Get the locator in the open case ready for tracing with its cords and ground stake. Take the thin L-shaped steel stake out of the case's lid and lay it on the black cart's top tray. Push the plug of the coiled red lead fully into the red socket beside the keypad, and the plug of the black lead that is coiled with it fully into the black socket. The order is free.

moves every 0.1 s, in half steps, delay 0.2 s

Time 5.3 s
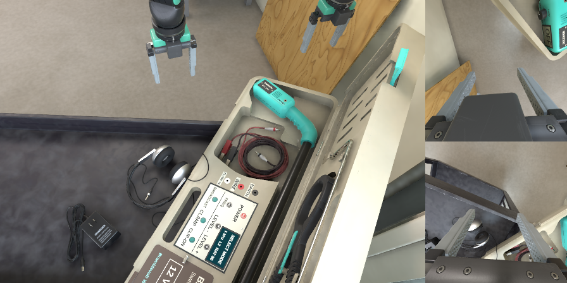C561 R483658382500600500595500530080e496553423 L580658411500600500405500470080e593553452

hold
B499498502
B497493509
B494486519
B491478530
B488471539
B486464548
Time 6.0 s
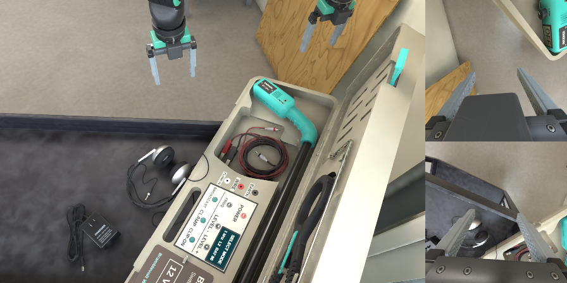C561 R483658380500600500595500532080e495553421 L579658411500600500405500468080e591553453

B484457556
B482451564
B480446571
B479441577
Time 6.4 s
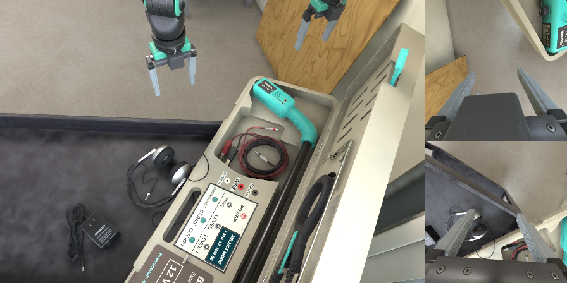C561 R483658372500600500590500544080e491553414 L575658415500600500410500456080e581553458

B479437582
B478435586
B477433588
B476432589
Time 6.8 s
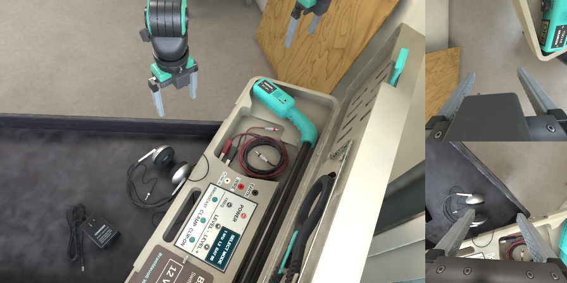C561 R485658358500600500579500561080e484553401 L566658419500600500421500439080e564553462

B477431589
B477432589
B478434587
B478436584
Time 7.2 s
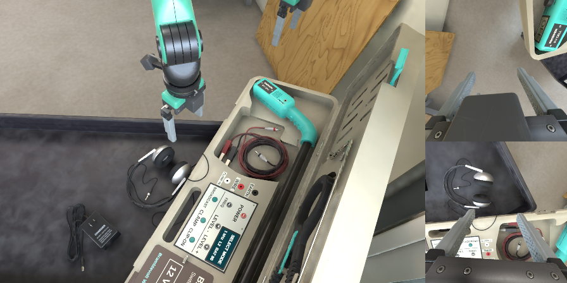C561 R492658343499600500562500579080e481553384 L556658422500600500438500422080e543553463

B479440579
B480444574
B481449567
B483455560
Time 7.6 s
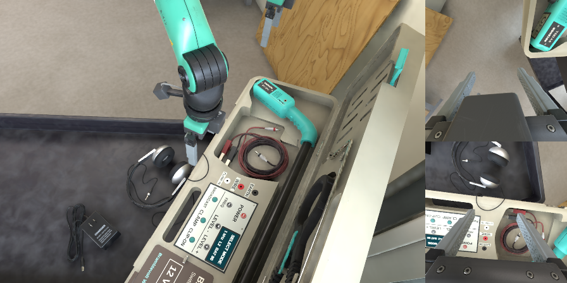C561 R502658330499600500542500591080e481553368 L546658421500600500458500409080e524553459

B485461552
B488468543
B490475533
B493483523
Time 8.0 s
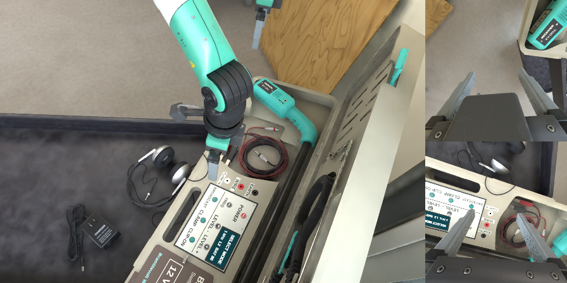C561 R512658322499600500524500597080e485553355 L538658420500600500475500403080e508553452

B495490514
hold
hold
hold
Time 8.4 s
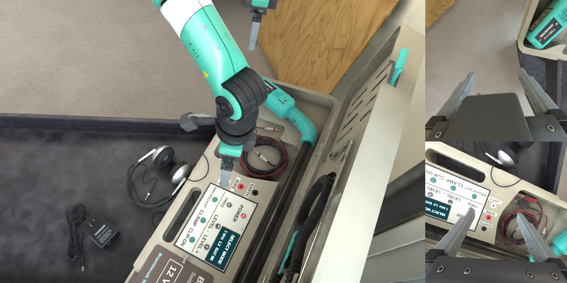C561 R515658320500600500519500598080e486553352 L535658419500600500481500402080e505553450

hold
hold
R516514513500512489460
R532528526503522480460
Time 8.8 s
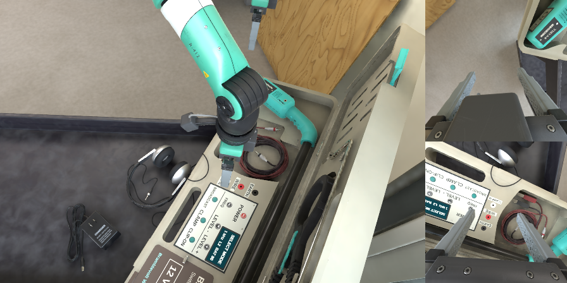C561 R515658320500600500519500598080e485553352 L535658419500600500481500402080e505553450

R541532536503528473460e468554540
R538526532503526475460e457566549
R535520529503526475460
R536516531506528472473
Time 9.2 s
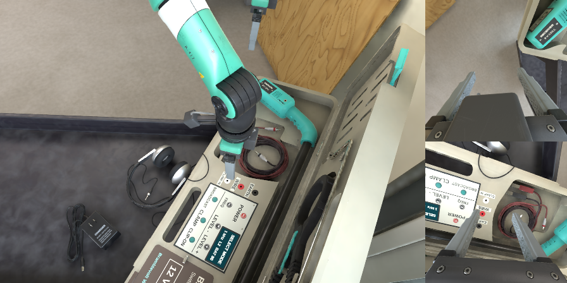C561 R520662324510599500530496595055e484556354 L535658419500600500481500402080e505554450

R541512534507530469500
R542504537509530467500
R544496537510530464500
R541488536512530463500
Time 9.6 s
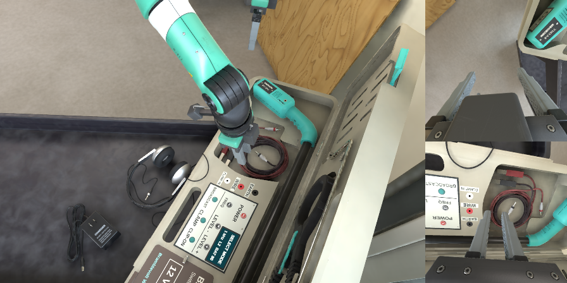C561 R526664330526597501544487589020e477566362 L535658419500600500481500402080e505553450

R540482532512530463500
R539474528514530465500
R538468526514530465500
R536460522516528464500
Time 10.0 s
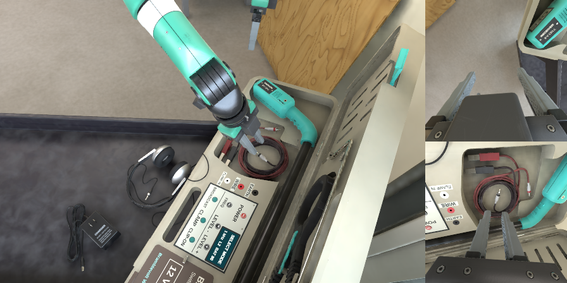C561 R534662335546589500555472579020e470572370 L535658419500600500481500402080e505553450

R535454519516528464500
R535450514516526464500
R534444511516526464500
R533440507516526464500
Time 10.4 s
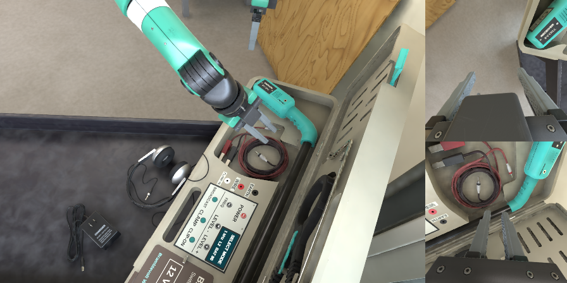C561 R540655339563578498560453565020e464576376 L535658419500600500481500402080e505553450

R530436499518526463500
R529434493518526463500
R527430487517526461500
R526428484517526461500
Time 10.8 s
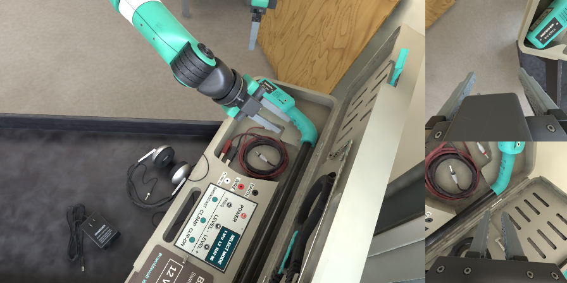C561 R546645340577563494557435550020e459579381 L535658419500600500481500402080e505553450

R524426478518526463500
R522424468518526463500
R520424462516526464500
R517424455516526464500
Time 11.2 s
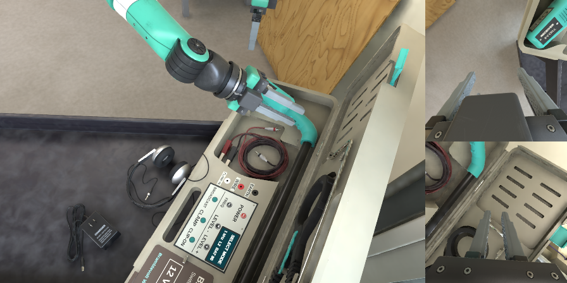C561 R550633337588546487548419534020e456580384 L535658419500600500481500402080e505553450

R514424447517526466500
R512426436519528465500
R509428428519528465500
R506432421517530466500
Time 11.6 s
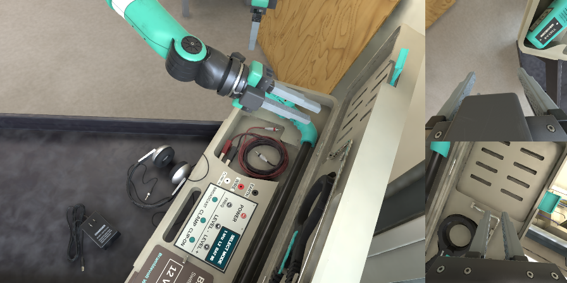C561 R553618328593527475532407517020e456580383 L535658419500600500481500402080e505553450

R503436413518530468500
R501438403518532469500
R498446405518530474500
R497464430511522483500
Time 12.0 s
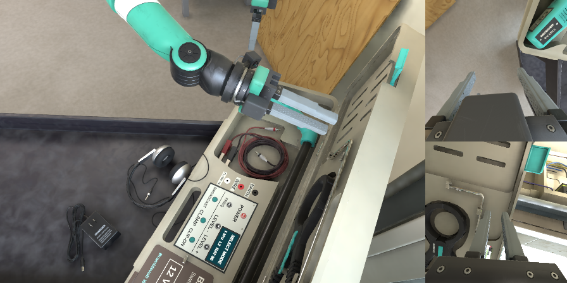C561 R554607313591512461514401503020e459578379 L535658419500600500481500402080e505553450

R498482467505512492500
R499496492
hold
hold
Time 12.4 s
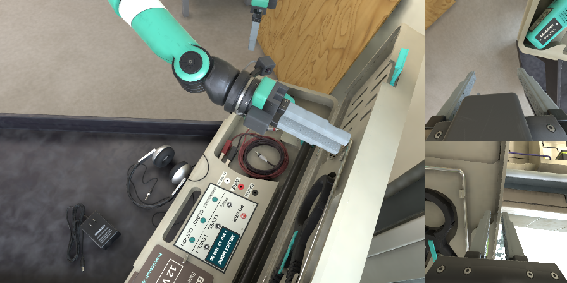C561 R554602304588507452507400497020e461577376 L535658419500600500481500402080e505553450

R501502502 L500502500
R501512502e500512500 L500512500e498512501
R500528500e500528500 L500528500e500528500
R500548500e501544497 L500548500e497552503
R500562500e503552497 L502562499e492568507
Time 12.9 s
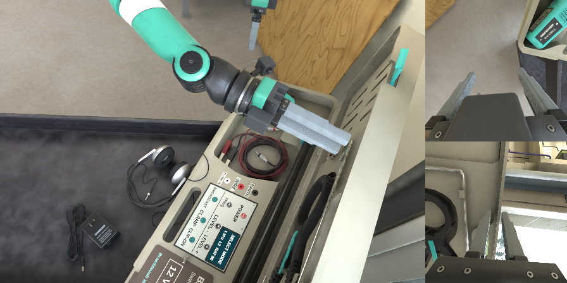C561 R554603304588507452506400497020e461577377 L535658419500600500481500402080e505554451

R500568500e503556497 L500568500e491572510
R500564500e503556497 L500566500e494566507
R500554500e498556501 L501554497e502554499
R500536500e497550503 L501538497e509530490
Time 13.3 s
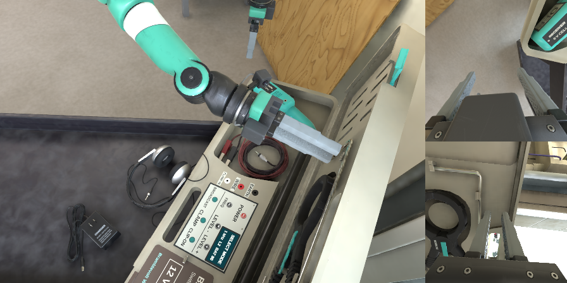C561 R554612304588507452507400497020e461586376 L535667420500600500481500402080e504564451

Le509512490
hold
hold
hold
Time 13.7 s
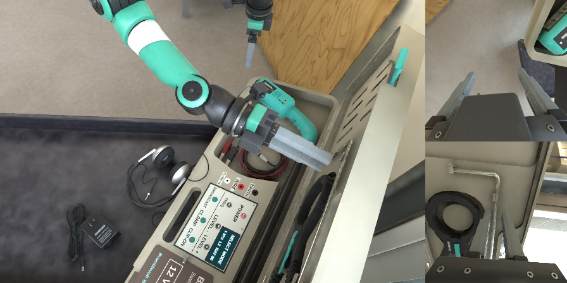C561 R554620304588507452507400497020e461594377 L535675419500600500481500402080e505571450

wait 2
R502502499
R506502498
R509502496
R510502494
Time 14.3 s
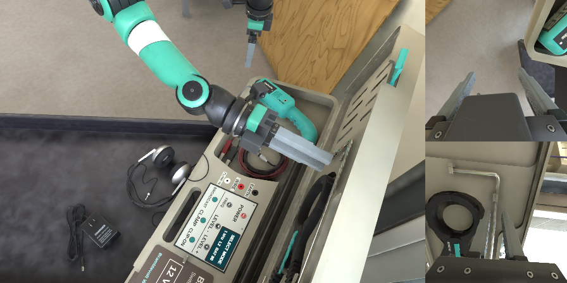C561 R554620304588507452507400497020e461594376 L535675419500600500481500402080e505571450

R510502494
R510502494
R510500494
R510502494
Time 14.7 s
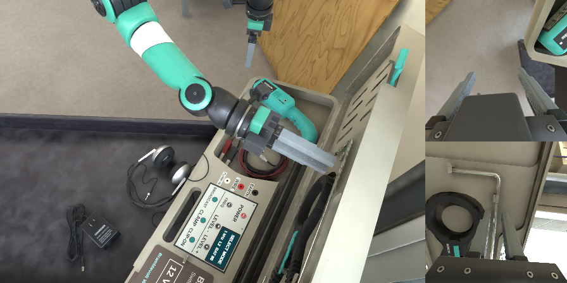C561 R555620303588507452507400497020e462594375 L535675419500600500481500402080e505571450

R510502494
R512502493
R512500493
R511502496
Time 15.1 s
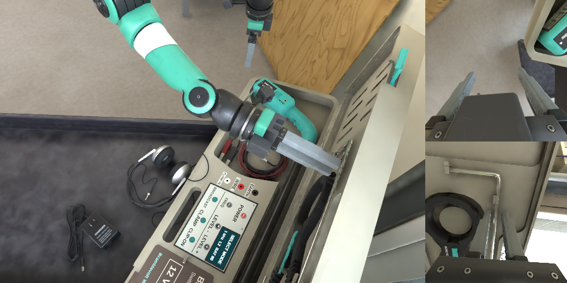C561 R557620302588507452506400497020e464593373 L535675419500600500481500402080e505571450

R509500496
R507502497
R507500495
R506502498
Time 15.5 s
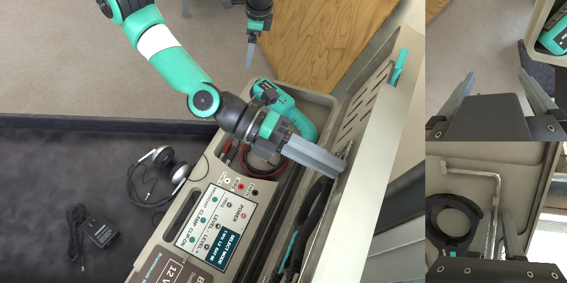C561 R559620301588507452506400497020e466592372 L535675419500600500481500402080e505570450

R506500498
R506502498
R505500496
R500500500
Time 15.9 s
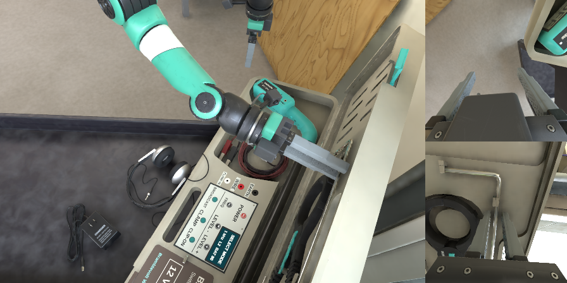C561 R560620301588507452507400497020e467591371 L535675419500600500481500402080e505570450

hold
hold
hold
hold
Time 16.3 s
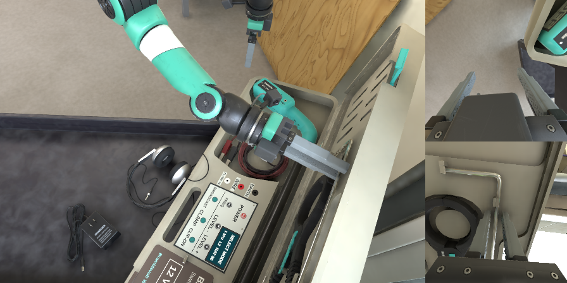C561 R560621301588507452507400497020e467591371 L535675419500600500481500402080e505571450

hold
hold
R500498500500500500480
hold
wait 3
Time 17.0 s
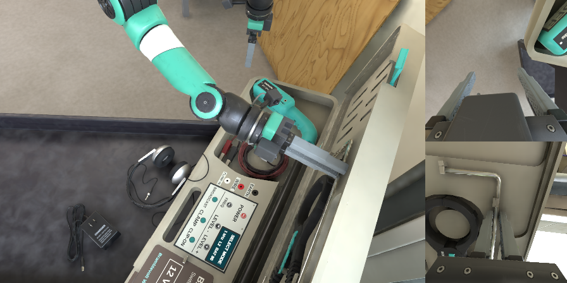C561 R560620301588507452507400497007e467591371 L535675419500600500481500402080e505570450

hold
R500496500
R500492500
R500490500
R498490501
R494492502
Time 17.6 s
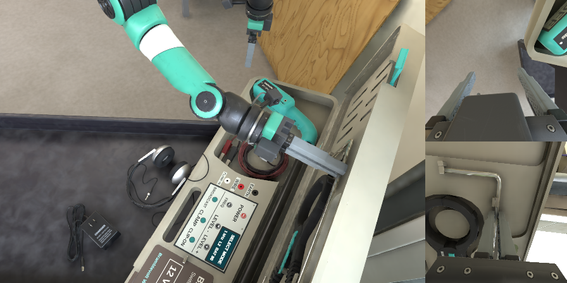C561 R560620301588508452507400496006e467591371 L535675419500600500481500402080e505570450

R487494505
R475494512
R461494521
R441492531
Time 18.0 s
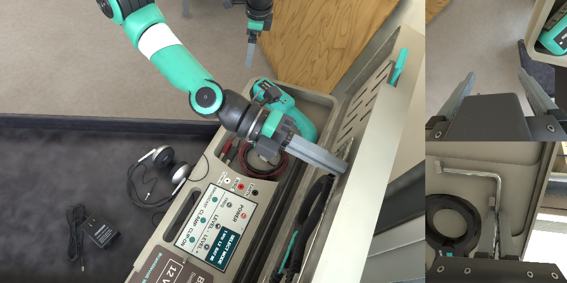C561 R559619302588508452507400496006e465592373 L535675419500600500481500402080e505570450

R424490536498500501500
R408494518495500508500
R399502494492502518500
R392518471494508528500
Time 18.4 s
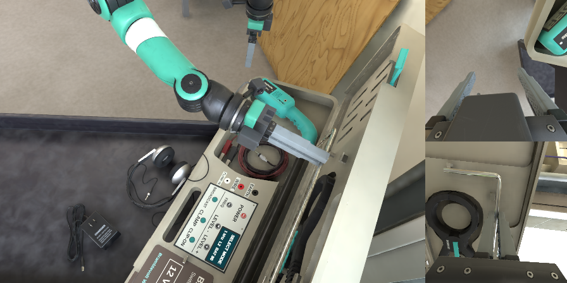C561 R549618307588508452508400497006e455597382 L535675419500600500481500402080e505570450

R384532461498512535500
R380546460504518537500
R377550459507522536500
R378556461511526534500
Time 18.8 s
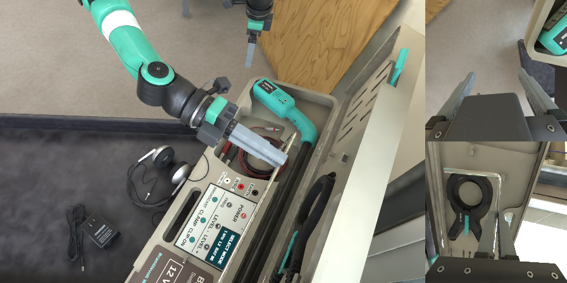C561 R530621303583521449524403498006e449598388 L535675419500600500481500402080e505570450

R377556464512528532500
R376556468514530531500
R374554473515532528500
R374554478517534528500
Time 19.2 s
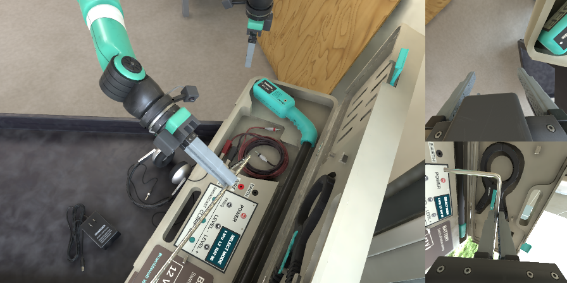C561 R512629297571538441539409489006e446598391 L535675419500600500481500402080e505570450

R375552482516534526500
R375552486518534525500
R375552492517536523500
R373550497519536521500
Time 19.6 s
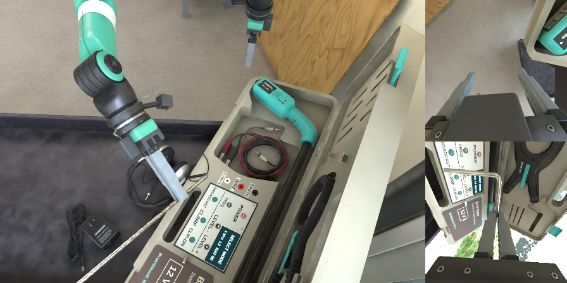C561 R487639293549555433550419470006e445598395 L535675419500600500481500402080e505570450

R375550503519538521500
R375550509521536520500
R377552515521538520500
R378554523522536517500
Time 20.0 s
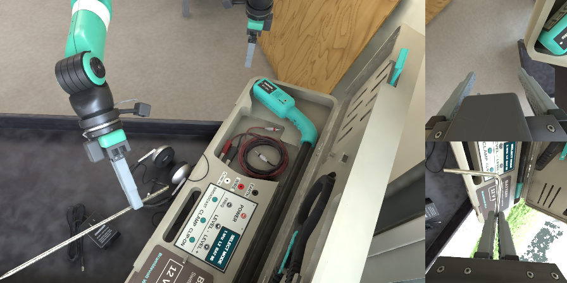C561 R468647293530566431551428453006e445598396 L535675419500600500481500402080e505570450

R381556531521538516500
R384560538522536513500
R388564543524536512500
R395568549527536509500
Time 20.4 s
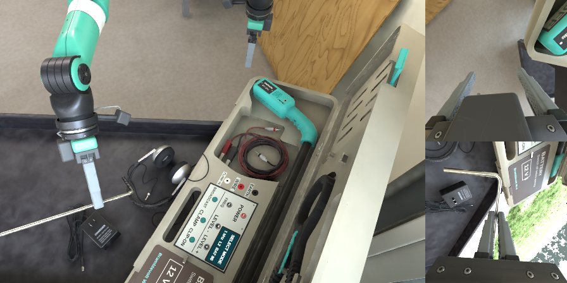C561 R445657297506577437544441432006e445598396 L535675419500600500481500402080e505570450

R401572555529536508500
R412580566530534506500
R421586573530532501500
R436592578533530496500
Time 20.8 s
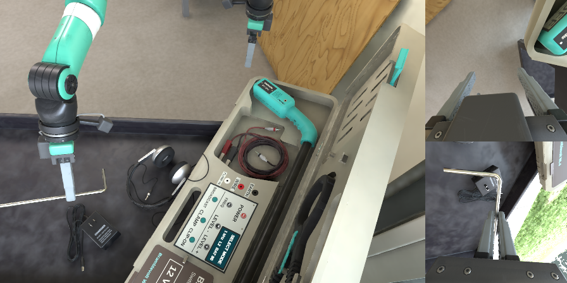C561 R429666305492585448532453418006e445598395 L535675419500600500481500402080e505570450

R452596583535528491500
R473596585535524485500
R491594587533522481500
R510588588531520475500
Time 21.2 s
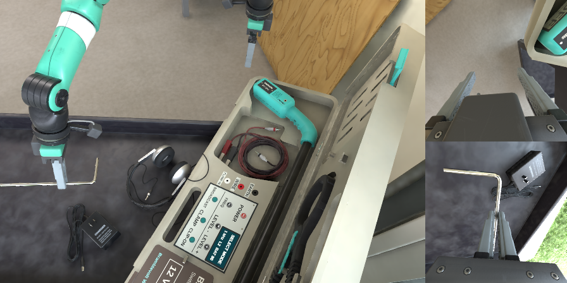C561 R417682318485593467516469406006e444598390 L535675419500600500481500402080e505570450

R523578581529516474500
R521552556518512480500
R511524528509506490500
hold
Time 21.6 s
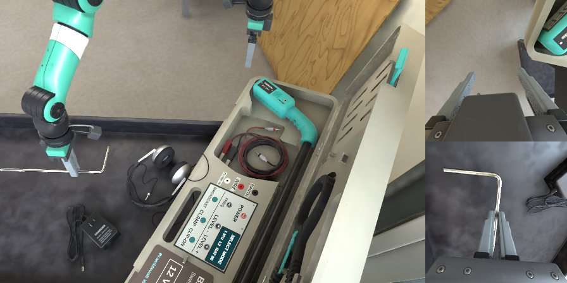C561 R418698333495599486501486401006e440597383 L535675419500600500481500402080e505570450

hold
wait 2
R500500500
R500504500
R500508500
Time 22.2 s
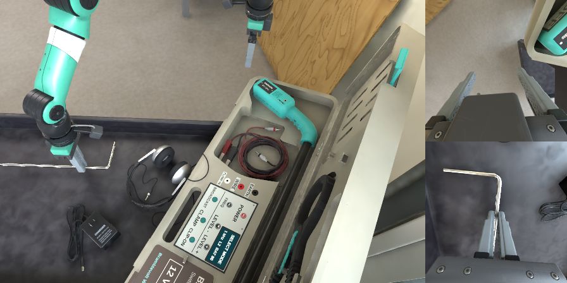C561 R419701336500599490498490401006e439597381 L535675419500600500481500402080e505570450

R500510500
R500510500
R500510500
R499510498
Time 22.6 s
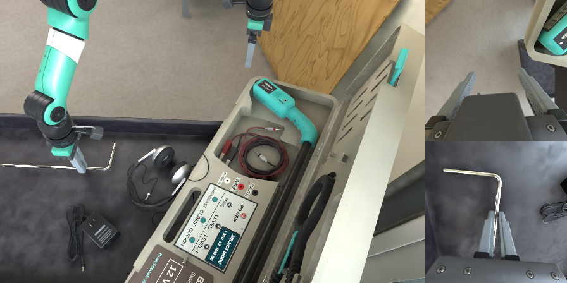C561 R419702336500599490498490401006e438596380 L535675419500600500481500402080e505570450

R499508498
R500508500
R500506500
R500506500
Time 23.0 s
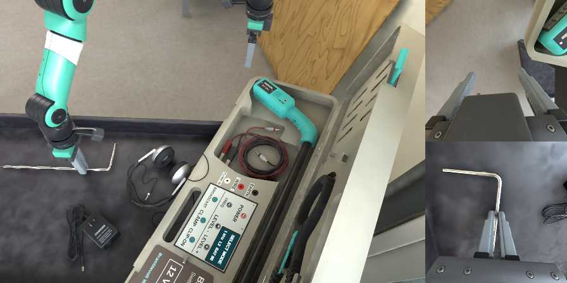C561 R419704336500600490498490401006e437596378 L535675419500600500481500402080e505570450

R500506500
R500506500
R500506500
R500500500
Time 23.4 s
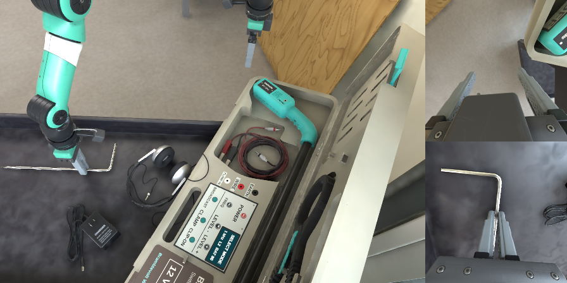C561 R419705336499599490498490401006e436595376 L535675419500600500481500402080e505570450

hold
hold
hold
hold
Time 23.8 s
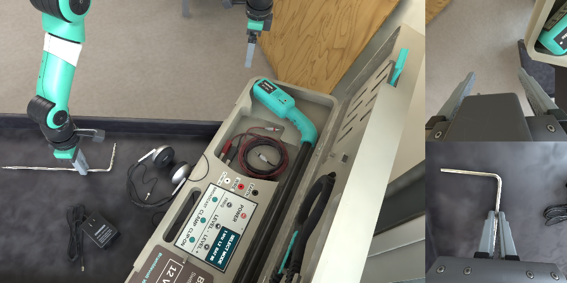C561 R419705336499599490498490401006e436595376 L535675419500600500481500402080e505571450

hold
R500498500
R500498500500500500512
hold
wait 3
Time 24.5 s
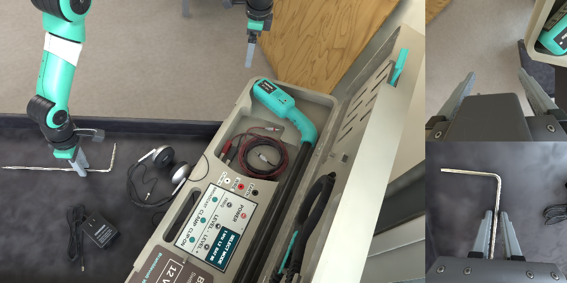C561 R419705336499599490498490401018e436595376 L535675419500600500481500402080e505570450

R500492500
R500480500
R500456500
R500452500
R500464500
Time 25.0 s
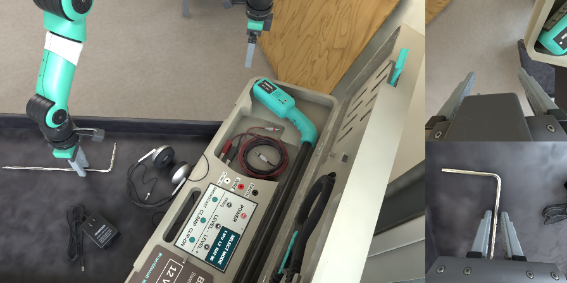C561 R419703336499599490498490401018e437596378 L535675419500600500481500402080e505570450

hold
R500498500
hold
hold
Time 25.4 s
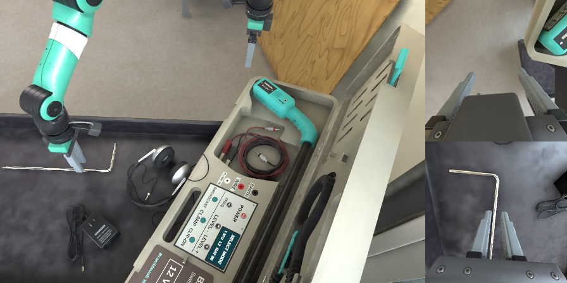C561 R419697336499599490498490401018e440597385 L535675419500600500481500402080e505570450

hold
R500500496499498503500
R501502491496494506500
R502504482491490510500
R503504475488486513500
R508502465483480517500
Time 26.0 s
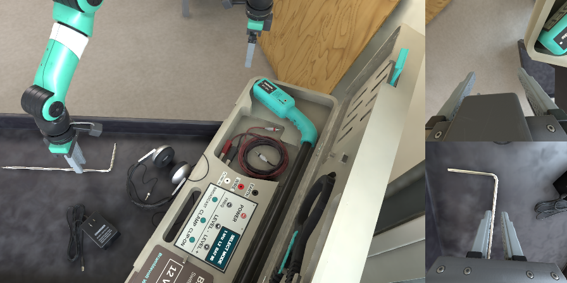C561 R419698335497599488501488401018e441597385 L535675419500600500481500402080e505570450

R514498454476476522500
R525494443471470524500
R540488436464462524500
R558482428459456522500
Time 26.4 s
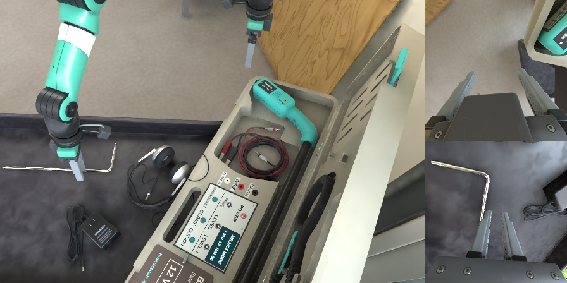C561 R421698328488596475516477404018e443598387 L535675419500600500481500402080e505570450

R583472425452448520500
R611460427446440514500
R645450438443432509500
R679438457440422500500
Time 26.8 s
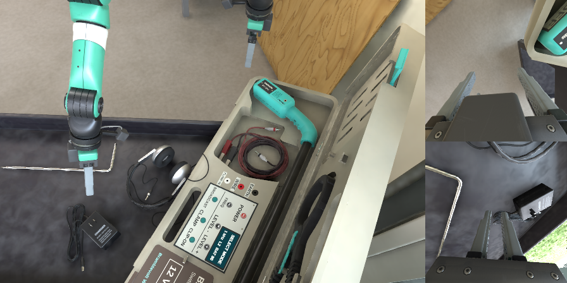C561 R431694317485586452541461418018e444598389 L535675419500600500481500402080e505570450

R717420479437412492500
R751402517435400482500
R780388570437388471500
R786382630445378463500
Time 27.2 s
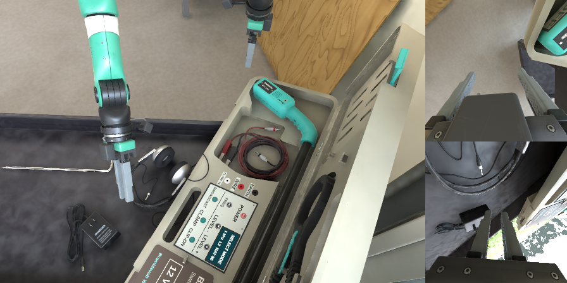C561 R461683309514564424570440462018e445598395 L535675419500600500481500402080e505570450

R755376640453382467500
R711372620455394479500
R673374594455408489500
R645386594455414500500
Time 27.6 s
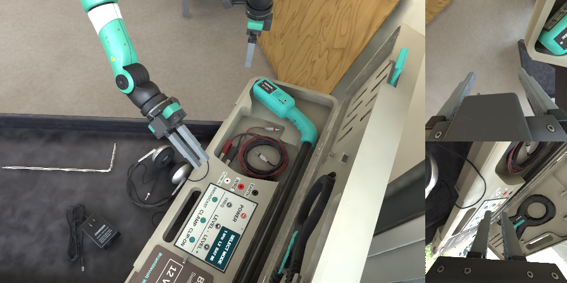C561 R506663327571533437561426530018e441598401 L535675420500600500481500402080e505570450

R622404601455420506500
R598422604457424512500
R577440599458432518500
R558454589459440522500
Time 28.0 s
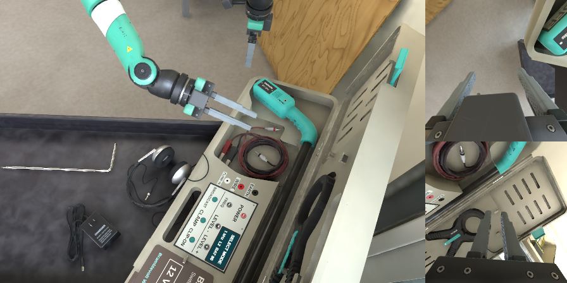C561 R533643345595522476532443576018e441598400 L535675419500600500481500402080e505570450

R542468576459450527500
R529476559461458528500
R516482543461466528500
R508484527463474527500
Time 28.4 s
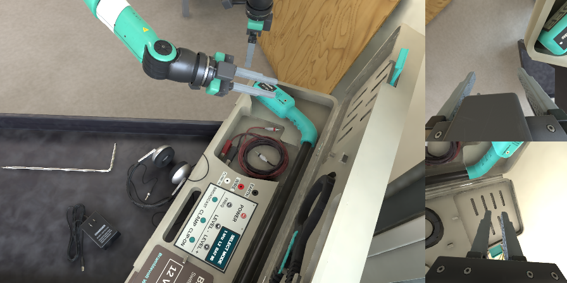C561 R541637358595532499513464592018e441598399 L535675419500600500481500402080e505570450

R503484514464482524500
R501484504467490521500
R500484496470494518500
R498484490474498516500
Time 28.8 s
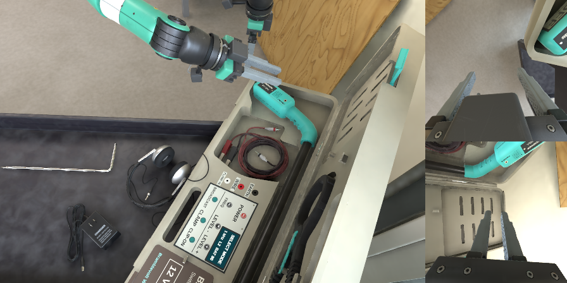C561 R543633363588548503503488599018e441598398 L535675419500600500481500402080e505570450

R497482486475500514500
R496482484480502510500
R497486486484502508500
R498490490490502506500
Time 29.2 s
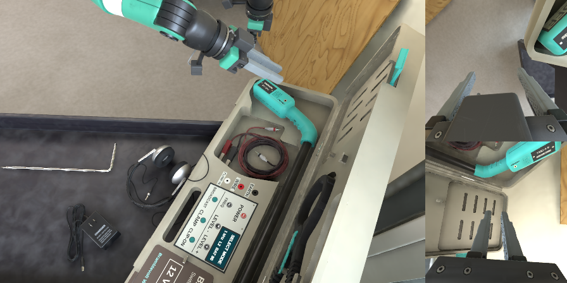C561 R542631361583555497502502600018e441598398 L535675419500600500481500402080e505570450

R500492494
hold
hold
hold
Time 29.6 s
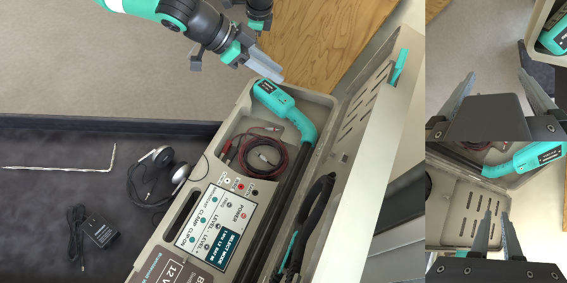C561 R542629360581558493503508600018e441598397 L535675419500600500481500402080e505570450

L521500522500492500500
L541500544500484500500
L557500564500476500500
L555500565500476500500
L537500546500482500500
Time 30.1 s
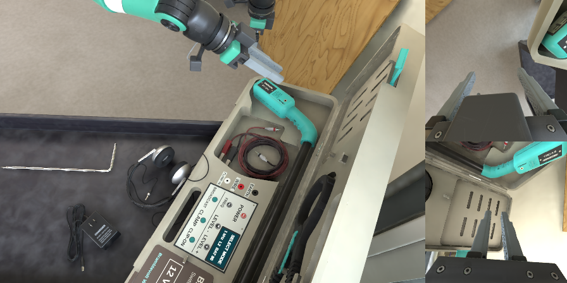C561 R542629360581558493503508600018e441598397 L539675424500600500487500401080e508570453

hold
hold
R500500500498500501500
R500500500
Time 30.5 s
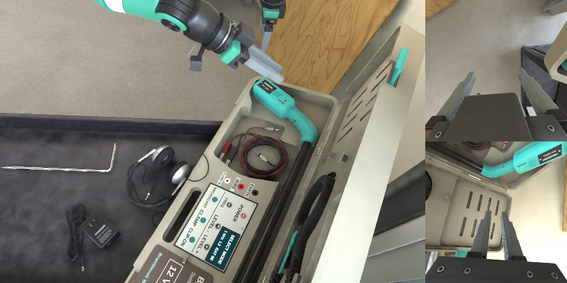C561 R542629360581558493503508600018e441598397 L545675431500600500496500400080e511570457

hold
hold
R500506500 L500506500e500506500
R500516500e498516501 L500516500e500516500
R500530500e498530501 L500530500e500530500
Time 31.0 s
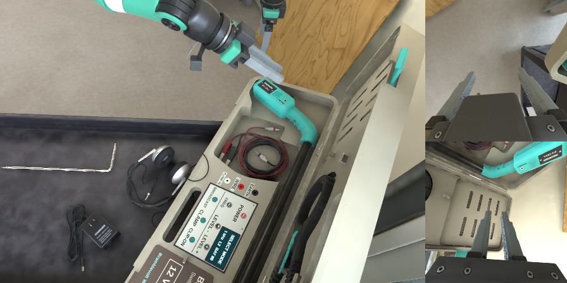C561 R542629360581558492503509600018e441598397 L545675431500600500496500400080e511570457

R500542500e498542501 L502542499e498546501
R500554500e498550501 L502554499e491562505
R500566500e498556501 L502566499e488574509
R500570500e498556501 L500570500e488572509
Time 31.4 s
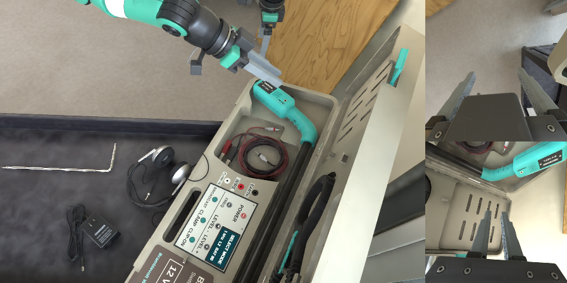C561 R542633360581558492503509600018e441602397 L545679431500600500496500400080e511575457

R498564501e498556501 L500566500e495564504
R500560500e498556501 L501562497e498560501
R500556500e498556501 L503560497e500556500
R500556500e500556500 L501558497e500556500
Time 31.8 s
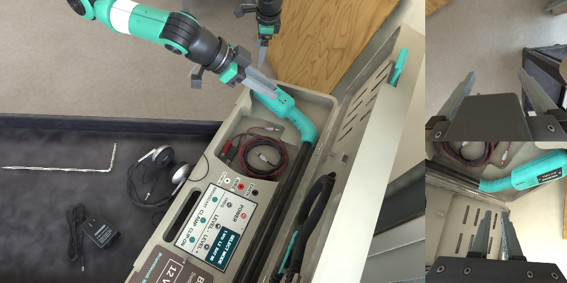C561 R542645360581558492503509600018e441612397 L545690431501600499496499400080e509587458

R500558500e500556500 L502560499e498558501
R500558500e500556500 L502560499e498558501
R500560500e500556500 L502562499e498558501
R500556500e500556500 L502558499e500556500
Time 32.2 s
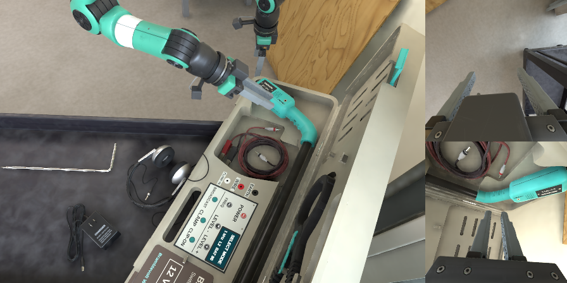C561 R542654360581558492503509600018e441622397 L545700431501600499496499400080e509597458

R500554500e500556500 L504558499e500556500
R500556500e500556500 L504558499e500556500
R500558500e500556500 L502560499e498558501
R500560500e500556500 L501560497e498558501
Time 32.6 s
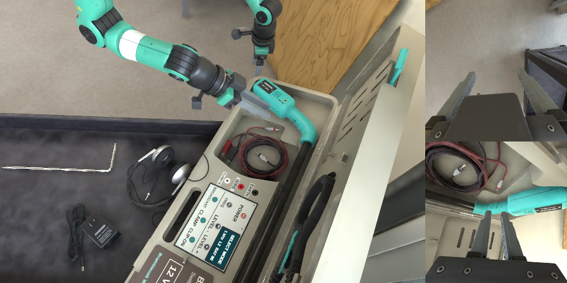C561 R542664360581558492503509600018e441632397 L545710431501600499496499400080e509607458

R500554500e500556500 L501556497e501554497
R500544500e500556500 L501546497e513536489
R500530500e500542500 L502532499e513522489
L502516499e510508492
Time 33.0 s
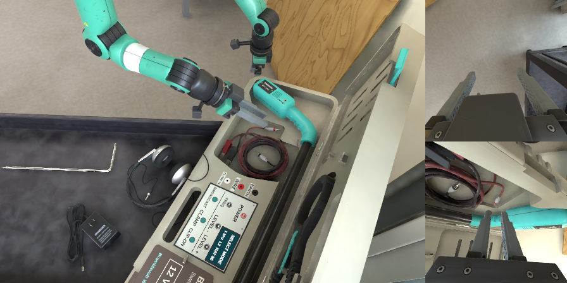C561 R542675360581558492503509600018e441644397 L545721431500600499496499400080e510618458

hold
hold
R499502498500500500503
R503504497
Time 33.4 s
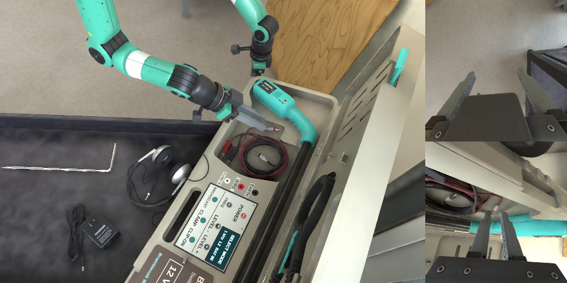C561 R542678360581558492503509600018e441647397 L545724431500600500496500400080e511619457

R505508496
R509510496
R510510498
R510510498
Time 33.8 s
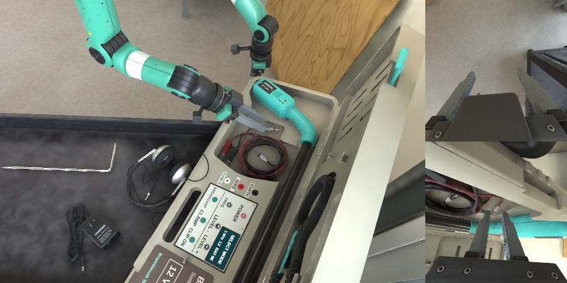C561 R542678359581558492503509600021e441647397 L545724431500600500496500400080e511619457

R510510498
R510508498
R512508498
R513508499
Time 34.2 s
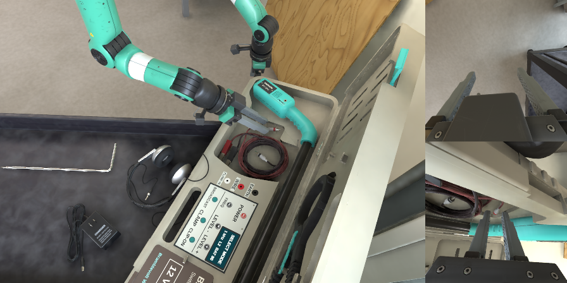C561 R544680359581558492503509600021e443647396 L545724431500600500496500400080e511619457

R513508499
R511508500
R508508499
R506506500
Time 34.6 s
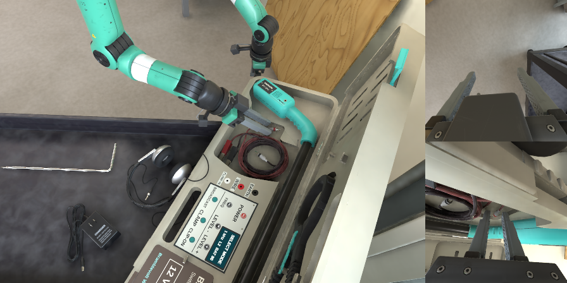C561 R546681359581558492503509600021e444647395 L545724431500600500496500400080e511619457

R506506500
hold
R500500500
R500500500
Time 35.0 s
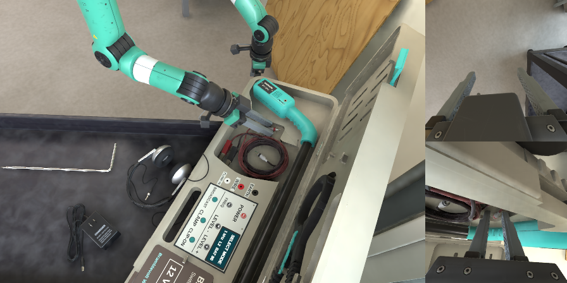C561 R547682359581558492503509600021e445647395 L545724431500600500496500400080e511619457

hold
hold
hold
hold
hold
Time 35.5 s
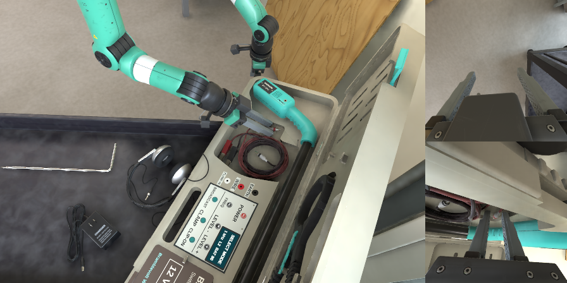C561 R547682359581558492503509600021e445647395 L545724431500600500496500400080e511619457

hold
R500500500500500500479
hold
hold
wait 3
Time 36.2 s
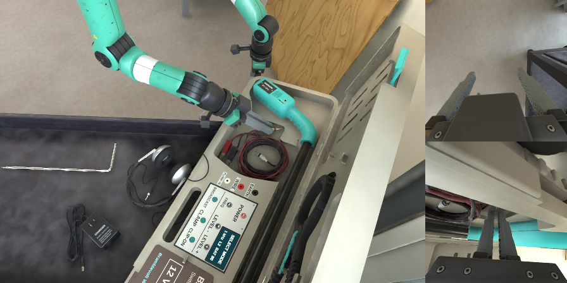C561 R547682359581558492503509600008e445647395 L545724431500600500496500400080e511619457

R496478501494496500500
R493458503487492501500
R491448504475486503500
R493456503470480505500
R494464500464476505500
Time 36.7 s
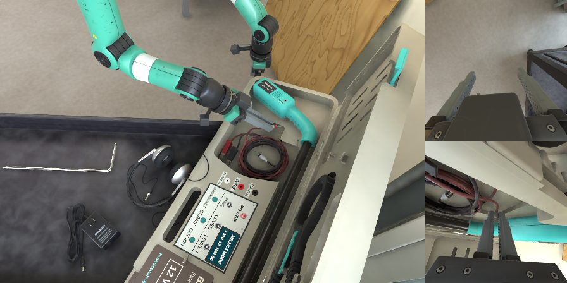C561 R546678359581558492501513599007e444647395 L545724431500600500496500400080e511619457

R492468497462474506500
R490470491462474506500
R489470489462474508500
R490472485462474508500
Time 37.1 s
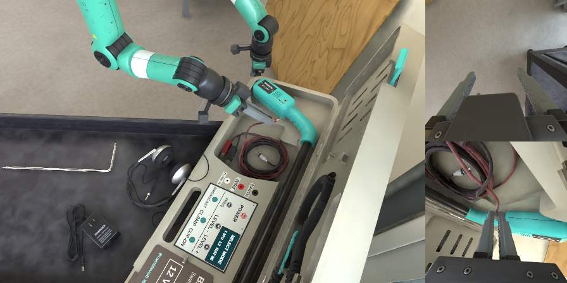C561 R545671359580559491484536592007e444647395 L545724431500600500496500400080e511619457

R489472483461474509500
R486476480460474507500
R485478478462474506500
R484480474462474508500
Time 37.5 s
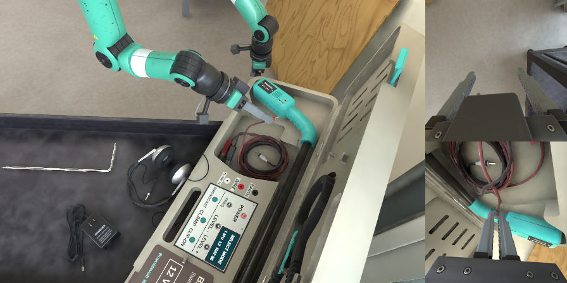C561 R543666356579561489469555578007e446647394 L545724431500600500496500400080e511619457

R484482474462472508500
R484484470462472508500
R484486470462472508500
R483488466462474508500
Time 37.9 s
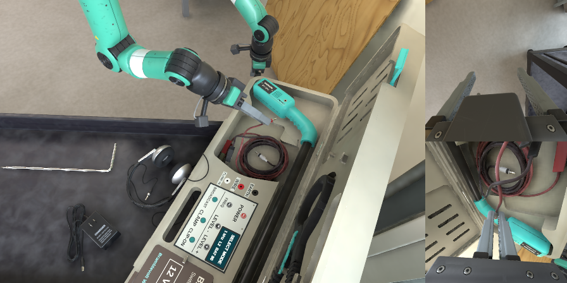C561 R540663352578562488456567560007e447647393 L545724431500600500496500400080e511619457

R483490466462474508500
R482494464463474510500
R482496464463472510500
R481498462463472510500
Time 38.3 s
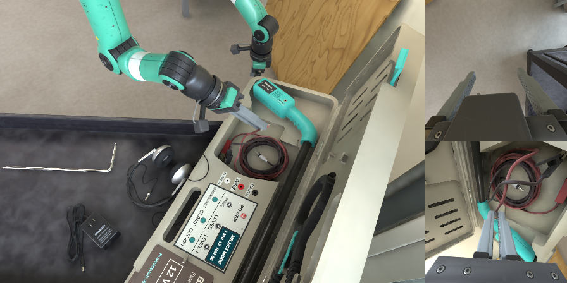C561 R537661346577563487444576533007e449647391 L545724431500600500496500400080e511619457

R481498462465472509500
R481498460465472509500
R482498460463472510500
R482500460463472510500
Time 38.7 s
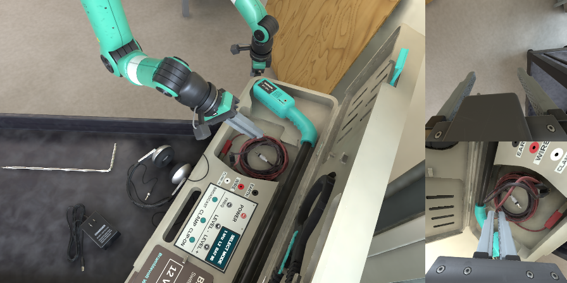C561 R534661340576564486437577510007e450647389 L545724431500600500496500400080e511619457

R483500462463472510500
R481498462465472509500
R481498462465472509500
R481498462466472511500
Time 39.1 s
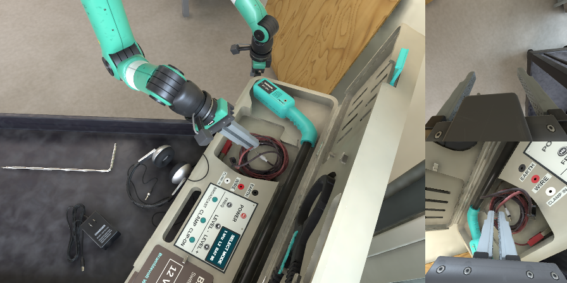C561 R531661333574565485433572483007e452647386 L545724431500600500496500400080e511619457

R484500463464472512500
R485500465464472512500
R483500468466470511500
R483498468466470511500
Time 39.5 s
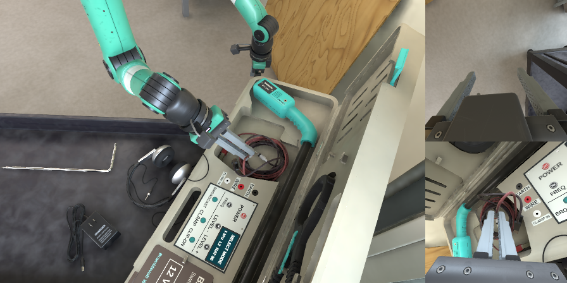C561 R527661326572567483434560454007e453646381 L545724431500600500496500400080e511619457

R486500469466470511500
R487500471466470511500
R488502475466470511500
R489502476466470511500
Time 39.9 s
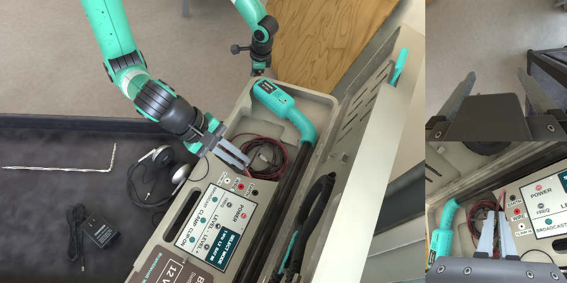C561 R525661321571568483441544432007e454645378 L545724431500600500496500400080e511619457

R491504478466470511500
R492506479466470513500
R493508481468470512500
R495508487468470512500
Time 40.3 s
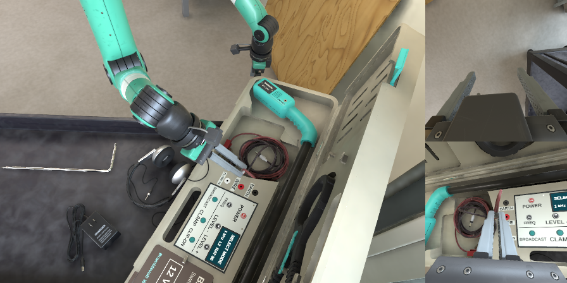C561 R523661318570569481451527417007e455645376 L545724431500600500496500400080e511619457

R496510489468470512500
R499514492468470512500
R500518496472472511500
R501514497481480507500
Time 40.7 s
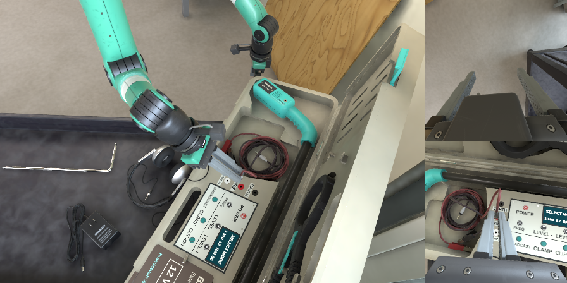C561 R522663315568571480466507406007e455644375 L545724431500600500496500400080e511619457

hold
hold
hold
R502500499
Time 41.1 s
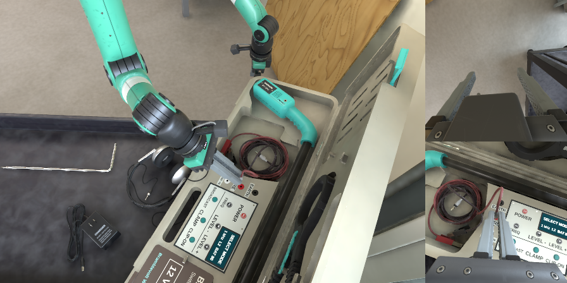C561 R522665315567572480476495403007e455644375 L545724431500600500496500400080e511619457

R504502499
R505504496
R505506496
R503506497498502501500
R502506499
hold
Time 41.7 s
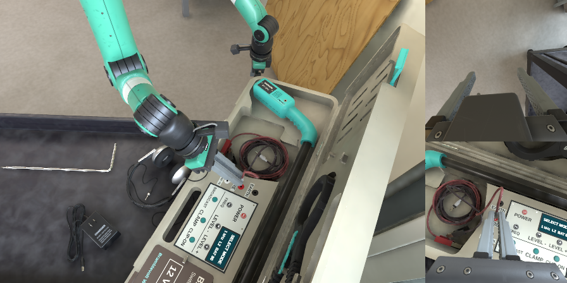C561 R523665314567572480476495403007e455644375 L545724431500600500496500400080e511619457

R500506500
hold
R502506499
R502506499
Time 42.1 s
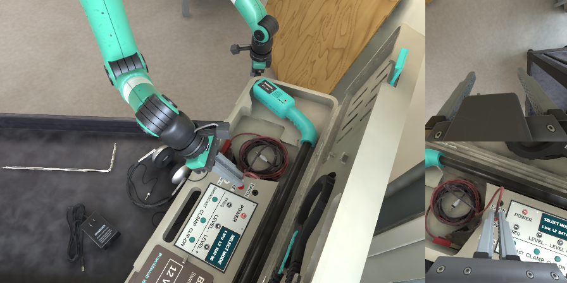C561 R523666314566572479476494403007e455644375 L545724431500600500496500400080e511619457

R502506499
R500500500
hold
hold
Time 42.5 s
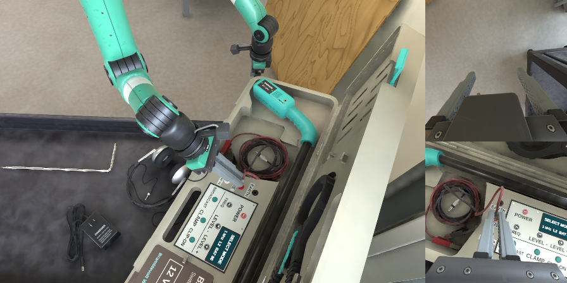C561 R523666314567572479476494403007e455644376 L545724431500600500496500400080e511619457

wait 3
R502500499
R504500499
R506502498
R506502498
R504502499
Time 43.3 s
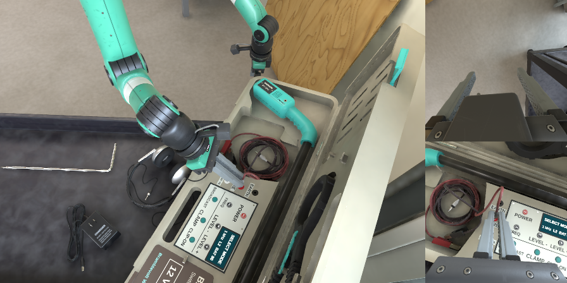C561 R523666314566572479476495403007e455644375 L545724431500600500496500400080e511619457

R502502499
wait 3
R500502500500500494500
R498502501497498486500
R496504501494498479500
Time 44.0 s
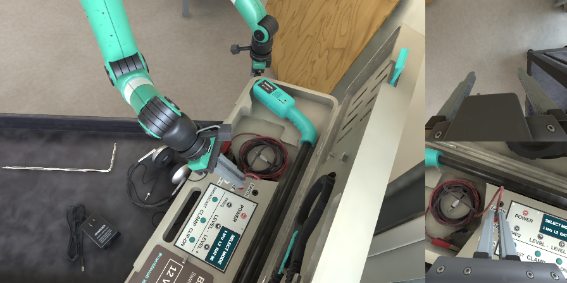C561 R524667314566572479476495403007e456644375 L545724431500600500496500400080e511619457

R496504501493498477500
R494504500495500476500
R496506500496500478500
R498508501
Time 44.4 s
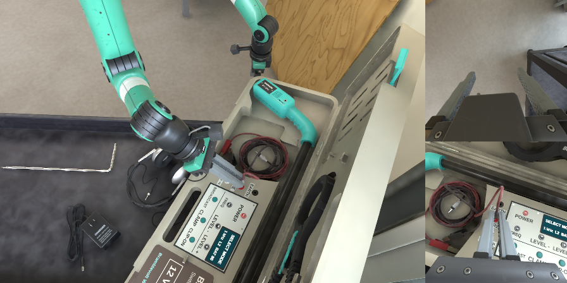C561 R523667314575563478476494403007e452646380 L545724431500600500496500400080e511619457

R500512500498500494500
R502512499
R502514499
R502514499
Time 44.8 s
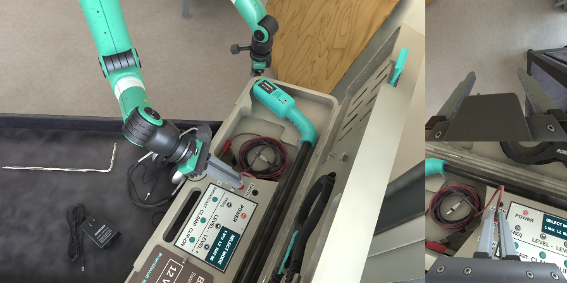C561 R523668314580556477476495403007e450646382 L545724431500600500496500400080e511619457

R502516499
R502516499
R502516499
R504516499
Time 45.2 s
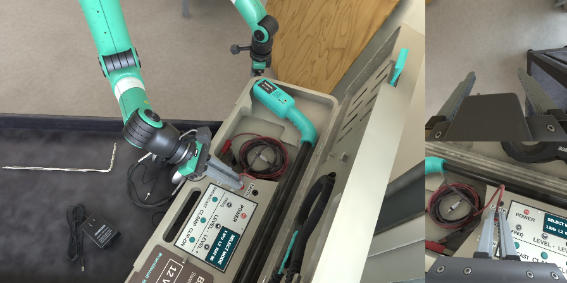C561 R523670314580555477476495403007e450646382 L545724431500600500496500400080e511619457

hold
R500500500500500500500
R500500500501500502500
hold
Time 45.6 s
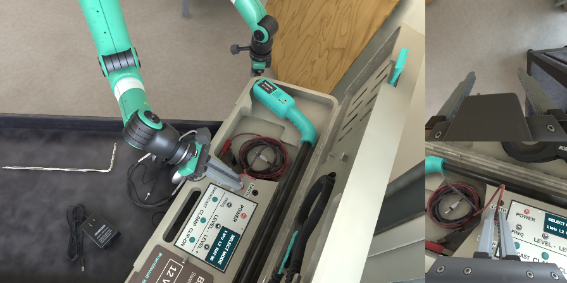C561 R523670314581555477476495403007e450646383 L545724431500600500496500400080e511619457

hold
hold
hold
R500500500501500502500
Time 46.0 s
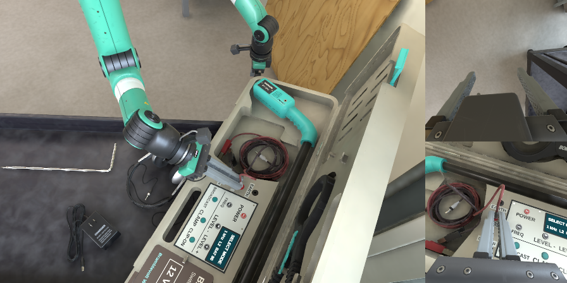C561 R523670314580555477476495403007e450646382 L545724431500600500496500400080e511619457

R500502500
hold
R500506500
hold
hold
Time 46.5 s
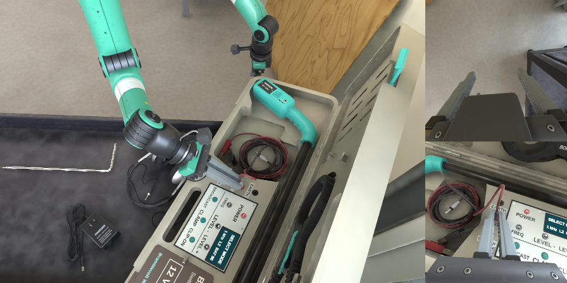C561 R523670314580556477476495403007e450646382 L545724431500600500496500400080e511619457

hold
R500500500500500500500
hold
hold
hold
R500500500500500500513
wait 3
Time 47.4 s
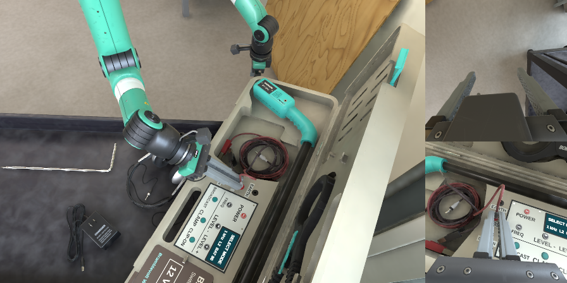C561 R523670314580555478476495403007e450646382 L545724431500600500496500400080e511619457

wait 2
R498500501
R493498503501500502500
R481490505
R461474511503502503500
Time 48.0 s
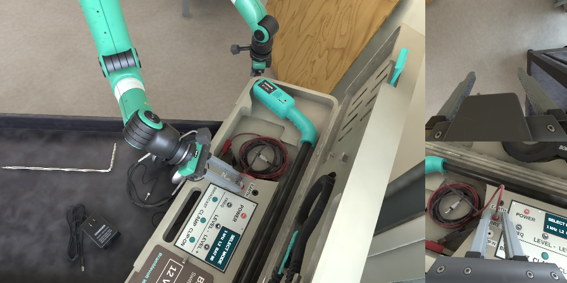C561 R523670314580555478476495403020e450646382 L545724431500600500496500400080e511619457

R452462514510504503500
R463460514523506504500
R483468511534508506500
R500472511541508508500
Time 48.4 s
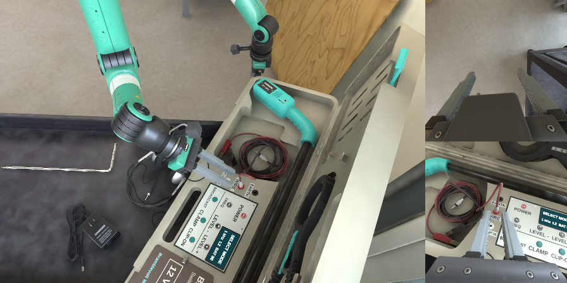C561 R517665316579557478475498403020e449646384 L545724431500600500496500400080e511619457

R505476513545510511486
R506478517543510511500
R510482520543512511500
R512486521541512512500
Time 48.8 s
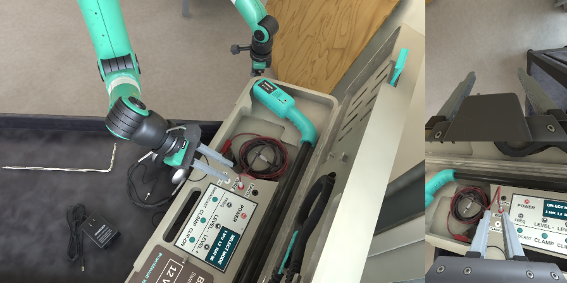C561 R516660318575566490468522408006e452645375 L545724431500600500496500400080e511619457

R516490524540514515500
R518492525541514517500
R519496527539516517500
R522498528539516517500
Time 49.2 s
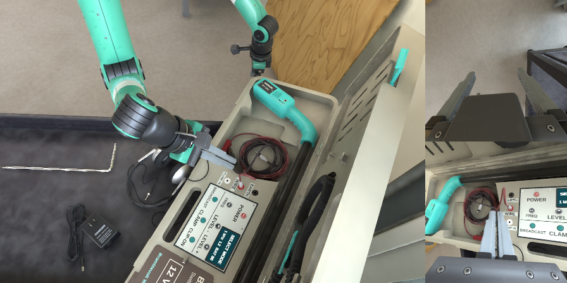C561 R518658322570572499460538417002e454643371 L545724431500600500496500400080e511619457

R522498530536518516500
R523498532535522514500
R524498534532528511500
R526498535531530509500
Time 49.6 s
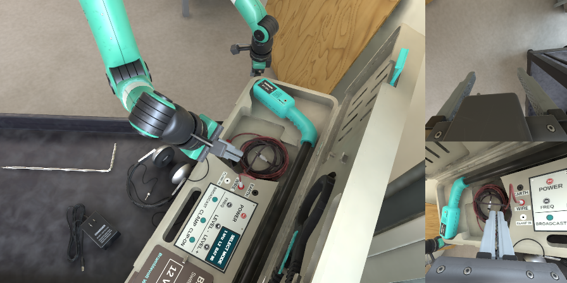C561 R522658327562577510446552434002e460640365 L545724431500600500496500400080e511619457

R526500535531532507500
R526498535533530507500
R526500533531530507500
R522504530531530509500
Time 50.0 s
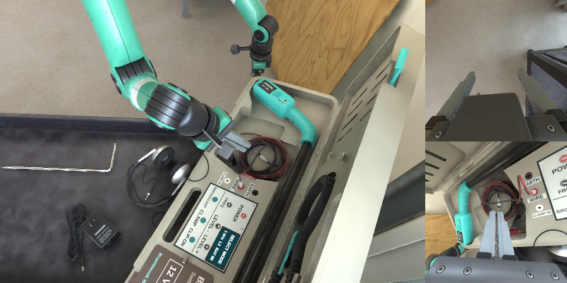C561 R526658332561578513434559453002e462640366 L545724431500600500496500400080e511619457

R523510526531530514500
R521518522530530516500
R520526518529528519500
R518534514526526524500
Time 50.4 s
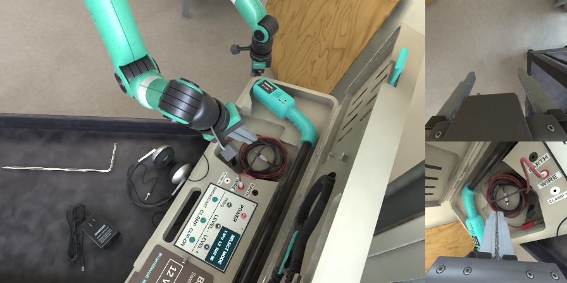C561 R530659338559579517424561477002e464640368 L545724431500600500496500400080e511619457

R516540509525524527500
R514544503525522531500
R513548499523516532500
R511552496520504535500
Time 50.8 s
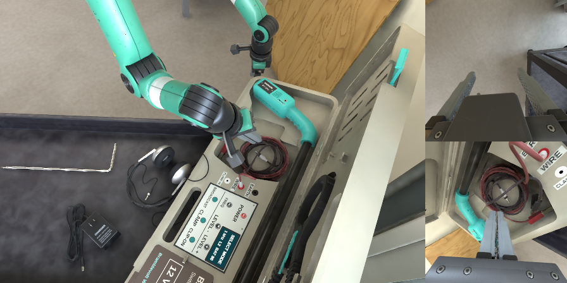C561 R534664340550584522414552499002e467639367 L545724431500600500496500400080e511619457

R512548493520492535500
R512536493520484535500
R512526493520484531500
R515530490518484525500
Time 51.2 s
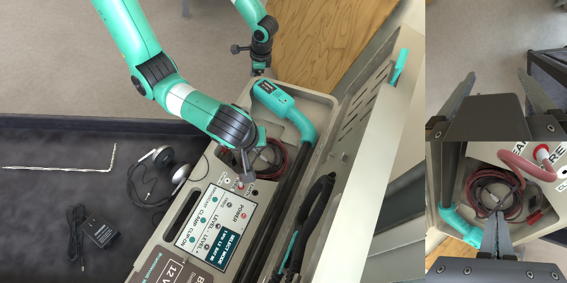C561 R536673339533589533406533507002e475633362 L545724431500600500496500400080e511619457

R516534492513488518529
hold
R504512499
hold
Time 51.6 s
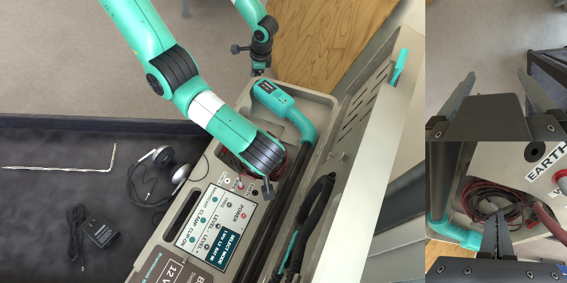C561 R538678338516588545402518500008e486620352 L545724431500600500496500400080e511619457

hold
hold
hold
hold
R500502500501500502500
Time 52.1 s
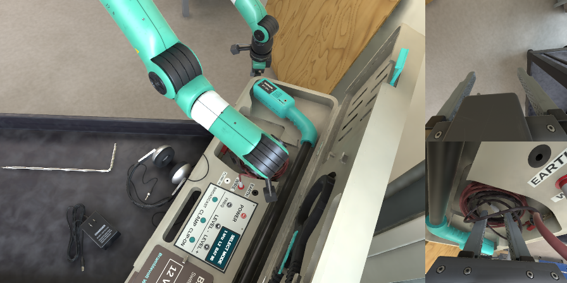C561 R539679338516588545402517500031e487618351 L545724431500600500496500400080e511619457

R499504503
R499508503
R500510504
R500512506
R503512507
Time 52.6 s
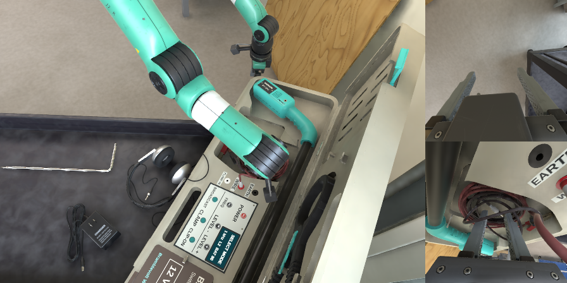C561 R539680338515588545401517500031e487618351 L545724431500600500496500400080e511619457

R503512507
R502510506
R501508502
R501506502
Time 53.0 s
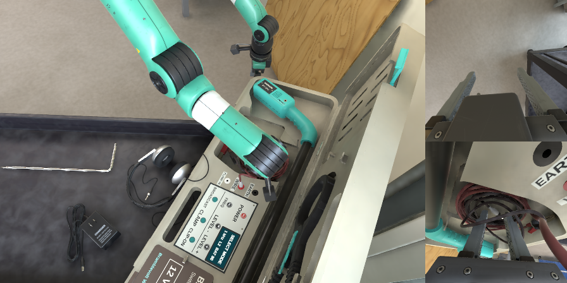C561 R539682339515588545401516500031e488618352 L545724431500600500496500400080e511619457

R501506502
R500500500
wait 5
R502500495
R503498490
R504498488
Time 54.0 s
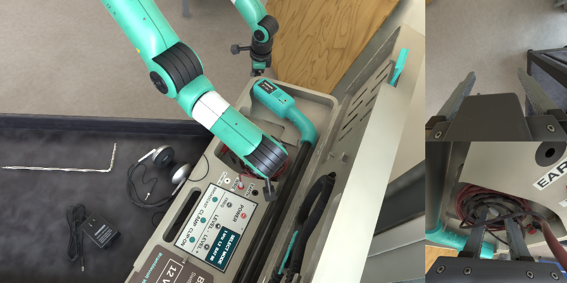C561 R539682339515588545401517500031e488618352 L545724431500600500496500400080e511619457

R506498487
R503498492
R502498495500500500490
R499500498500500500490
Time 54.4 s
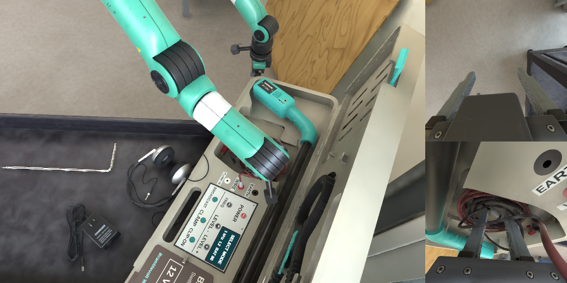C561 R539682338515588545401517500031e489616350 L545724431500600500496500400080e511619457

R500500500500500500474
hold
hold
hold
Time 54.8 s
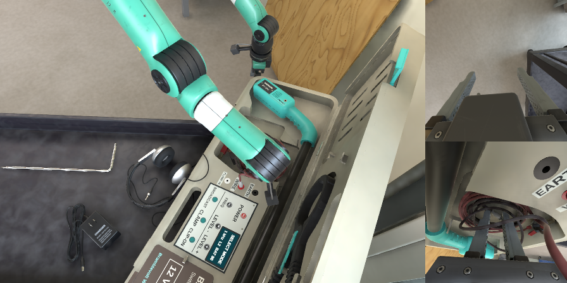C561 R540682337515588545401517500021e489615350 L545724431500600500496500400080e511619457

hold
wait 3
R498502501500500500510
R498502501500500500507
hold
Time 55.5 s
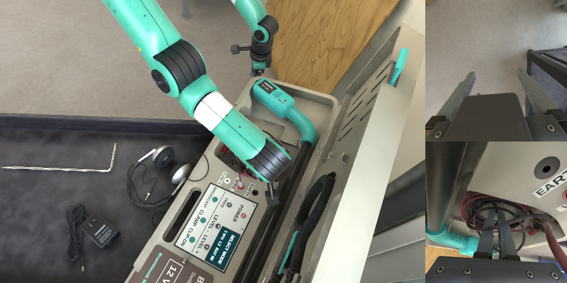C561 R540682337515588545401517500007e489615350 L545724431500600500496500400080e511619457

hold
R501500504
R502500510
R501502515500500500486
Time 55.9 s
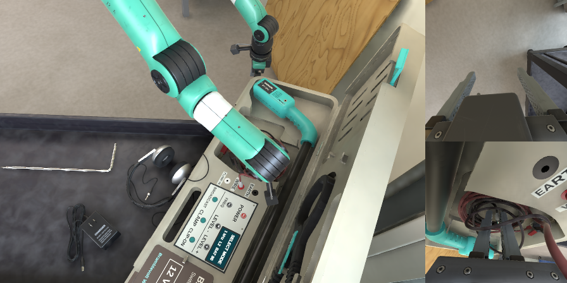C561 R540682337515588545401517500014e489615350 L545724431500600500496500400080e511619457

hold
hold
hold
hold
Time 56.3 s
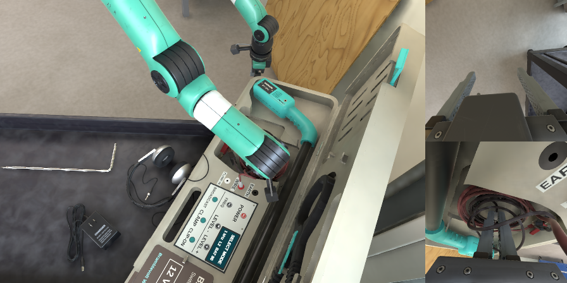C561 R540682339515588545401517500007e488617352 L545724431500600500496500400080e511619457

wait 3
R497476503500494496500
R493454505498490490500
R491444505494486479500
R491454504489486472500
R493464503485488465500
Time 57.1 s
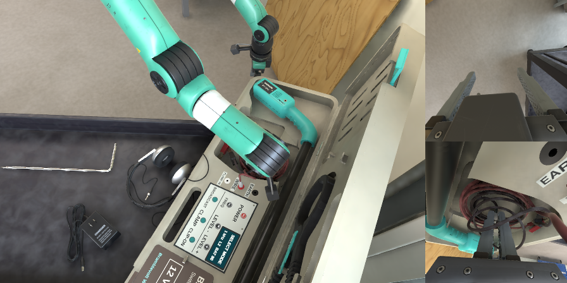C561 R539679339516588545402519498007e487619352 L545724431500600500496500400080e511619457

R494468502481492462500
R493468498481490460500
R492466497481484460500
R493464492481478462500
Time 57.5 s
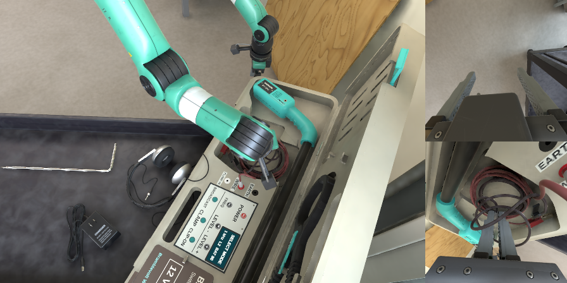C561 R538671339532587537408538488007e478630359 L545724431500600500496500400080e511619457

R493462488480474465500
R494464483481470467500
R492468479480468469500
R493472475479468474500
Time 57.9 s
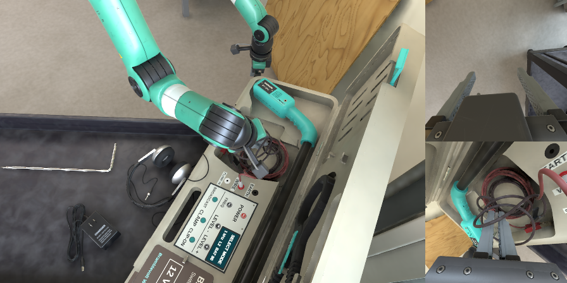C561 R537666338545583532420553474007e473634361 L545724431500600500496500400080e511619457

R494476472477468474500
R495480470478466476500
R495484470479464478500
R494488468479462480500
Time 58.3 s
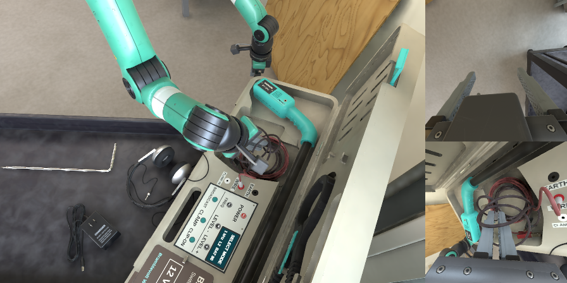C561 R536661334552579531436561453007e470634359 L545724431500600500496500400080e511619457

R493492466480462482500
R495494464480462482500
R495496464481462484500
R495496465480462482500
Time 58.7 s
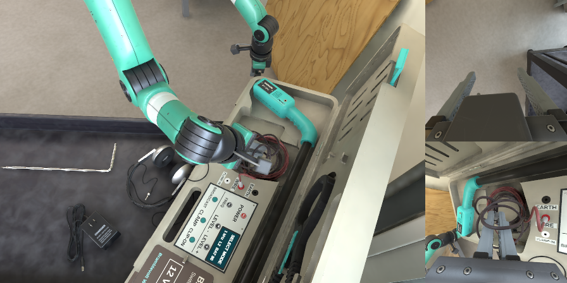C561 R534658328555576534459560431007e470630353 L545724431500600500496500400080e511619457

R493496466479462480500
R494494468476466477500
R492496469475470475500
R493496471472474472500
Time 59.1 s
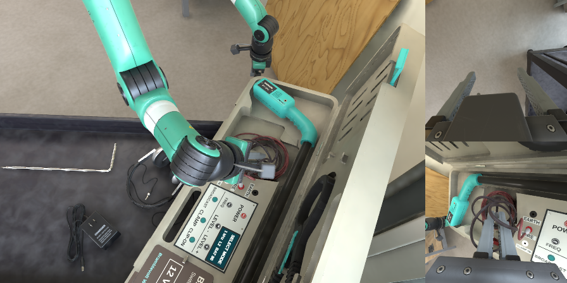C561 R534658323555575537480555419007e471627349 L545724431500600500496500400080e511619457

R491498471472476472500
R492496473470476471500
R492498473470476473500
R495500476470476473500
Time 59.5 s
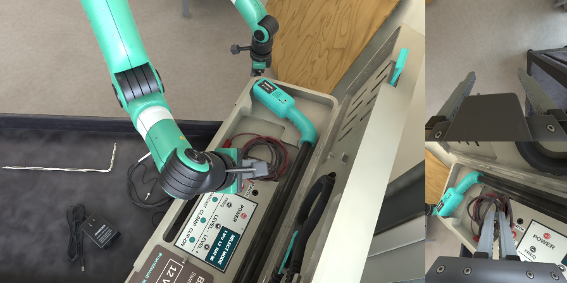C561 R532657318560572536503543410007e469626347 L545724431500600500496500400080e511619457

R496502478470476473500
R495504481468476474500
R495508482467478474500
R497510486467478474500
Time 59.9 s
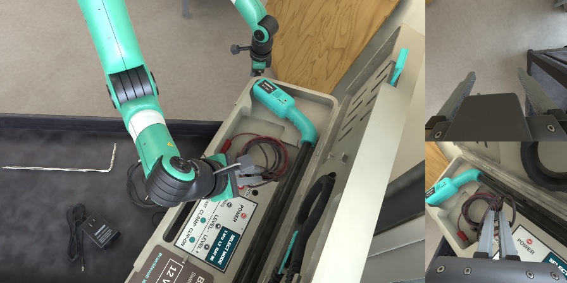C561 R531657314566567532522524405007e466627346 L545724431500600500496500400080e511619457

R498514490467480476500
R500520494468480478500
R500524496469484480500
R499520498478488487500
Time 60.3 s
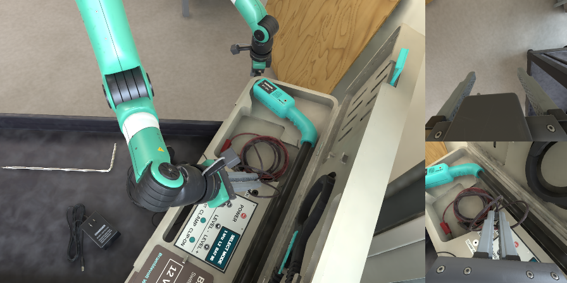C561 R531658311572563529536501407007e463628347 L545724431500600500496500400080e511619457

hold
hold
hold
hold
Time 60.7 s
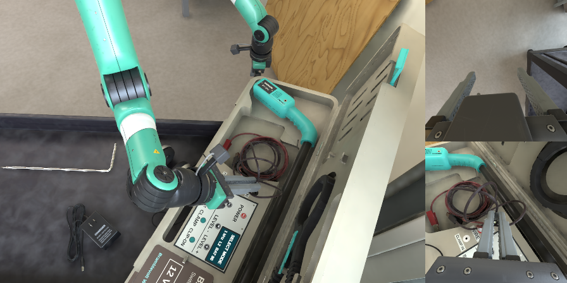C561 R530661311575560526543484411007e462630349 L545724431500600500496500400080e511619457

hold
hold
hold
R500502500501500497500
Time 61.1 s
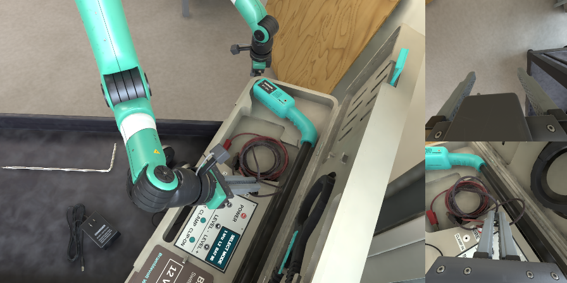C561 R530662311575560526543484411007e462630349 L545724431500600500496500400080e511619457

R502502499503500492500
R502504499505500490500
R502506499
R502508499
R501508502
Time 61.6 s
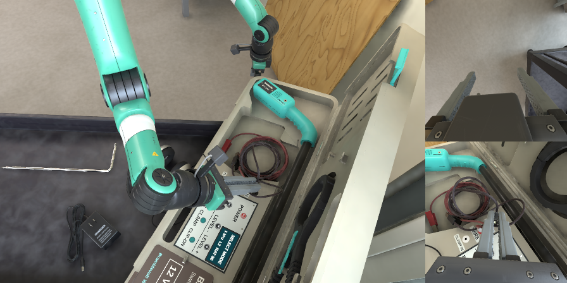C561 R531662310578557527543484411007e461630349 L545724431500600500496500400080e511619457

R501508502
R501508502
hold
R502506499
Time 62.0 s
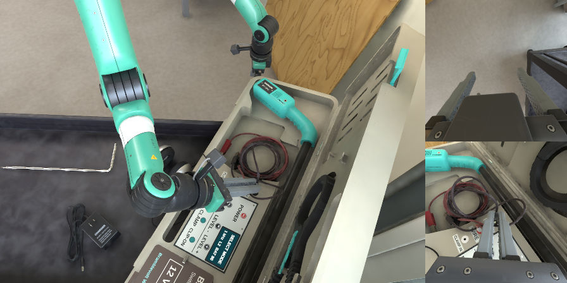C561 R531663310578556527543484411007e461630349 L545724431500600500496500400080e511619457

R502506499
R502508499
R501508502
R501508502
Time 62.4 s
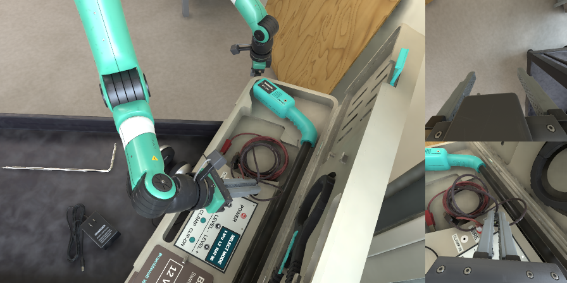C561 R531664310578556527543484411007e461630349 L545724431500600500496500400080e511619457

R499500503
hold
hold
R500500500
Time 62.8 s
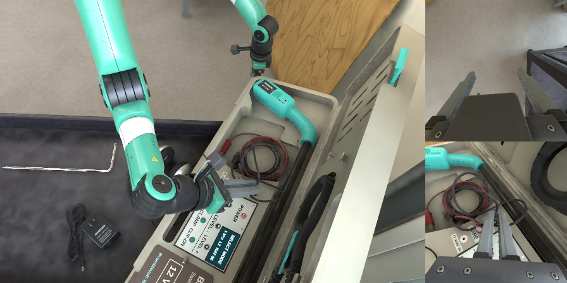C561 R531664310578556528543484411007e461630349 L545724431500600500496500400080e511619457

hold
hold
R501502502
R503502503
R506502504
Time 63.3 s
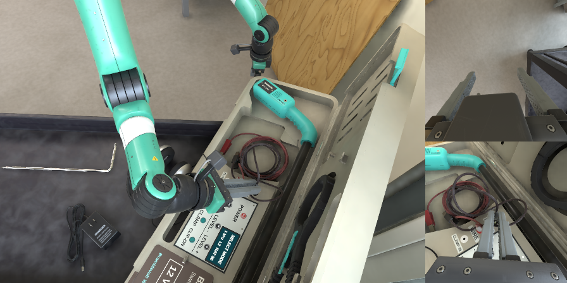C561 R531664310578556527543484411007e461630349 L545724431500600500496500400080e511619457

R506502504
hold
R503504501
hold
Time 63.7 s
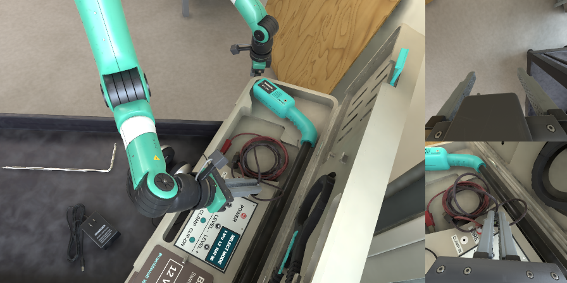C561 R532664311578557527543485411007e462630349 L545724431500600500496500400080e511619457

hold
R503502501
hold
hold
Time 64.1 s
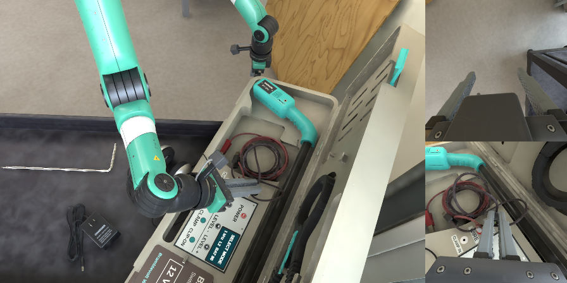C561 R532665311578557527543485411007e462630349 L545724431500600500496500400080e511619457

R503502501502498495500
R500502500506496487500
R497504499509496479500
R495504498510496477500
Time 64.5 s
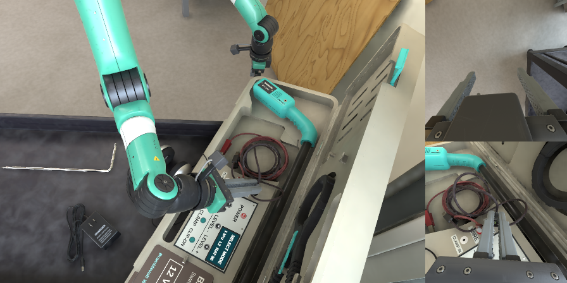C561 R532665311578556528543485411007e462630349 L545724431500600500496500400080e511619457

R495506498510498477500
R495506498509498479500
R497508497
R499512498
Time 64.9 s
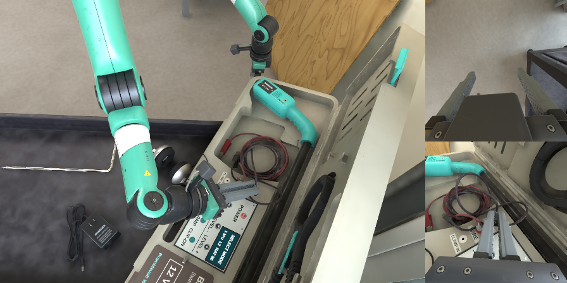C561 R531665310584543533543484411007e460628346 L545724431500600500496500400080e511619457

R502514499
R502514499500500500500
R502514499
R502516499
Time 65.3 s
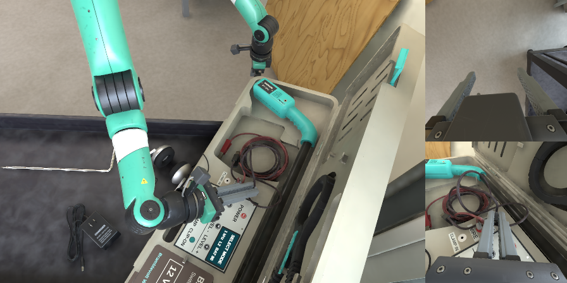C561 R531666310586538535543484411007e460625343 L545724431500600500496500400080e511619457

R502518499
R502516499
R502516499
R502516499
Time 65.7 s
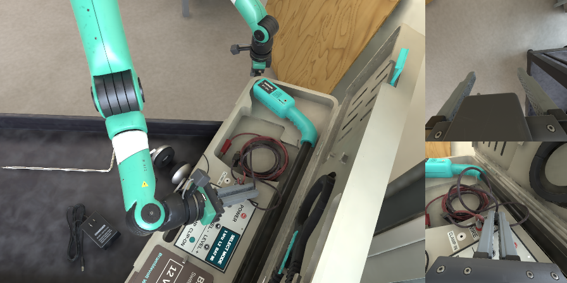C561 R531667310586538535543484411007e460624342 L545724431500600500496500400080e511619457

R502514499
R501500502499500503500
hold
hold
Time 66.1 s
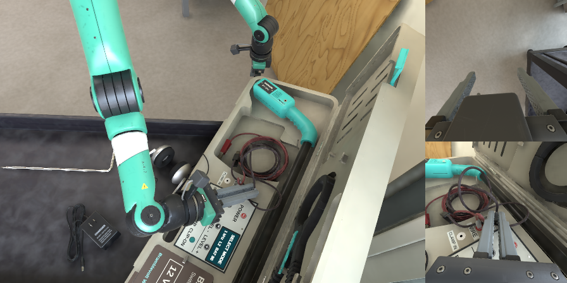C561 R531668310586537535543484411007e461623340 L545724431500600500496500400080e511619457

hold
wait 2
R500502500498502501500
hold
R500504500
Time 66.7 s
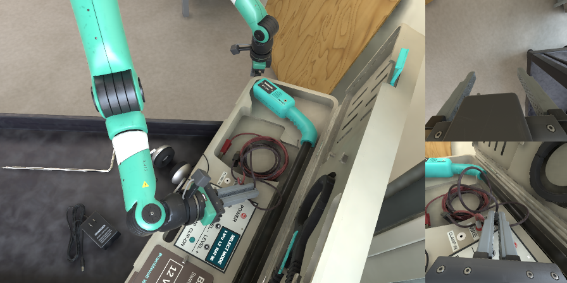C561 R531667310585538535543484411007e461624341 L545724431500600500496500400080e511619457

R500506500
hold
hold
hold
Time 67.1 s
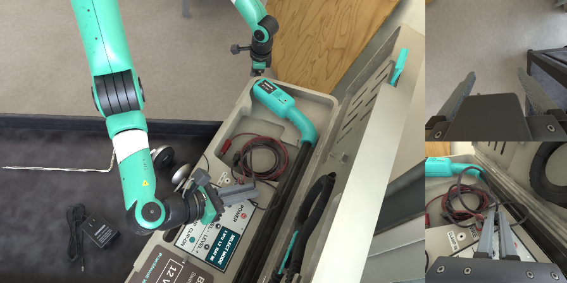C561 R531667310586538535543484411007e460624342 L545724431500600500496500400080e511619457

R500500500500500500500
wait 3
R500500500500500500510
R500500500500500500509
hold
R499502503
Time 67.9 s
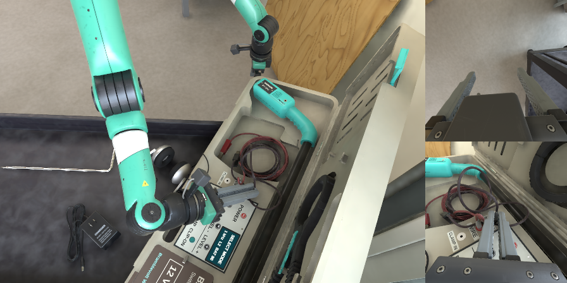C561 R531667310586538535543484411010e460624342 L545724431500600500496500400080e511619457

R496502501
R490502497
R483500494
R472494489
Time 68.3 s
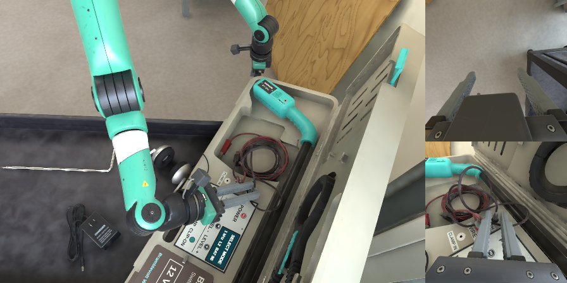C561 R531667310586538535543484411016e460624342 L545724431500600500496500400080e511619457

R463482486
R455464483
R452446486
R453428490
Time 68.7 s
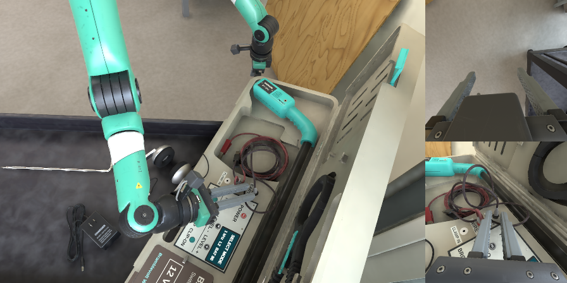C561 R527666308586538535543484411016e459624341 L545724431500600500496500400080e511619457

R460418496
R468418500
R478432504500498500500
R489458504
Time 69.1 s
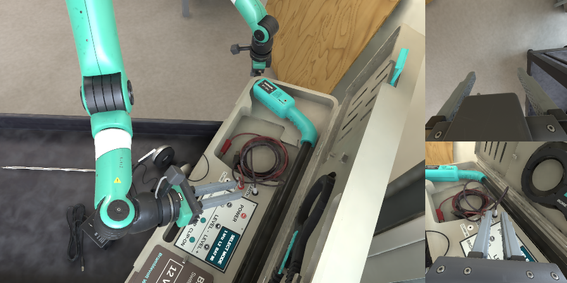C561 R519656306586539534543484411016e454626343 L545724431500600500496500400080e511619457

hold
hold
hold
R500500500500500500500
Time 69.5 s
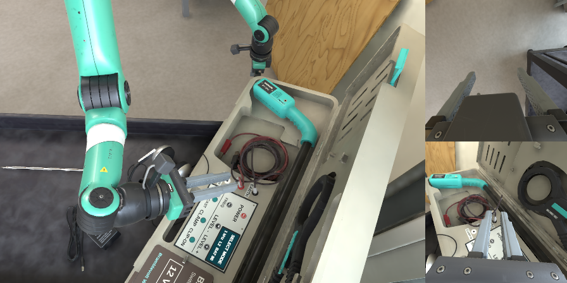C561 R516647307585539535543484411016e453627343 L545724431500600500496500400080e511619457

hold
hold
hold
hold
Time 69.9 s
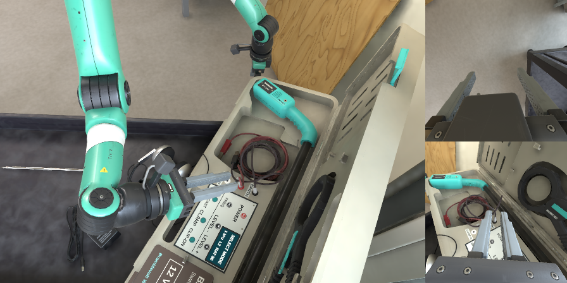C561 R516647307585539535543484411016e453627343 L545724431500600500496500400080e511619457

hold
hold
hold
hold
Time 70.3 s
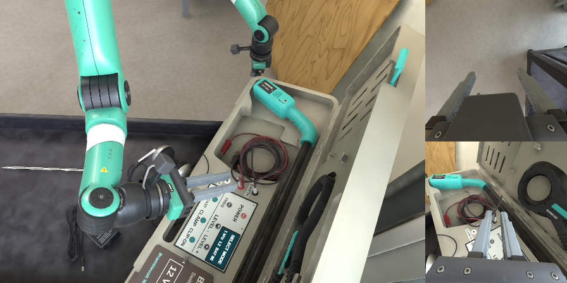C561 R516647307585539535543484411016e453627343 L545724431500600500496500400080e511619457

done
